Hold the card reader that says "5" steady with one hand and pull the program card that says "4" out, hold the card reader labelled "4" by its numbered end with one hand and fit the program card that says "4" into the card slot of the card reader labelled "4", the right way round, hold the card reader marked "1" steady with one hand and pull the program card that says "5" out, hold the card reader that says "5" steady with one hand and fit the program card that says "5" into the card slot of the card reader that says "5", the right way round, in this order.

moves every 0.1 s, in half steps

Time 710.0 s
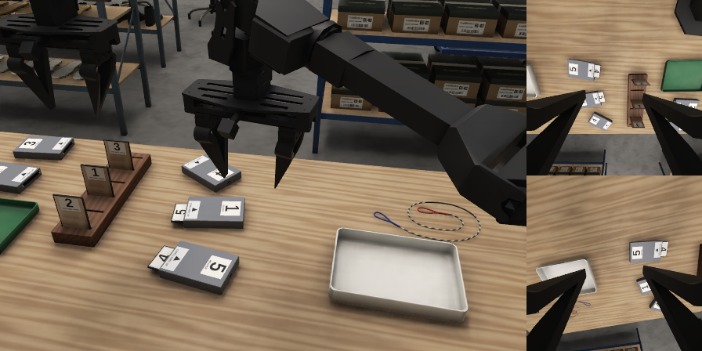C534 R496580370501600499404501528066 L435567391499600500404499528066

R502480499505500504500 L497488499503500496484
L502496503500508496500
L508510514494522494500
L516526528491542489500
L524538544488558484500
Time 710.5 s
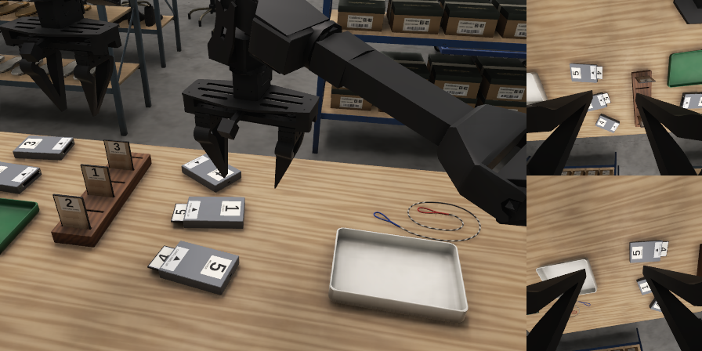C534 R496580370501600499404501528066 L436569393502600497409503542050

L532550558487568477500
L537558566489570472500
L539564574491570468500
L540566580495568466500
L540564588498566464500
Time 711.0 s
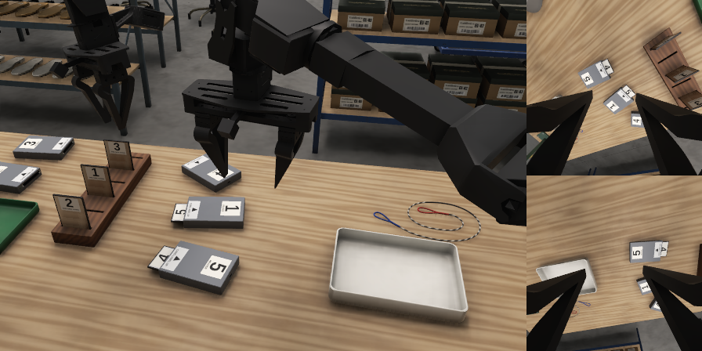C534 R496580370501600499404501528066 L444581405516598486443521580050

L540560592503564460500
L538558593508562457500
L537556591512560456500
L537558591517556456500
L538562596519554457500
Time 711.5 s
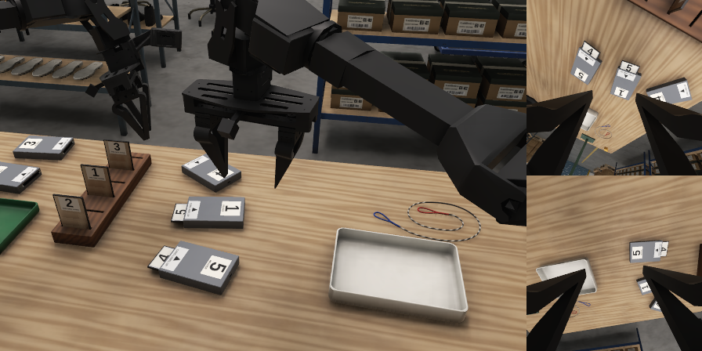C534 R496580370501600499404501528066 L451594422534592480490525596050

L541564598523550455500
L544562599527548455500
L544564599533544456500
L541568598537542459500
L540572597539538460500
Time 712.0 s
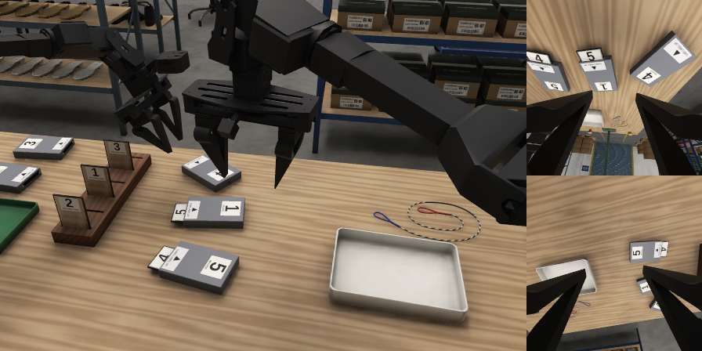C534 R496580370501600499404501528066 L458609440551584482529504596050

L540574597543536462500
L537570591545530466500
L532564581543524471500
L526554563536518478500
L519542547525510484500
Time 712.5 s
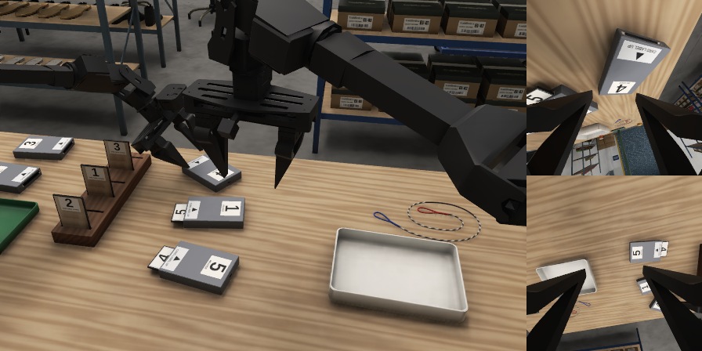C534 R496580370501600499404501528066 L464625454563577491546473585050

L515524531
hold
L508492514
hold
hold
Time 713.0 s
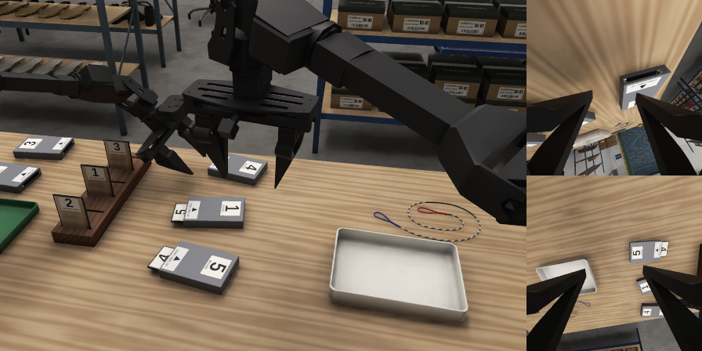C534 R496580370501600499404501528066 L465629456564576492546469583050

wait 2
L522484506503494498500
L538488502503488498500
L557488500502480499500
L568488499502476499500
L570486502504474500500
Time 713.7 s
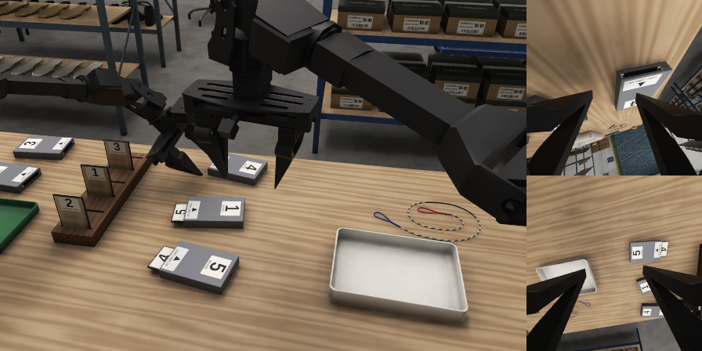C534 R496580370501600499404501528066 L470630456564577497539471587050

L567488506504472500500
L562490509504470500500
L559494511504468500500
L552496515503472498500
L548498517505478497500
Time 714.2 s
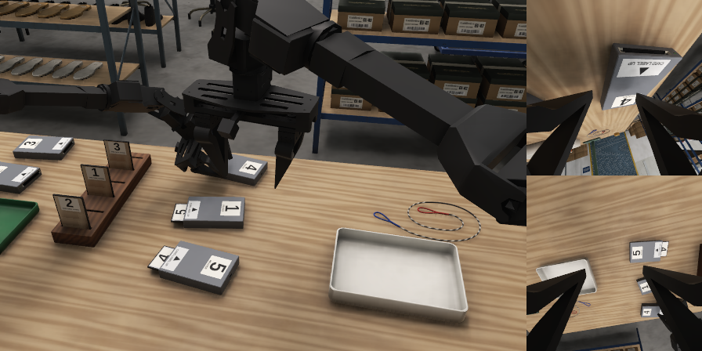C534 R496580370501600499404501528066 L481632456561578510521472594050

L539500517505486497500
L528506514503492501500
L513530502498498505500
L500552491493500508493
L493552492491502509500
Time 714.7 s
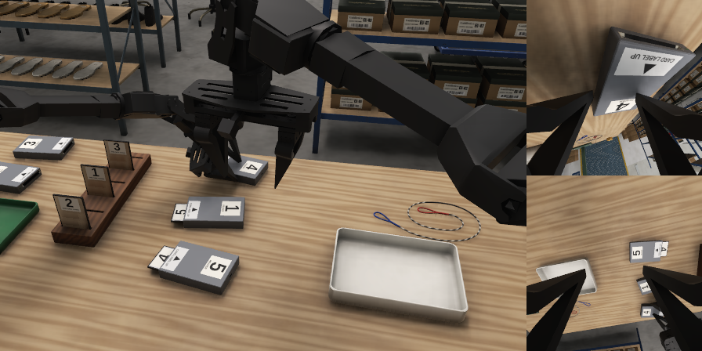C534 R496580370501600499404501528066 L485635459560579514515471595045

hold
L499544466492504507500
L509536438494504506494
L520534418494496506500
L535534407492486507500
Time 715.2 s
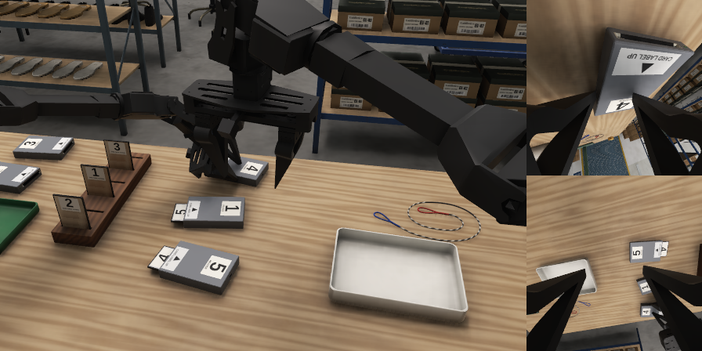C534 R496580370501600499404501528066 L485635456560579515515471594042

L548544414494476510500
L556552428495470512494
L554554440495468512500
L550556449495470512500
L538556461495476512500
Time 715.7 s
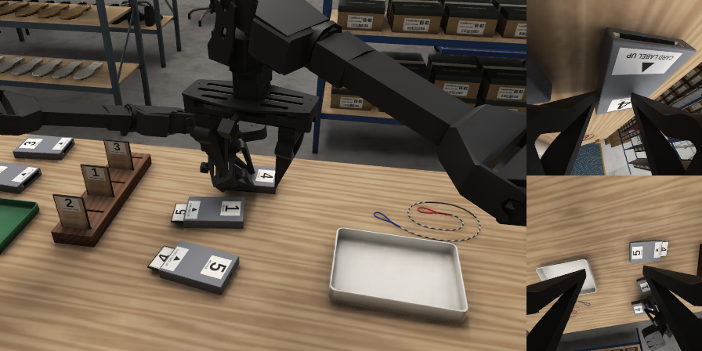C534 R496580370501600499404501528066 L493636449554580527494471596038

L526556472495482512500
L507558484495488512500
L493560495493492513500
L486560496
L484560495
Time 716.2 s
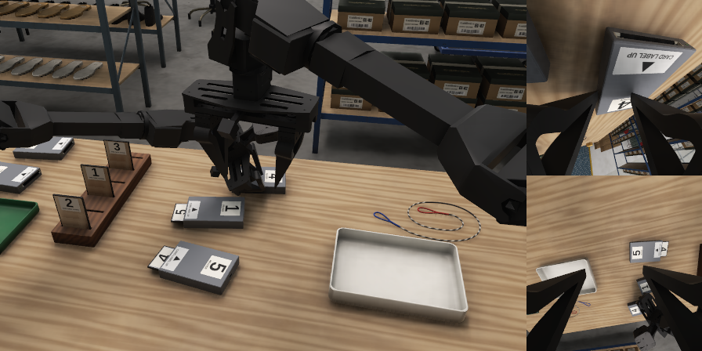C534 R496580370501600499404501528066 L497636448549581533487470594038

hold
hold
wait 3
R509482492505498509484 L497520502497498502506
R517490486506496515500 L508480509502498495500
R521508479510496522500 L510440513504498491500
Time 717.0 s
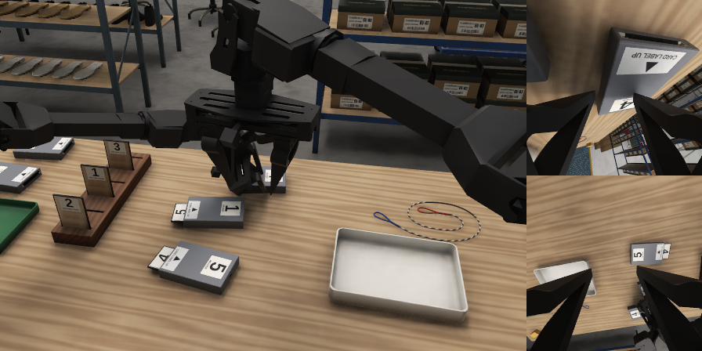C534 R496583369501600498404501527052 L497636448550581532487470594044

R519520476511496528500 L510402517507498487500
R514536483512496530500 L511382515
R504550495511498528500 L508372509507500487522
R493568508509500525500 L495370498505502488500
R483582519507502521500 L475376484503506489500
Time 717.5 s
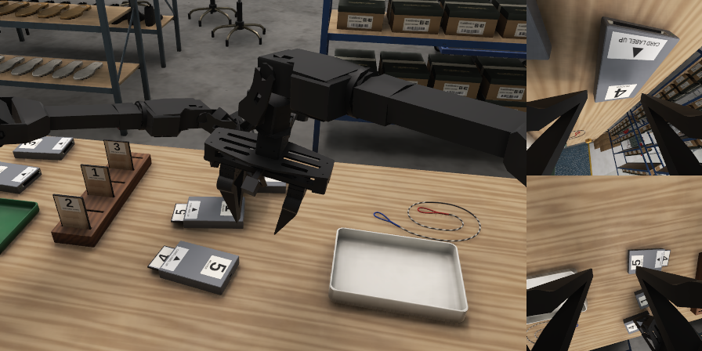C534 R497598368485599502404486524050 L497629448550581532487471595065

R473580529507502521500 L452384460498510492500
R466578537506502519500 L437390437496514493500
R457574547507504517500 L431394417493518492500
R451564552507504517500 L430400404492520491500
R448560554508506514500 L431410397491520489500
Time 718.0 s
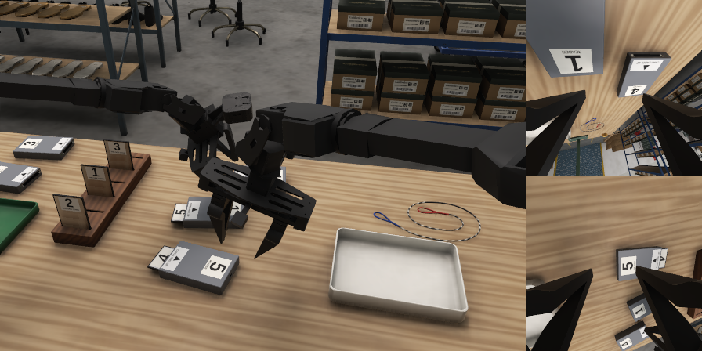C534 R490614375475597506407474525050 L483622434551584519498479598066

R447554557508504514500 L429418390490518490500
R451548552508504514500 L429422389490518490500
R458542544507504512500 L427428385489520492500
R468534534 L428434384488522491500
R476524523506502506500 L433444380486522492500
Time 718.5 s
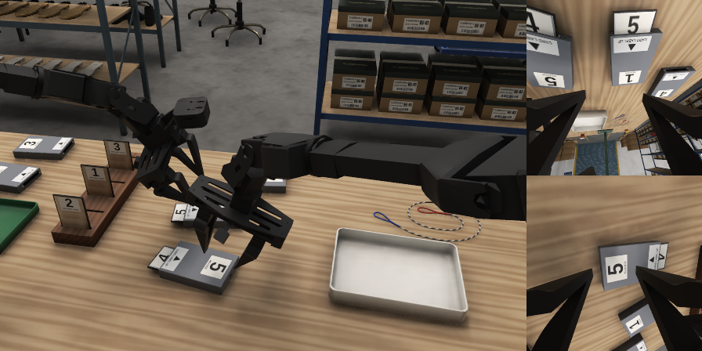C534 R483625382470595508409469527050 L468616412553585503512489599066

R482512517 L443452374483522491500
L453460371483522491500
L468468378485520490500
L482480393487518489500
L494500423491512491500
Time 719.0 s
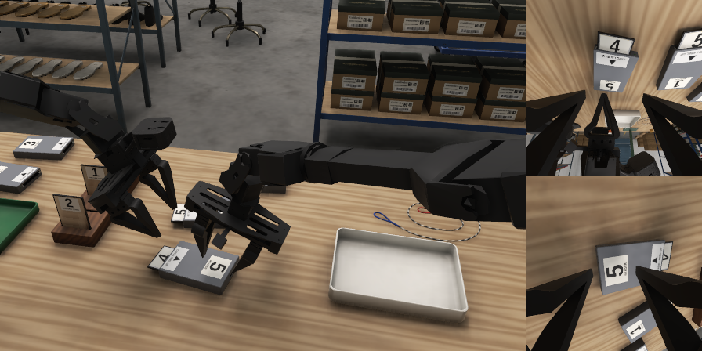C534 R482628383470595509409468527050 L460616390553583486525501597066

L501518453493508495500
L503514477
hold
hold
hold
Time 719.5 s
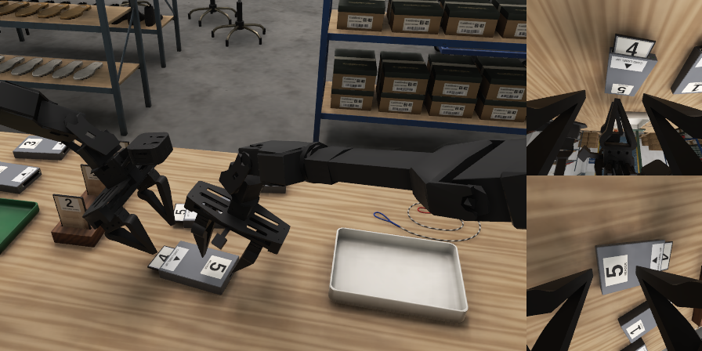C534 R482628383470595509409468527050 L460619386554582483527503596066

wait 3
R499500507502500503500
R506516510 L502498499
R503526517
R497530520500502504500
R488524516
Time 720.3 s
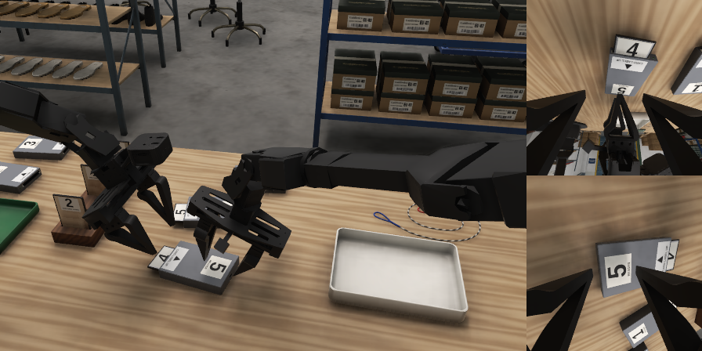C534 R482632384469595509409468527050 L460619386554582482527503596066

R484516512500502504500
R490522506498502501500
R499532498495500496493 L503498501
R500528496 L504506503
R504528495496498493500 L505518502
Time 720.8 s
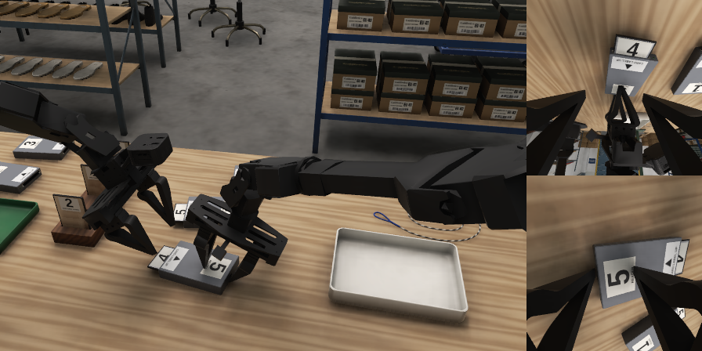C534 R481635384469595508410468528044 L460619386554582482527503596066

R518522492496496493500 L508528502
R532516491496492493496 L510534501
R544514485497488495500 L509538500
R555516476495484496500 L511540499499500498500
R554516477495486496500 L511540499
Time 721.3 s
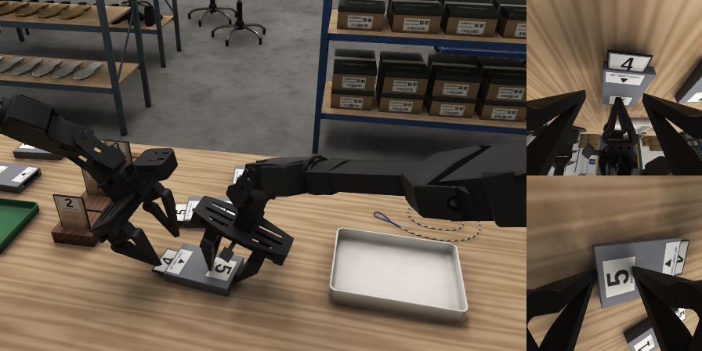C534 R484635383468595506408468523042 L461626386554582482527503596066

R546514479498488497500 L509536500
R530510483 L507528501
R516508488499496498500 L504520500
R509506492 L504512500
hold
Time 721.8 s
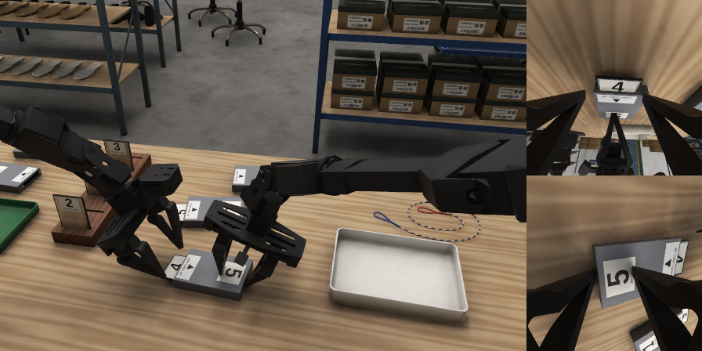C534 R488635381468594505407467519042 L463632386554582482527503596066

hold
hold
hold
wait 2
R512524489494498494500 L506502506
R516542484492498491500 L511508512503500498500
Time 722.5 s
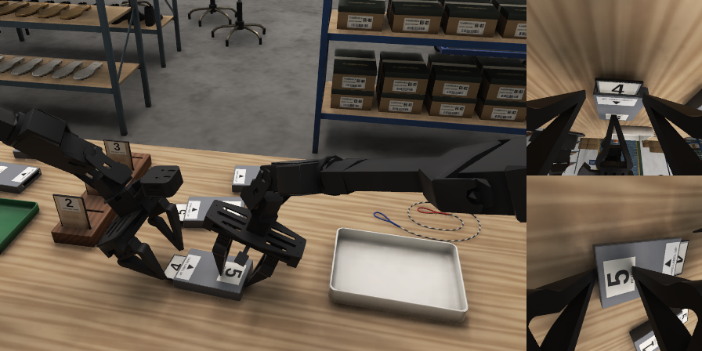C534 R488635381468594505407467519041 L463633386554582482528503596066

R519552480490498490500 L512510514
R521560477489498488500 L513508515504498500500
R522562474 L512504514
L511502512503498498478
hold
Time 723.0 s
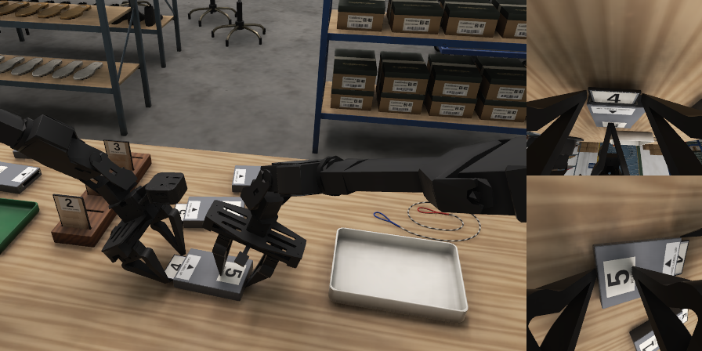C534 R488635381467594505407467519041 L463636387553583483527503596059

hold
hold
L509492509
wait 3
R523562476 L507492508
R528566477486498487500 L494490510501498497500
R536568478485498485500 L479490512499496498500
R543572478484498484500 L464492518498496501500
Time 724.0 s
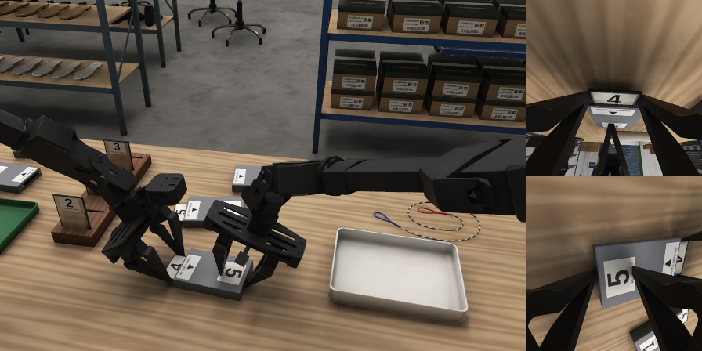C534 R488635381467594505408467519042 L463636387553583482527503596053

R547574478483500482500 L449496524499494503500
R550576479 L434494525501496502500
L432488522501498497500
L435480518502500495500
R548574480 L440474515502500492500
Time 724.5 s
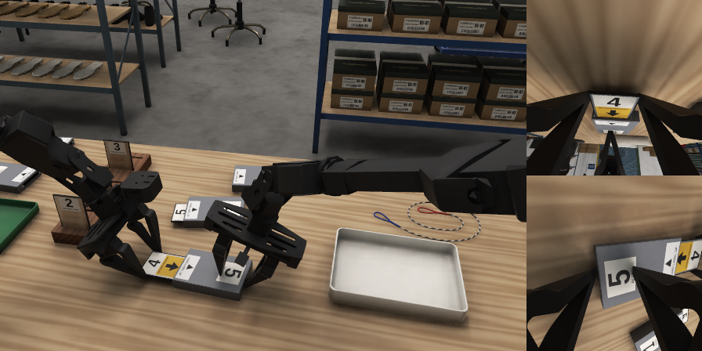C534 R488635381467594505408467519042 L453637390553583482527504596053

R537570477486498483500 L451474511
R526566476488496486500 L464472509
R525564475
hold
R525564475 L500474504
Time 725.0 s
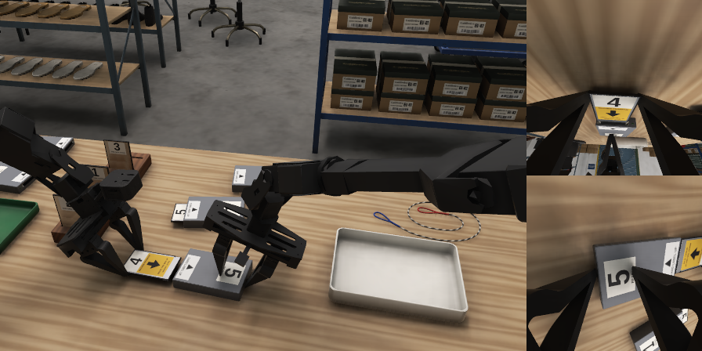C534 R488635381467594505408466519042 L446637391553583482527504596053

hold
hold
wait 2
R511532491495498491506 L507462508
R500498504501498497500 L506448510
R494464510505498502500 L504436511
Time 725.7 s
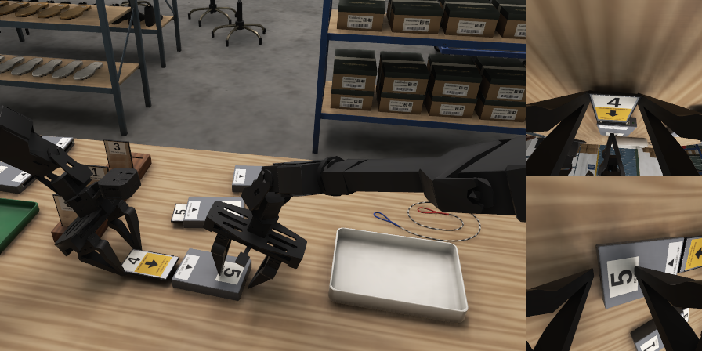C534 R488635381467594505407467519048 L445636391552583481527505596053

R492432514509498504500 L504424511
R491412512510500506500 L506414515508498493500
R491398512511500508500 L507402521
R490386519517498509500 L512388537
R495386532522496511503 L513378557507496492500
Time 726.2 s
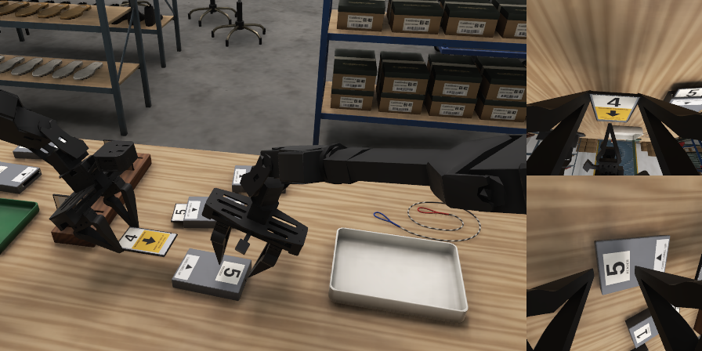C534 R488630382468595505407468518047 L445626392552583482526505596053

R505404562529494511500 L517386580504494495500
R516424590534494511500 L521402598503492496500
R523434618540494510500 L525418614503490498500
R526440632543496511500 L527440622502490499500
R528450636541496507500 L528462629500488500500
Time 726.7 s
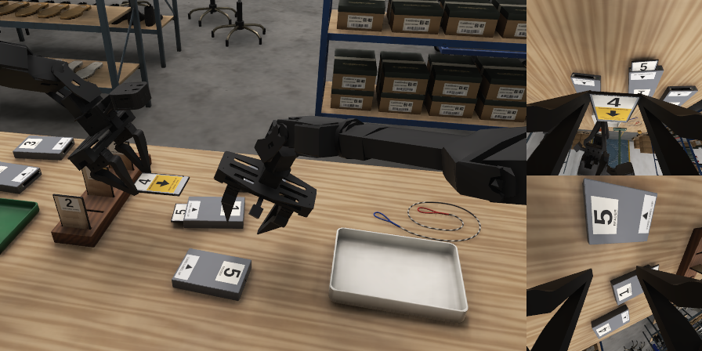C534 R492620398464591522408462506050 L449609412553583485521504598053

R532462635540496505500 L528478631500488500500
R538468637540496503500 L528496631503488501500
R541472640540496503500 L528512629503488501500
R541478640541496500500 L530530623503488501500
R541484640540498498500 L531548616503488501500
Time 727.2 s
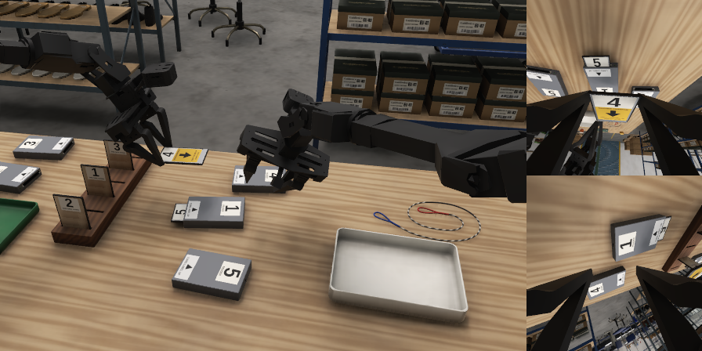C534 R499618423462583541408462493050 L455612435553584489513504599053

R539488639539498496500 L528564611504488503500
R540492636539498496500 L525574603505488502500
R538500625538498495500 L524574588506488499500
R535506607534500495500 L521570566
R524512580528502496500 L515560542503494498500
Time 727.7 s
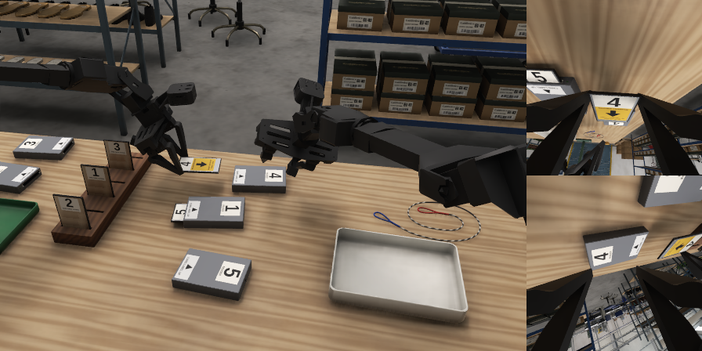C534 R506621445465574558407468484050 L458629451551585494507503600053

R515512556 L511548524
R508504535514500501500 L508528514
L506508510503498496500
L505494509
hold
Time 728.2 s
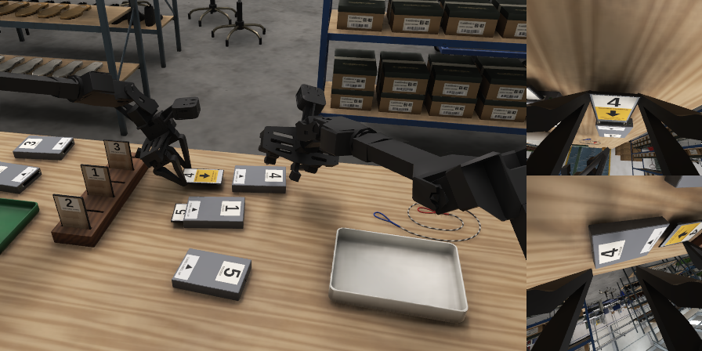C534 R507625450466571561406470482050 L459635452551586494506504600053

hold
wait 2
R502494512 L513488507504500495500
R503508517504500503500 L521490504503500494500
R499522519 L527490503503502494500
R494524517 L530488504
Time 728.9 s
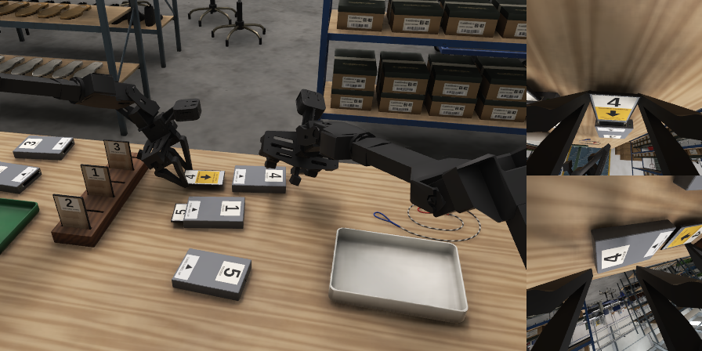C534 R508629451465572561406470482050 L460636452552585493506504600053

R490516515 L528486505505502493500
R488512511504502503500 L525484504
R489534501497500499500 L520484503503502496500
R492558491491500496492 L517484502
R494558485490498494500
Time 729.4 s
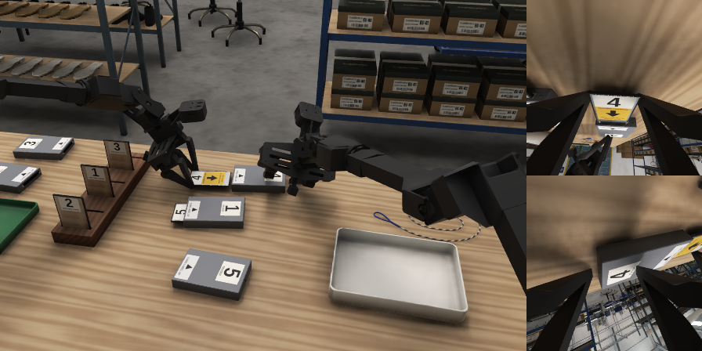C534 R507635452466572561406469484048 L463637452553585493507504600053

R495560480 L510486501
R500560479487496493500
hold
hold
hold
R500560479488496491500
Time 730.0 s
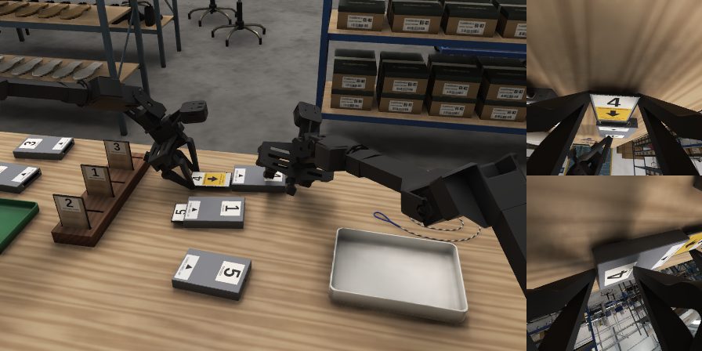C534 R506635452465572560407468485043 L463637452552585493507504600053

hold
hold
L494460510504500495500
L485444513507500492500
L488456516506500494500
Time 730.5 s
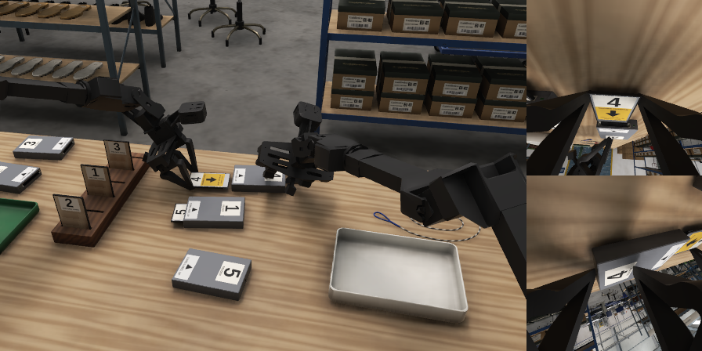C534 R506635452466572560406468485043 L462638452552585492508504600053

L499468514504500495500
L510474510
L516474505503500498500
L518478504
L517482502
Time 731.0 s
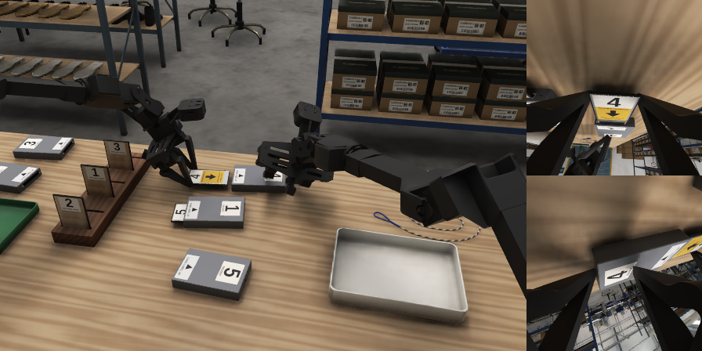C534 R506635452466572560406468485043 L462636453552585493507504600053

hold
L511484503
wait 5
L513484502503500496500
L515484503
L516484500
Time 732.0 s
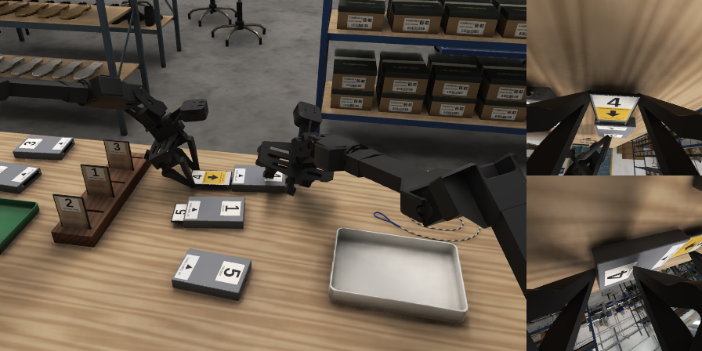C534 R506635452466572560406468485043 L463637453552585493508504600053

L516484500
L516484500
L518484504
L520482503503500498500
L522480502
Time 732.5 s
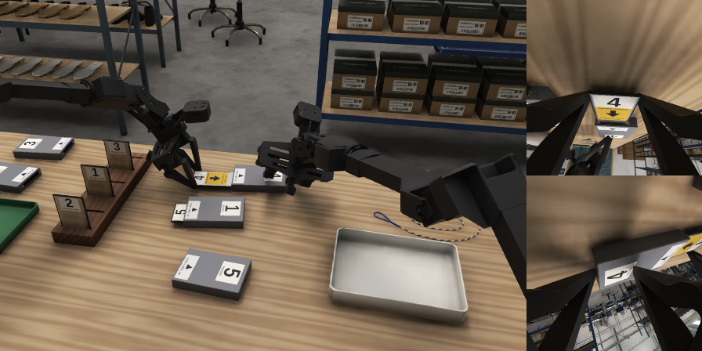C534 R506635452466572560406468485043 L464637453552585493508504600053

L521480497501500497500
hold
L522480494
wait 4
L509466500503500494500
L496454505505500493500
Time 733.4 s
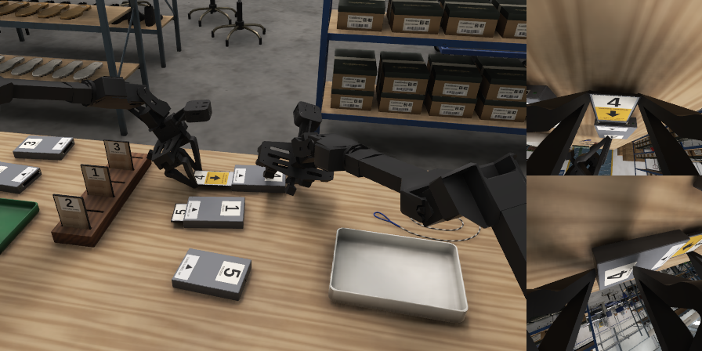C534 R506635452466572560406468485043 L464637453551586492508504600053

L484446509507500492500
L477442513509500491500
L485456513508498493500
L500472512506498494500
L513478507504498495500
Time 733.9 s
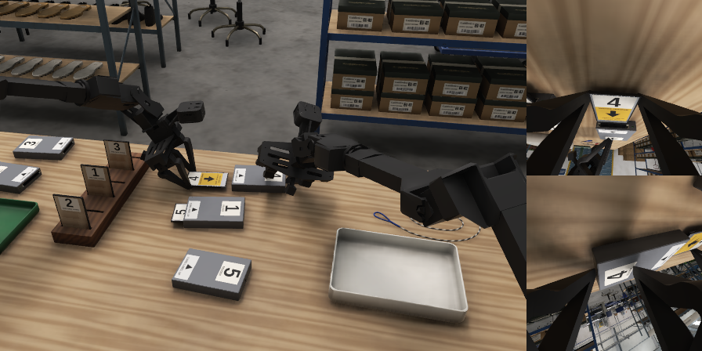C534 R506635452466572560406468485043 L461637453551585492508505600053

L515478503503500496500
L517478502
L517480502
hold
hold
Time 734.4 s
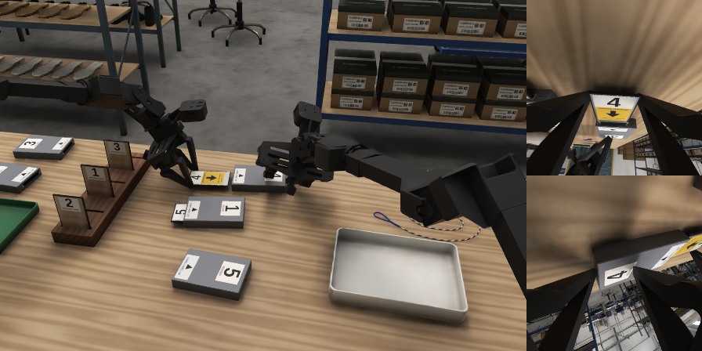C534 R506635452466572560406468485043 L463637453552585492508505600053

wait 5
L512482505
L515482506503500498500
L517482506
L517482506
L518482504
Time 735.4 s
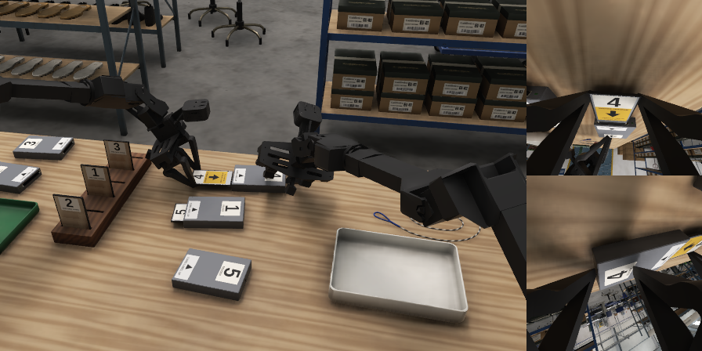C534 R506635452466572560406468485043 L464637453551585492508504600053

L518484504
L519482501
L520482498
hold
hold
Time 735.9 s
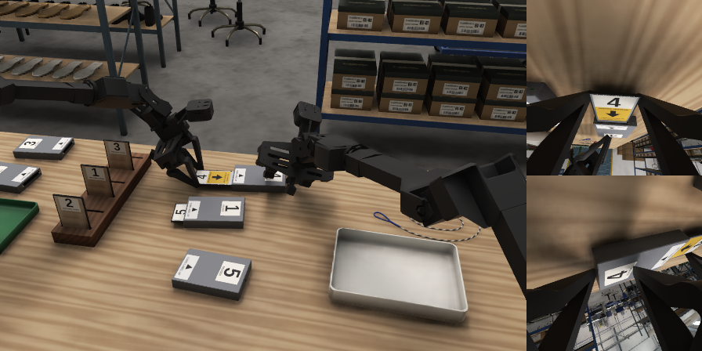C534 R506635452466572560406468485043 L465637453551585492508504600053

hold
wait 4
L521480500
L531480499503502498500
L546480497
L556480494
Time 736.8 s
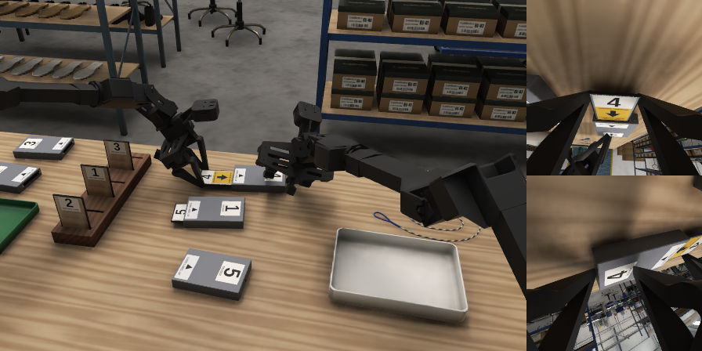C534 R506635452466572560406468485043 L469637453551586493508504600053

L564480492
L567482488503504496500
L564482487
R491560475491494491500 L564480480503506496500
R445556451492486493500 L582470445502514492500
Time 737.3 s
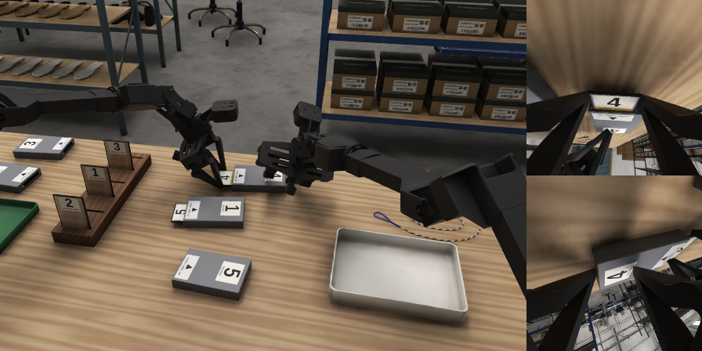C534 R506635451466572560406468485043 L478637453551586493508504600053

R391552424493476495500 L601458409505520488500
R345548399492468498500 L611454387504524486500
R323546388492466498500 L622450374503528485500
R498460508506500503500 L506464506504500495500
hold
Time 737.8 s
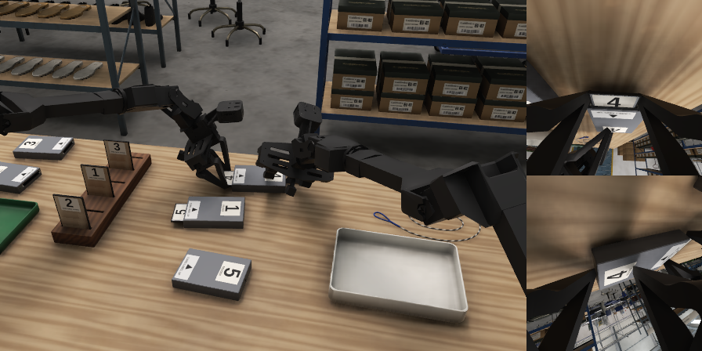C534 R506635451466571561406468485043 L480637452550586493508504600053

hold
L499464507
hold
R498458508 L499462507504498495513
R499454510 L499458507
R499452510508500502508 L502454508506500494500
hold
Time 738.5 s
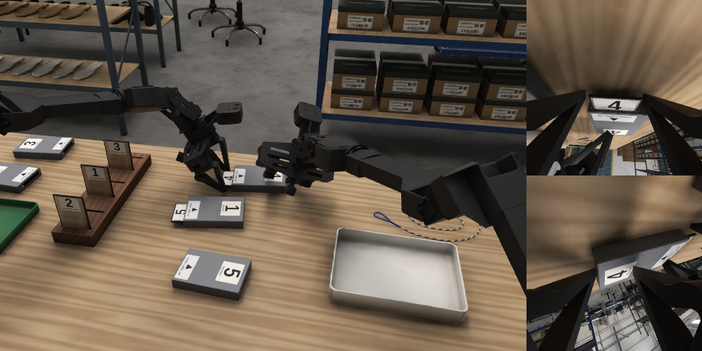C534 R506635451466572561406468485045 L479638452550586492508504600066

R499452510
hold
R499432510509500504500 L501436511508498493500
R498394513512500505500 L494410515509498492500
R498364513515500506500 L490386515511498491500
R497342515 L487366514
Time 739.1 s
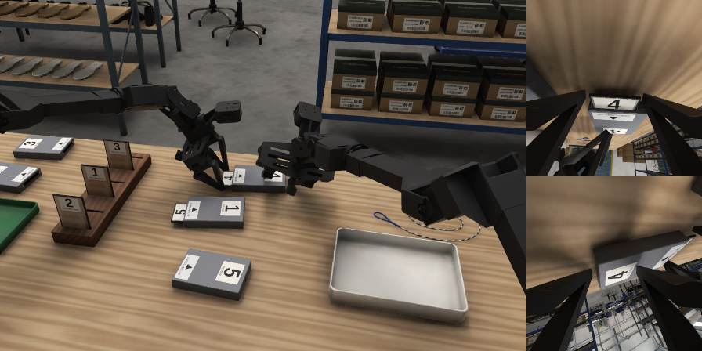C534 R506634451466573560406469485051 L478636452550587493508504600066

R500334512 L492360511513496490484
R504344500516500507500 L505364509517494490500
R513358482 L519374505521488493500
R524368452 L529390495526482497500
R534388426513500507500 L539402487529478498500
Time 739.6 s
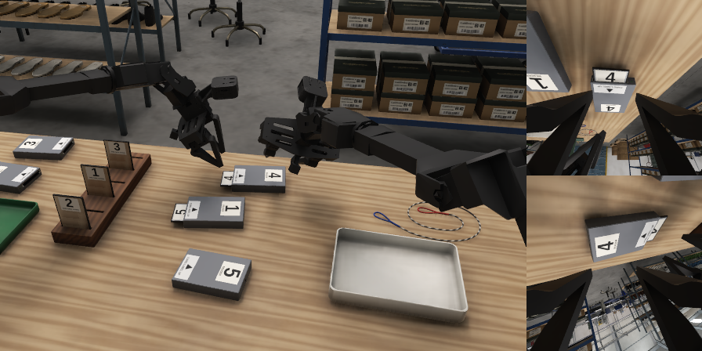C534 R508620448465571561407468484051 L478624453549587501502498600050

R541410410 L545406486535476497500
R542436408515502506500 L549414486537476493500
R537466419512504505500 L551420485540476489500
R526492440510504501500 L552426487540480485500
R515516462505502502500 L550434488538486481500
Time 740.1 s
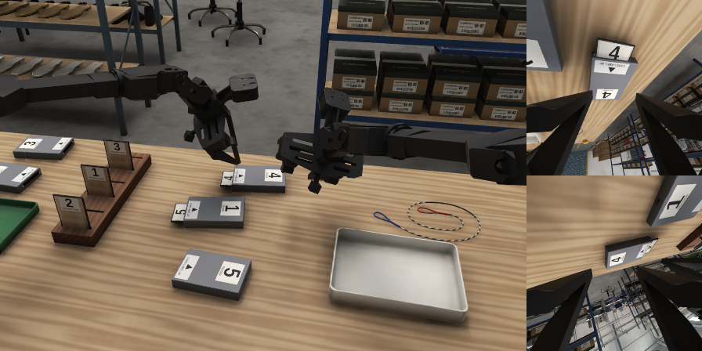C534 R515620432466570562407468485051 L485621451545586525485480597050

R504518479504500500500 L543454492531492482500
R498498492505500502500 L532488496523496487500
L521504497514498492500
R496482500 L513502499
L509500500
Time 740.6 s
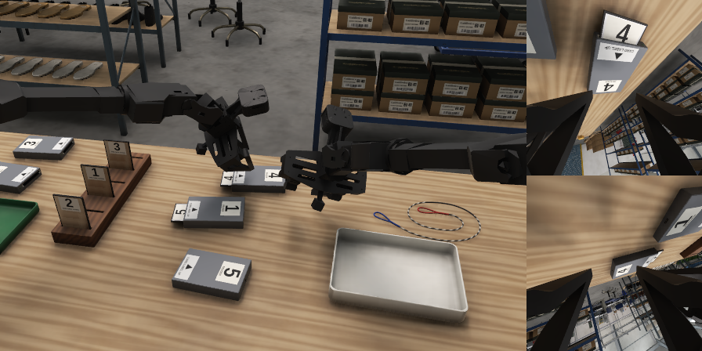C534 R516625429466571562406469485051 L490623449547580537480469593050

hold
hold
hold
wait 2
L510498494500500496500
L516508491
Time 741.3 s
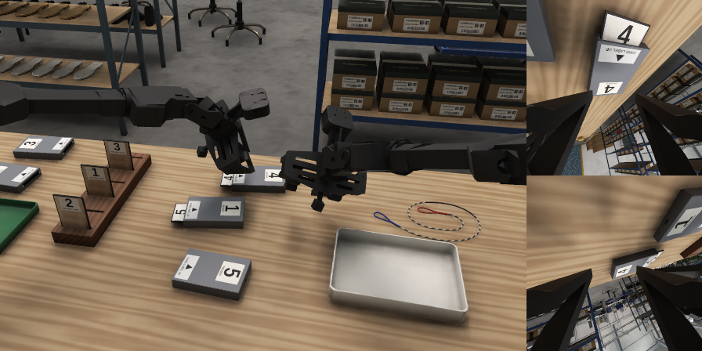C534 R516625429467571562406469485051 L491624450547580538480468593050

L524516489499502494500
L528518493501504493500
L525518504
L519514514
L513508520503500494500
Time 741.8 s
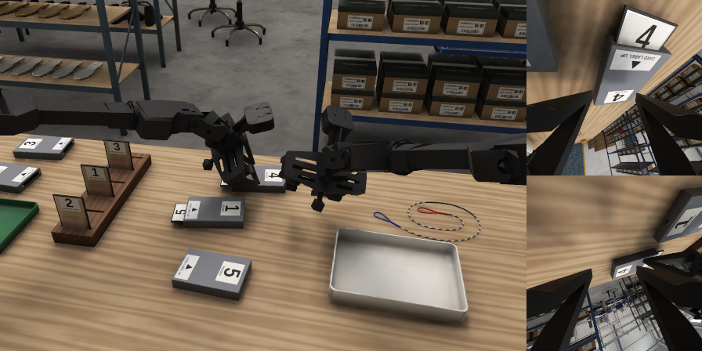C534 R516626429467571562406469485051 L494631448549580536481470593050

L509508520502500495500
L500530512498498501500
L492552502495500507493
L488548500493500508500
L485542502493500508500
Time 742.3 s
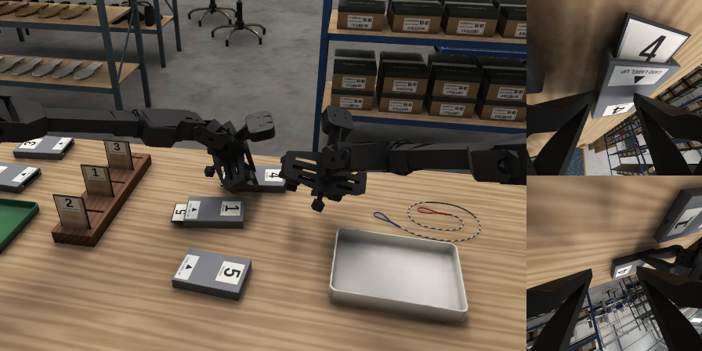C534 R516626429467571562406469485051 L494636450548580535481470594045

L474534510492502507500
L459524521493504504494
L446522526493512504500
L430522530492516502500
L423520530491526500500
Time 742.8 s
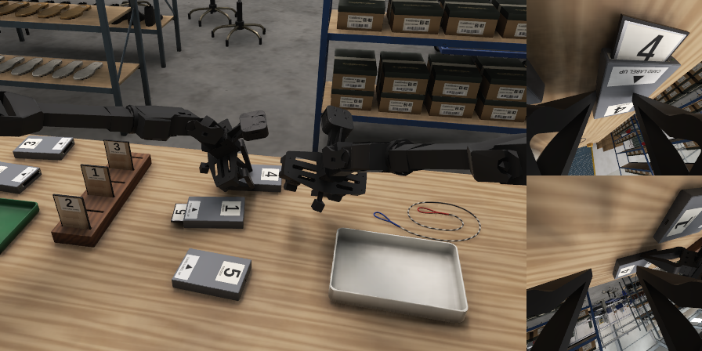C534 R516626429467571562406469485051 L491636451551581530491470595042

L422516528490530499500
L424516529490532499500
L428516531492532498494
L429526528490534499500
L429536528490534499500
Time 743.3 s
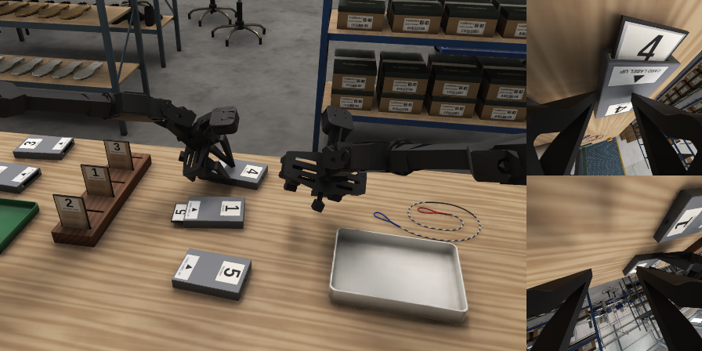C534 R516626429467571562406469485051 L482635455559579517513471595039

L432538526491530500500
L439538525491526500500
L446538523492520502500
L455538518493516504500
L471538505492510507500
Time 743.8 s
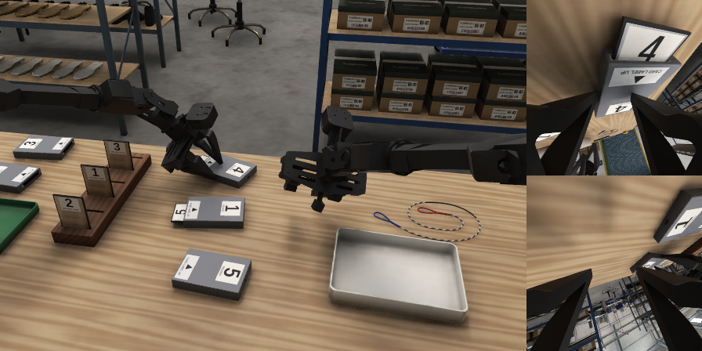C534 R516626429467571562406469485051 L474634458564577502533471590038

L486538492492506507500
L490538490492504507500
L491538489
hold
hold
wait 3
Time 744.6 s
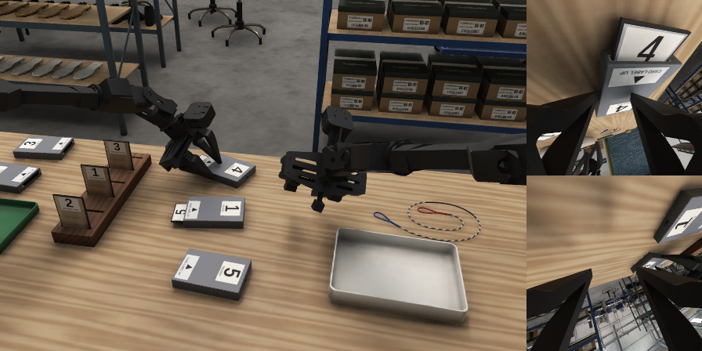C534 R516626429467571562406469485051 L474634458564576499535471589038

R489434504508496502497 L499508494499500503506
R477400504508490502497 L506476499503500498500
R454396503505480502500 L506438503506498494500
R429400503503470501500 L507400508509498492500
R410412500501464502500 L505380509
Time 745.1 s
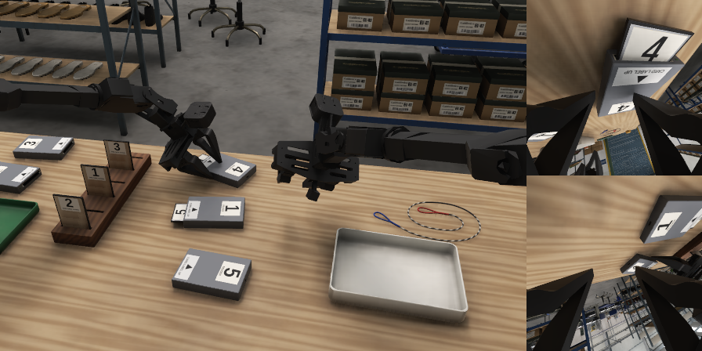C534 R510619428462573556408470476048 L474634457564577499535472590044

R400430497498462501500 L505366509511500491522
R399462495498460501500 L505362502509498492500
R400484494498460501500 L504368486503496498500
R411500497499462503500 L494376460496490505500
R425510501499468503500 L485382433488486511500
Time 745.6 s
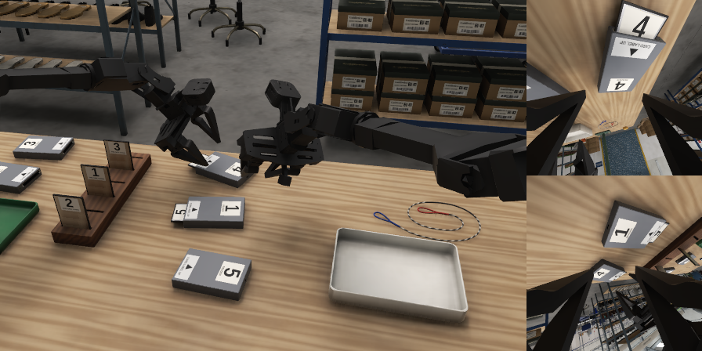C534 R493616427449575543417470454048 L472622455560580499532477592066

R445520501499478503500 L477394414486484517500
R466524501 L473406403486482519500
R480514502 L472418397487480518500
R489500504 L473424391490478519500
L474434388490476519500
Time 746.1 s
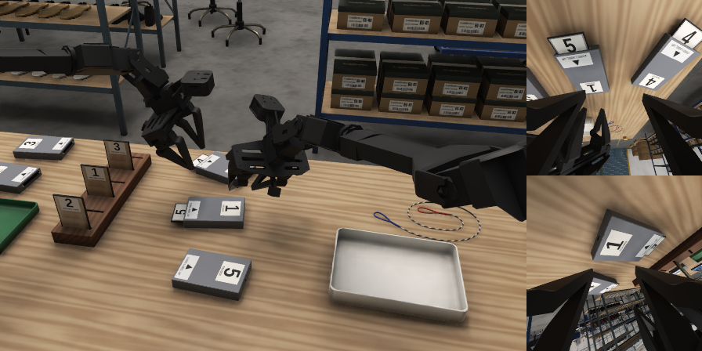C534 R488622426446576537420469449048 L467615436546589495520496598066

L477444389493474520500
L479460402497476515500
L485476419501478513500
L491502443501484511500
L497522465501490506500
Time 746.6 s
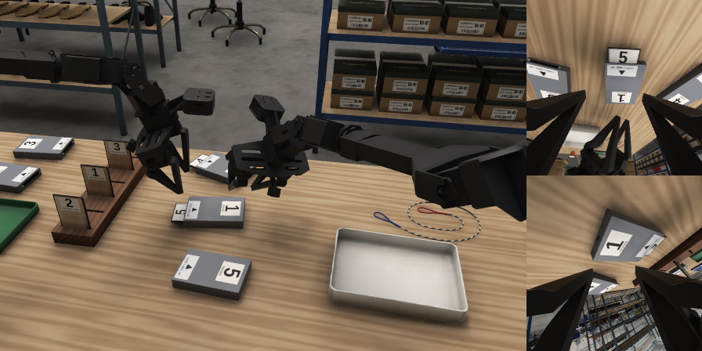C534 R488622426446576537420469449048 L463617419533594495504504600066

L501516481501496502500
L502504492
hold
hold
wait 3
R498490508 L504488500
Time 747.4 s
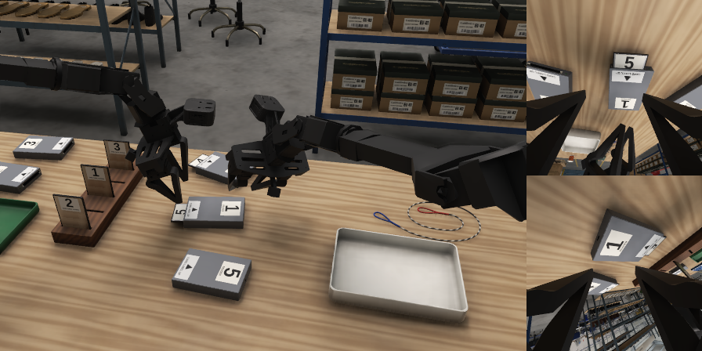C534 R488622426446576537420469449048 L462620418532595496503504600066

R501500513
R496514514 L506486499
R492524514504502500500
R487526514
R485524513504502500500
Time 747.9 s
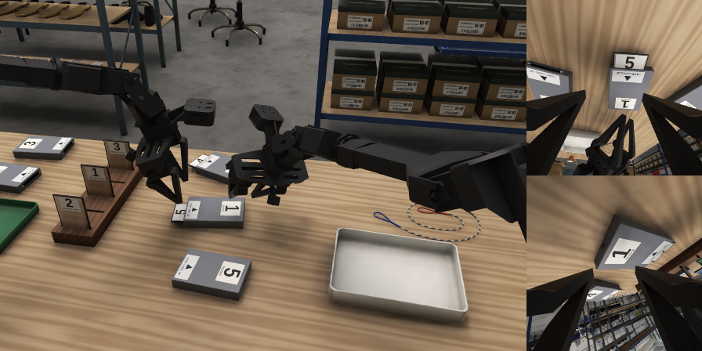C534 R488628427447576537420469449048 L462620418532595496503504600066

R481514511
R483510510503500501500
R488530500499500498500
R496548489494498497494 L504488500
R495524491496498497500 L506500499
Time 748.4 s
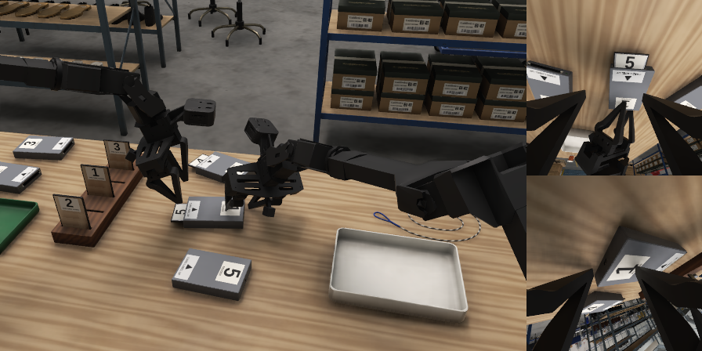C534 R486634427448577537419469450047 L462620418532595496503504600066

R493508492498498497500 L506514499501502497500
R512510489498502497500 L509526500
R531516482497504495496 L510534501
R544516473497506495500 L510536501
R556518469497508495500 L510536501
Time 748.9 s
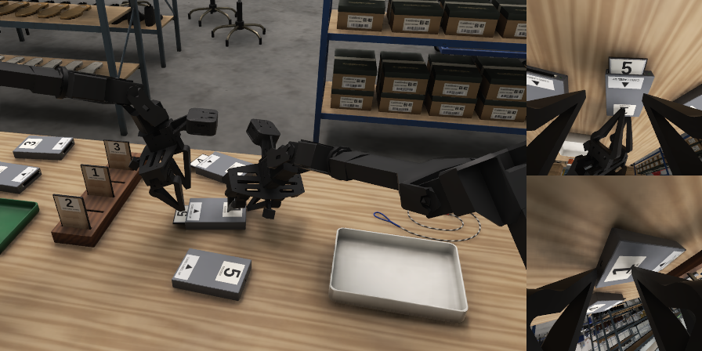C534 R488634425448577537418468452040 L463625418532595495504504600066

R555518471497510495500 L510536501
R547518474497508495500 L509532500
R530514481 L509526500
R517510486500500496500 L508518498
R510510490 L506510499
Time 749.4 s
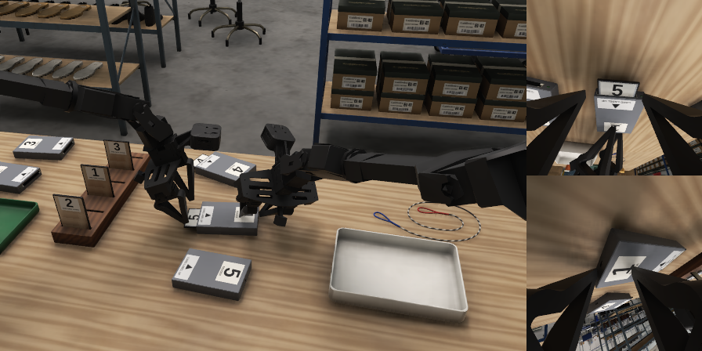C534 R493634422451577540415468457040 L464632419532595495504504600066

hold
R507510492
hold
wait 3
R509534488496496493500 L509500504503502498500
R511556482492494491500 L513506507503504498500
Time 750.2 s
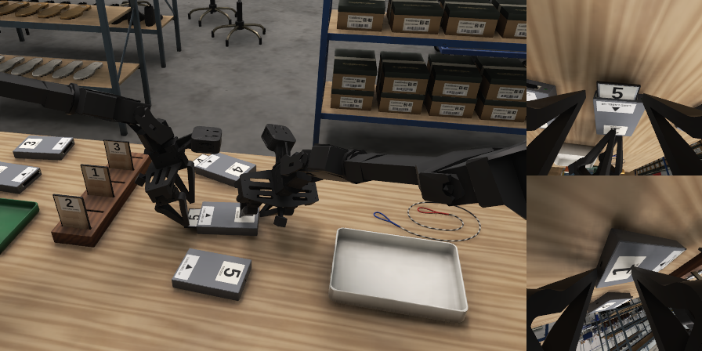C534 R493634422451577540415468458040 L464633418532595495504504600066

R513570479490494490500 L517510509505504497500
R513582474489494488500 L519510510505504497500
R515584473 L518506511
L517502509503504498478
L514498508
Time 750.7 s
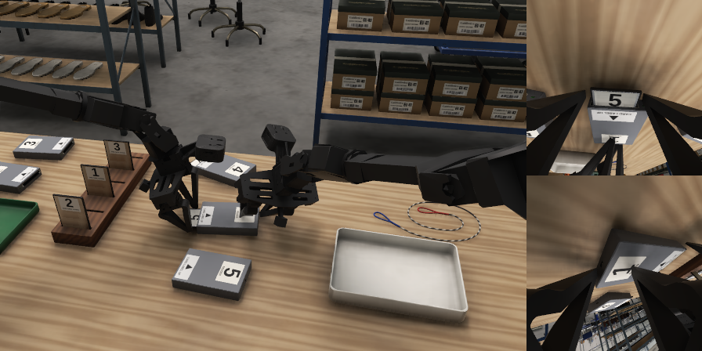C534 R493634422451577541415468457040 L465637419531595495505503600066

hold
hold
L509488504
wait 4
L509488504503500496500
R518584474486494487500 L507488505
R527586478486496487500 L493482508503498496500
R539588483486498487500 L478480510501496497500
R550590491485500485500 L460482515500494500500
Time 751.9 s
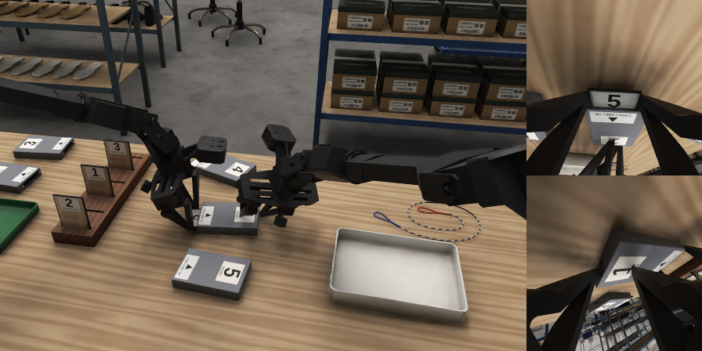C534 R493634422451577541415468458040 L466638420531595495506503600053

R559592495485502485500 L444488518499494503500
R562592495 L428488519
R564592496 L424484515500496500500
L429474508503498494500
R558592493 L436462504506500490500
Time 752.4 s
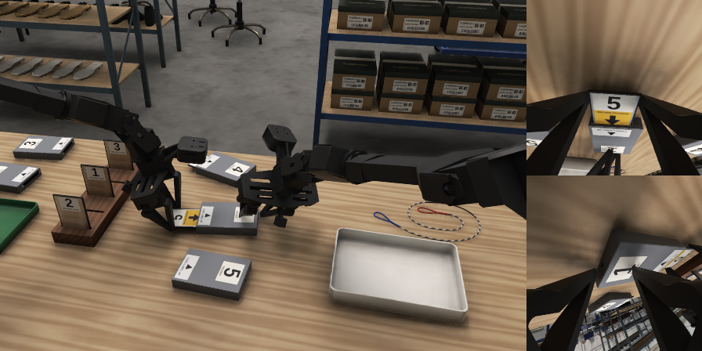C534 R493634422450577541415467459041 L456638419531595494505505600053

R540588485487496485500 L446458503508500489500
R520586475488492486500 L463454504
R515584473 L484454504
hold
hold
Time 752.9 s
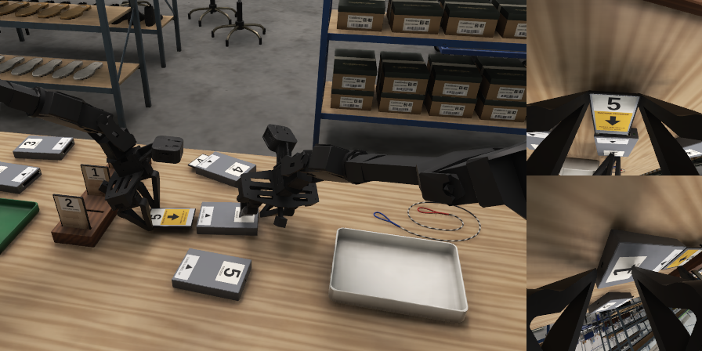C534 R493634422450577541415467459040 L447637419532595494505504600053

R515586473 L505462509
hold
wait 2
R508538493497492490507 L509448511
R500490512507494496500 L510436510
R495446516511494499500 L509422511
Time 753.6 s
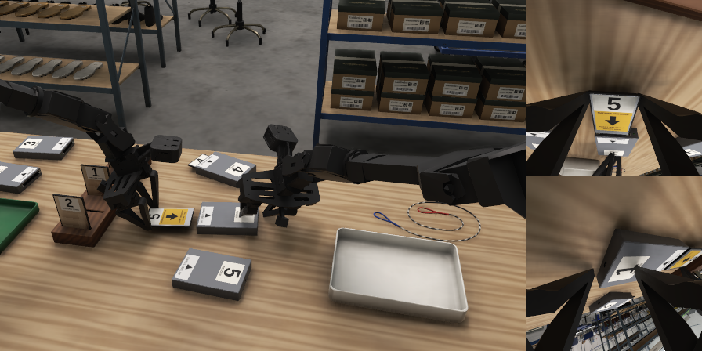C534 R494634422451577541415468458047 L447637419532595494505504600053

R488406516515496503500 L508412509
R487386514 L508402502507502492500
R487372510513500507500 L507398487507508492500
R484362500508502509500 L499408453506516494500
R483366486498508513503 L492426415506526494500
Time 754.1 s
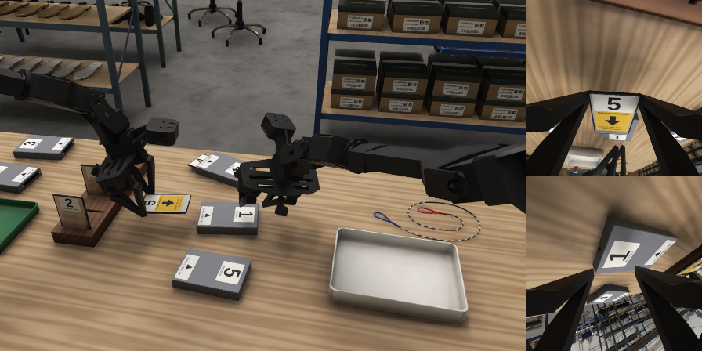C534 R493628422451578540415469457047 L446627416531595493508505600053

R487376464482518517500 L490454391504530495500
R489386444468528520500 L490484384504532495500
R492396429458534523500 L494518396503528496500
R494412416453538522500 L496544415502522499500
R494428407450540521500 L498548444502514499500
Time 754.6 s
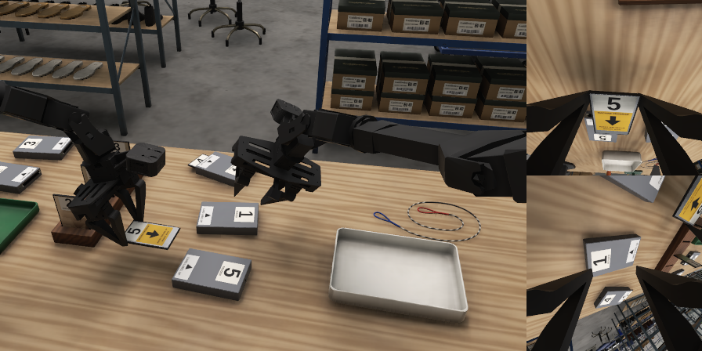C534 R492618412451582528413453485050 L444629396528595487527505596053

R492440404450540517500 L499542466501508497500
R491448402451540514500 L502532483
R490456405450542512500
R489462407450542509500
R490472412450542505500
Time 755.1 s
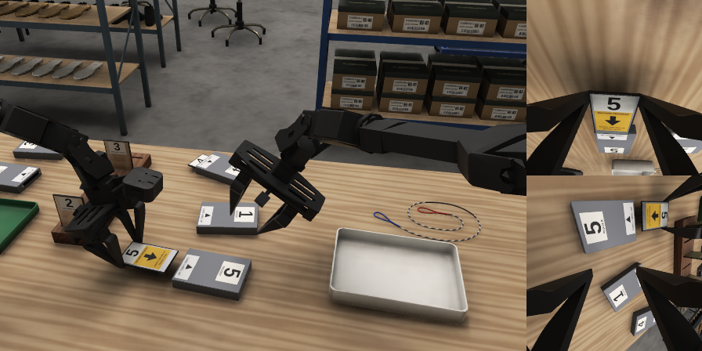C534 R492618394451587509419451532050 L443635392528595486530505595053

R492496420453540501500
R493520430458534498500
R496526452469526499500
R496522472482516501500
R497516486
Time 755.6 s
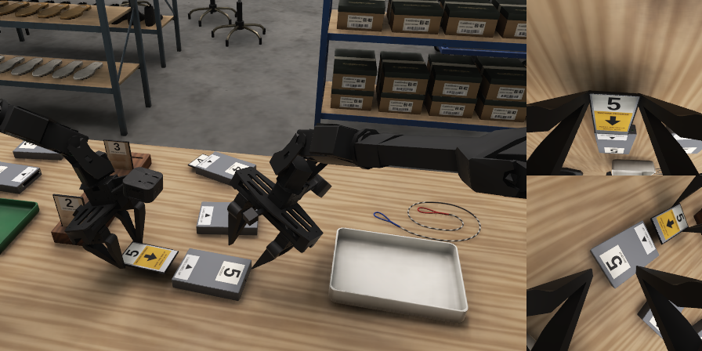C534 R491624382453588495429465561050 L443635392528595486530505595053

hold
hold
hold
hold
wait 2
R495512503 L505504497502498499500
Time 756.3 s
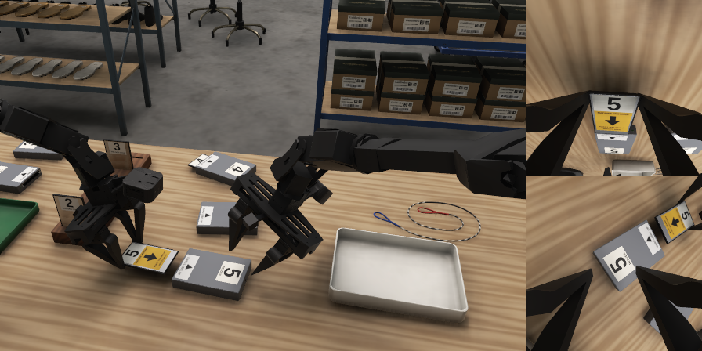C534 R491625381453588495430466563050 L443635392528595486530505595053

R493528508502500503500 L509510495503496501500
R487538510503500505500 L510512497503494501500
R481538511 L510510497
R480530509 L514502501503496498500
R481526506 L518494504
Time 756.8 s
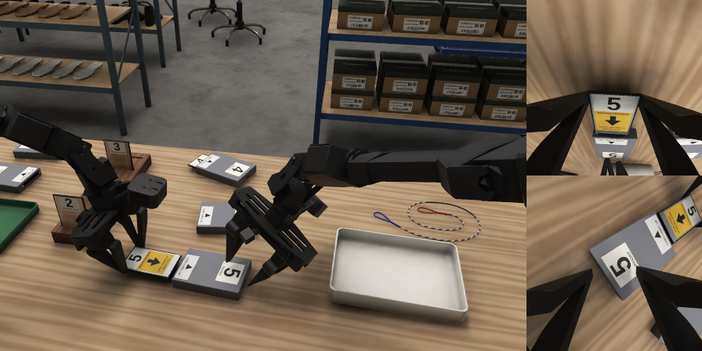C534 R489633382452588494430466563050 L444637392527595488527505596053

R488526500500500500500 L519490505504498495500
R497530495498498497492
R501528493495498496500
R501528493494498494500 L512490505503500496500
hold
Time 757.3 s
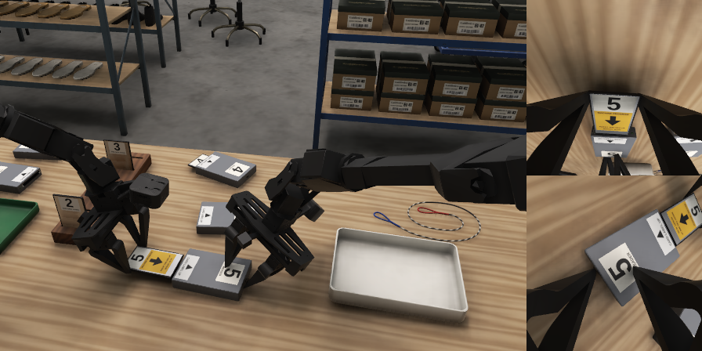C534 R488635382452588495430465562043 L445637392528595489527504596053

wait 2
L505482502
L500476500502502495500
L502484499501502497500
L505494497502502499500
L507496501
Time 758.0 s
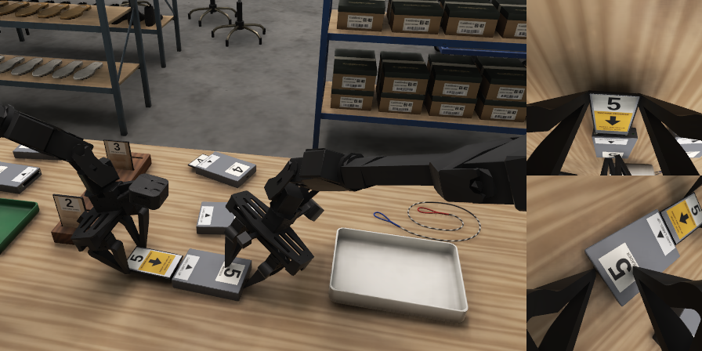C534 R488635382452588494430466562043 L445637392527596488527504596053

hold
hold
L508494502501500497500
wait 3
L512494500
L515494498498498497500
L518494499
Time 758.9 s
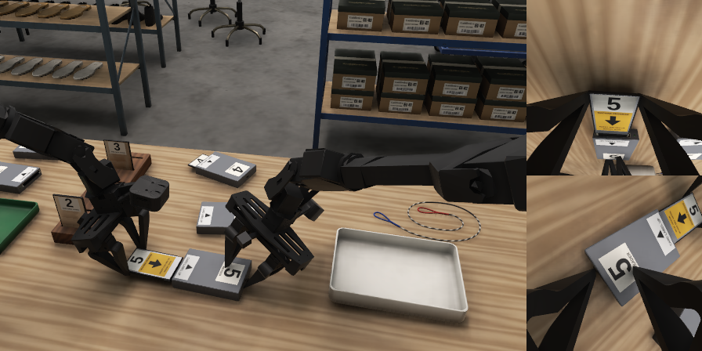C534 R488635382452588494430466562043 L445638391527596488527504596053

L519492501499500498500
L518492499
L518490499
L520490498
L521490497
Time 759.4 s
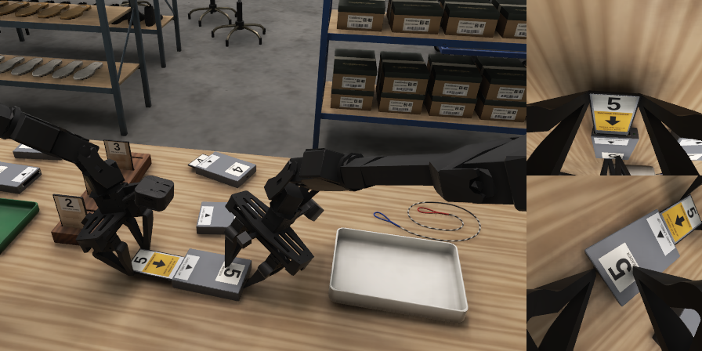C534 R488635382452588494430466562043 L447638391526596487527505596053

L519490496
hold
hold
hold
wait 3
L520490498
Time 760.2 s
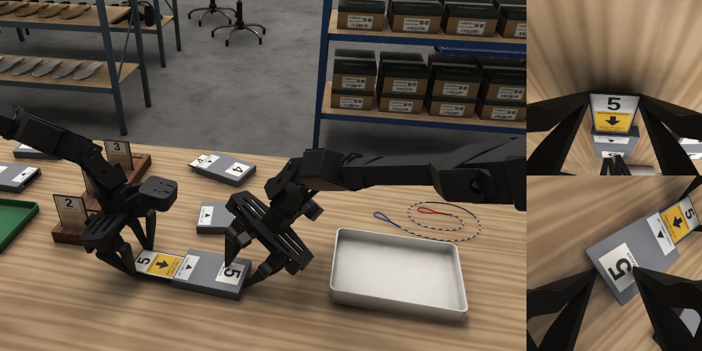C534 R488635382452588494430466562043 L448638391526596487527505596053

L530490497
L543488494
L552488491503502496500
L559490487
L565490484
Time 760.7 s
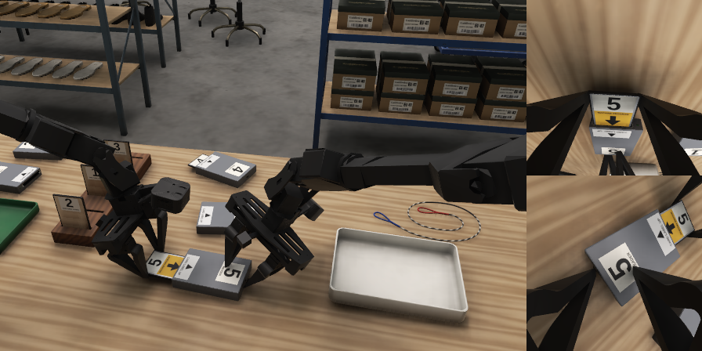C534 R488635382452588494430466562043 L453638390526596488527505596053

L562490484502502495500
R500530488 L557488484
R487524485496498497500 L559484474502506492500
R472516479497496499500 L562480463502508487500
R459510475501494502500 L564476455503508485500
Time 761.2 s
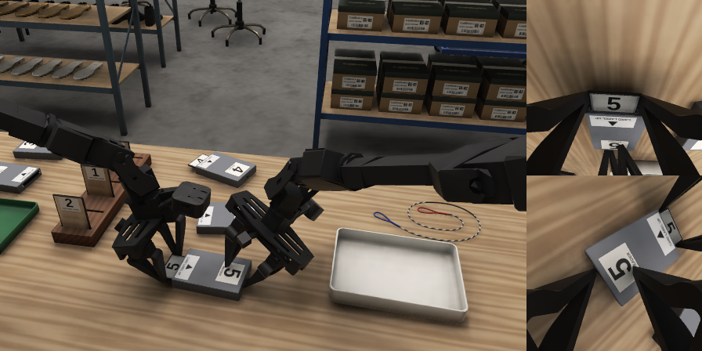C534 R488635382452588494430466562043 L460638388526596488528504596053

R453506474 L567472451502508483500
R495478507505500504500 L508482502502500495500
R497478506
hold
hold
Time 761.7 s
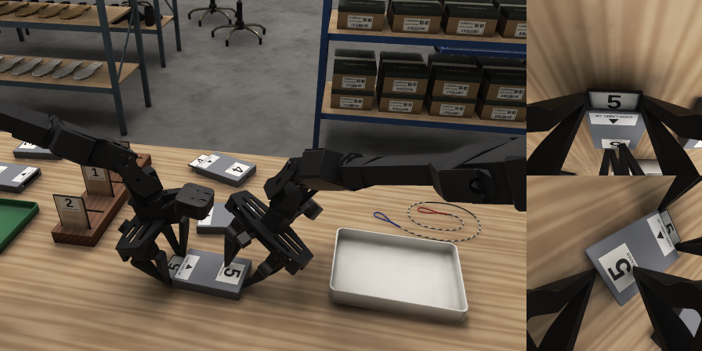C534 R488635383452588495429465561043 L462638388526596488529504596053

R496478505
L504482503503500496513
hold
R496478505502502503509
hold
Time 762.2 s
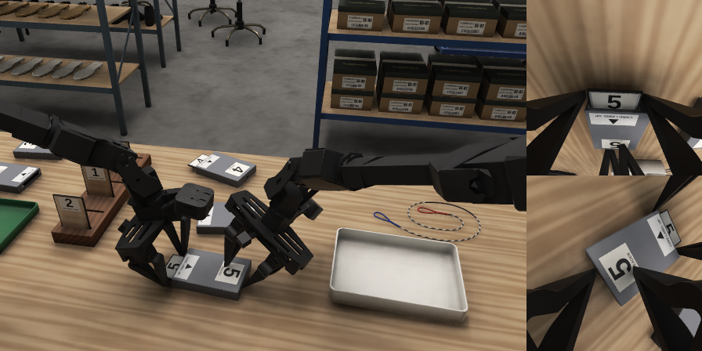C534 R488635383452588495429465562048 L462638388526596488529504596066

R495478503
R494462506505500504500 L504468503502498495500
R492436507507500505500 L503444505502498492500
R492416507508500507500 L500422509
R491398509511498508514 L498404513
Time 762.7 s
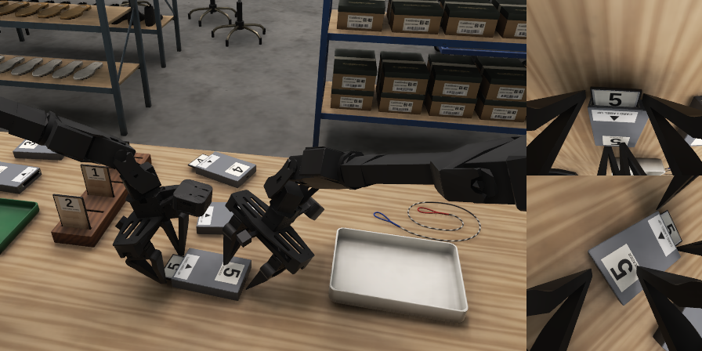C534 R489633382453588493430467563052 L460636388525596488529504596066

R491386509512498509500 L491400509
R494384506 L482404501
R508380493 L462404489504500491500
R524374477508500507500 L434406477
R539372462 L414406470503502494500
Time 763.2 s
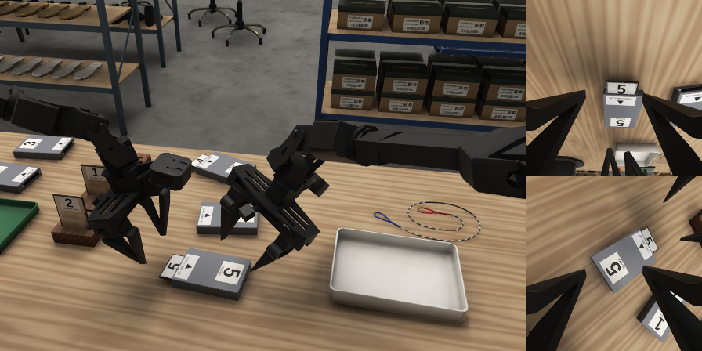C534 R490619380452587494429465562066 L453623386526596488529504596066

R550378447 L399406467
R553392443 L405408470502500495500
R551404444 L424408479502498495500
R543420451 L459424488
R536434457506500503500 L496446497501498497500
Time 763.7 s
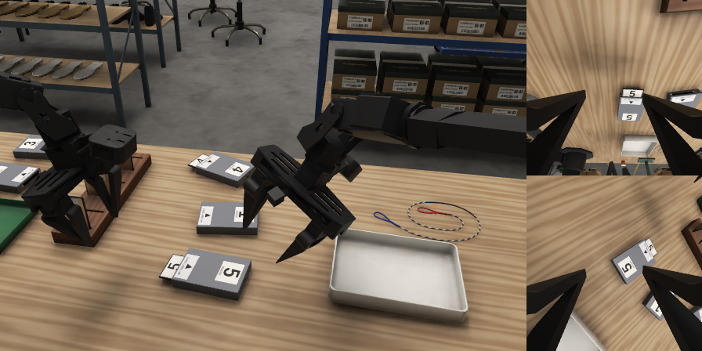C534 R499606370451587494430465562066 L439611381526596488529504596066

R525446470 L515466503502500499500
L522472506
hold
hold
R505470497
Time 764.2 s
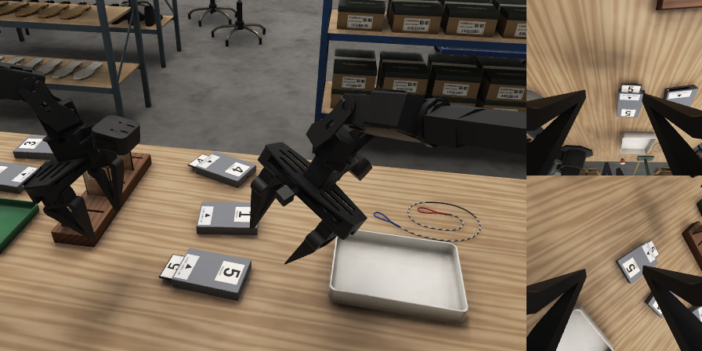C534 R501604367452587494429465561066 L440608382526596488529504596066

hold
hold
hold
R503468498
hold
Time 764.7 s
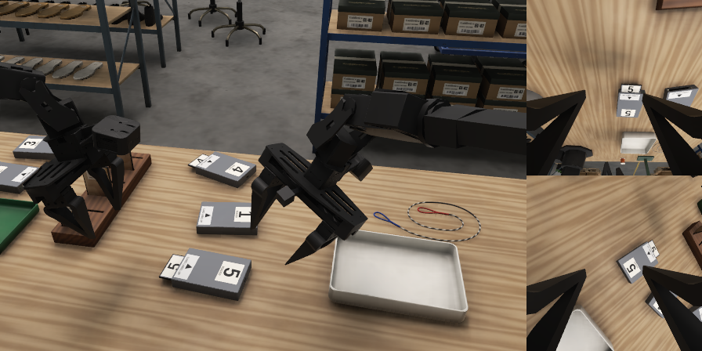C534 R501604367452587494429465562066 L440608382526596488529504596066

hold
hold
hold
hold
hold
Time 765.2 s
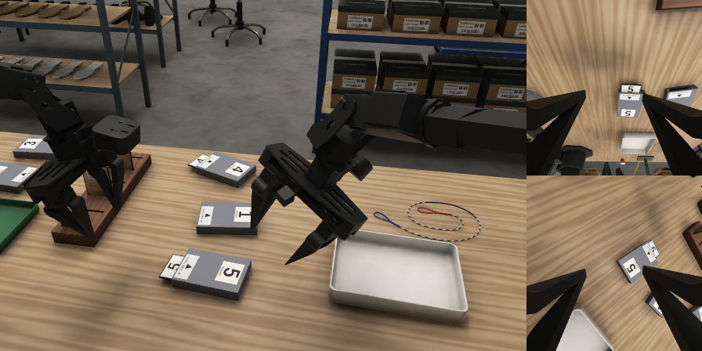C534 R501604367452587494429465561066 L440608382526596488529504596066

done
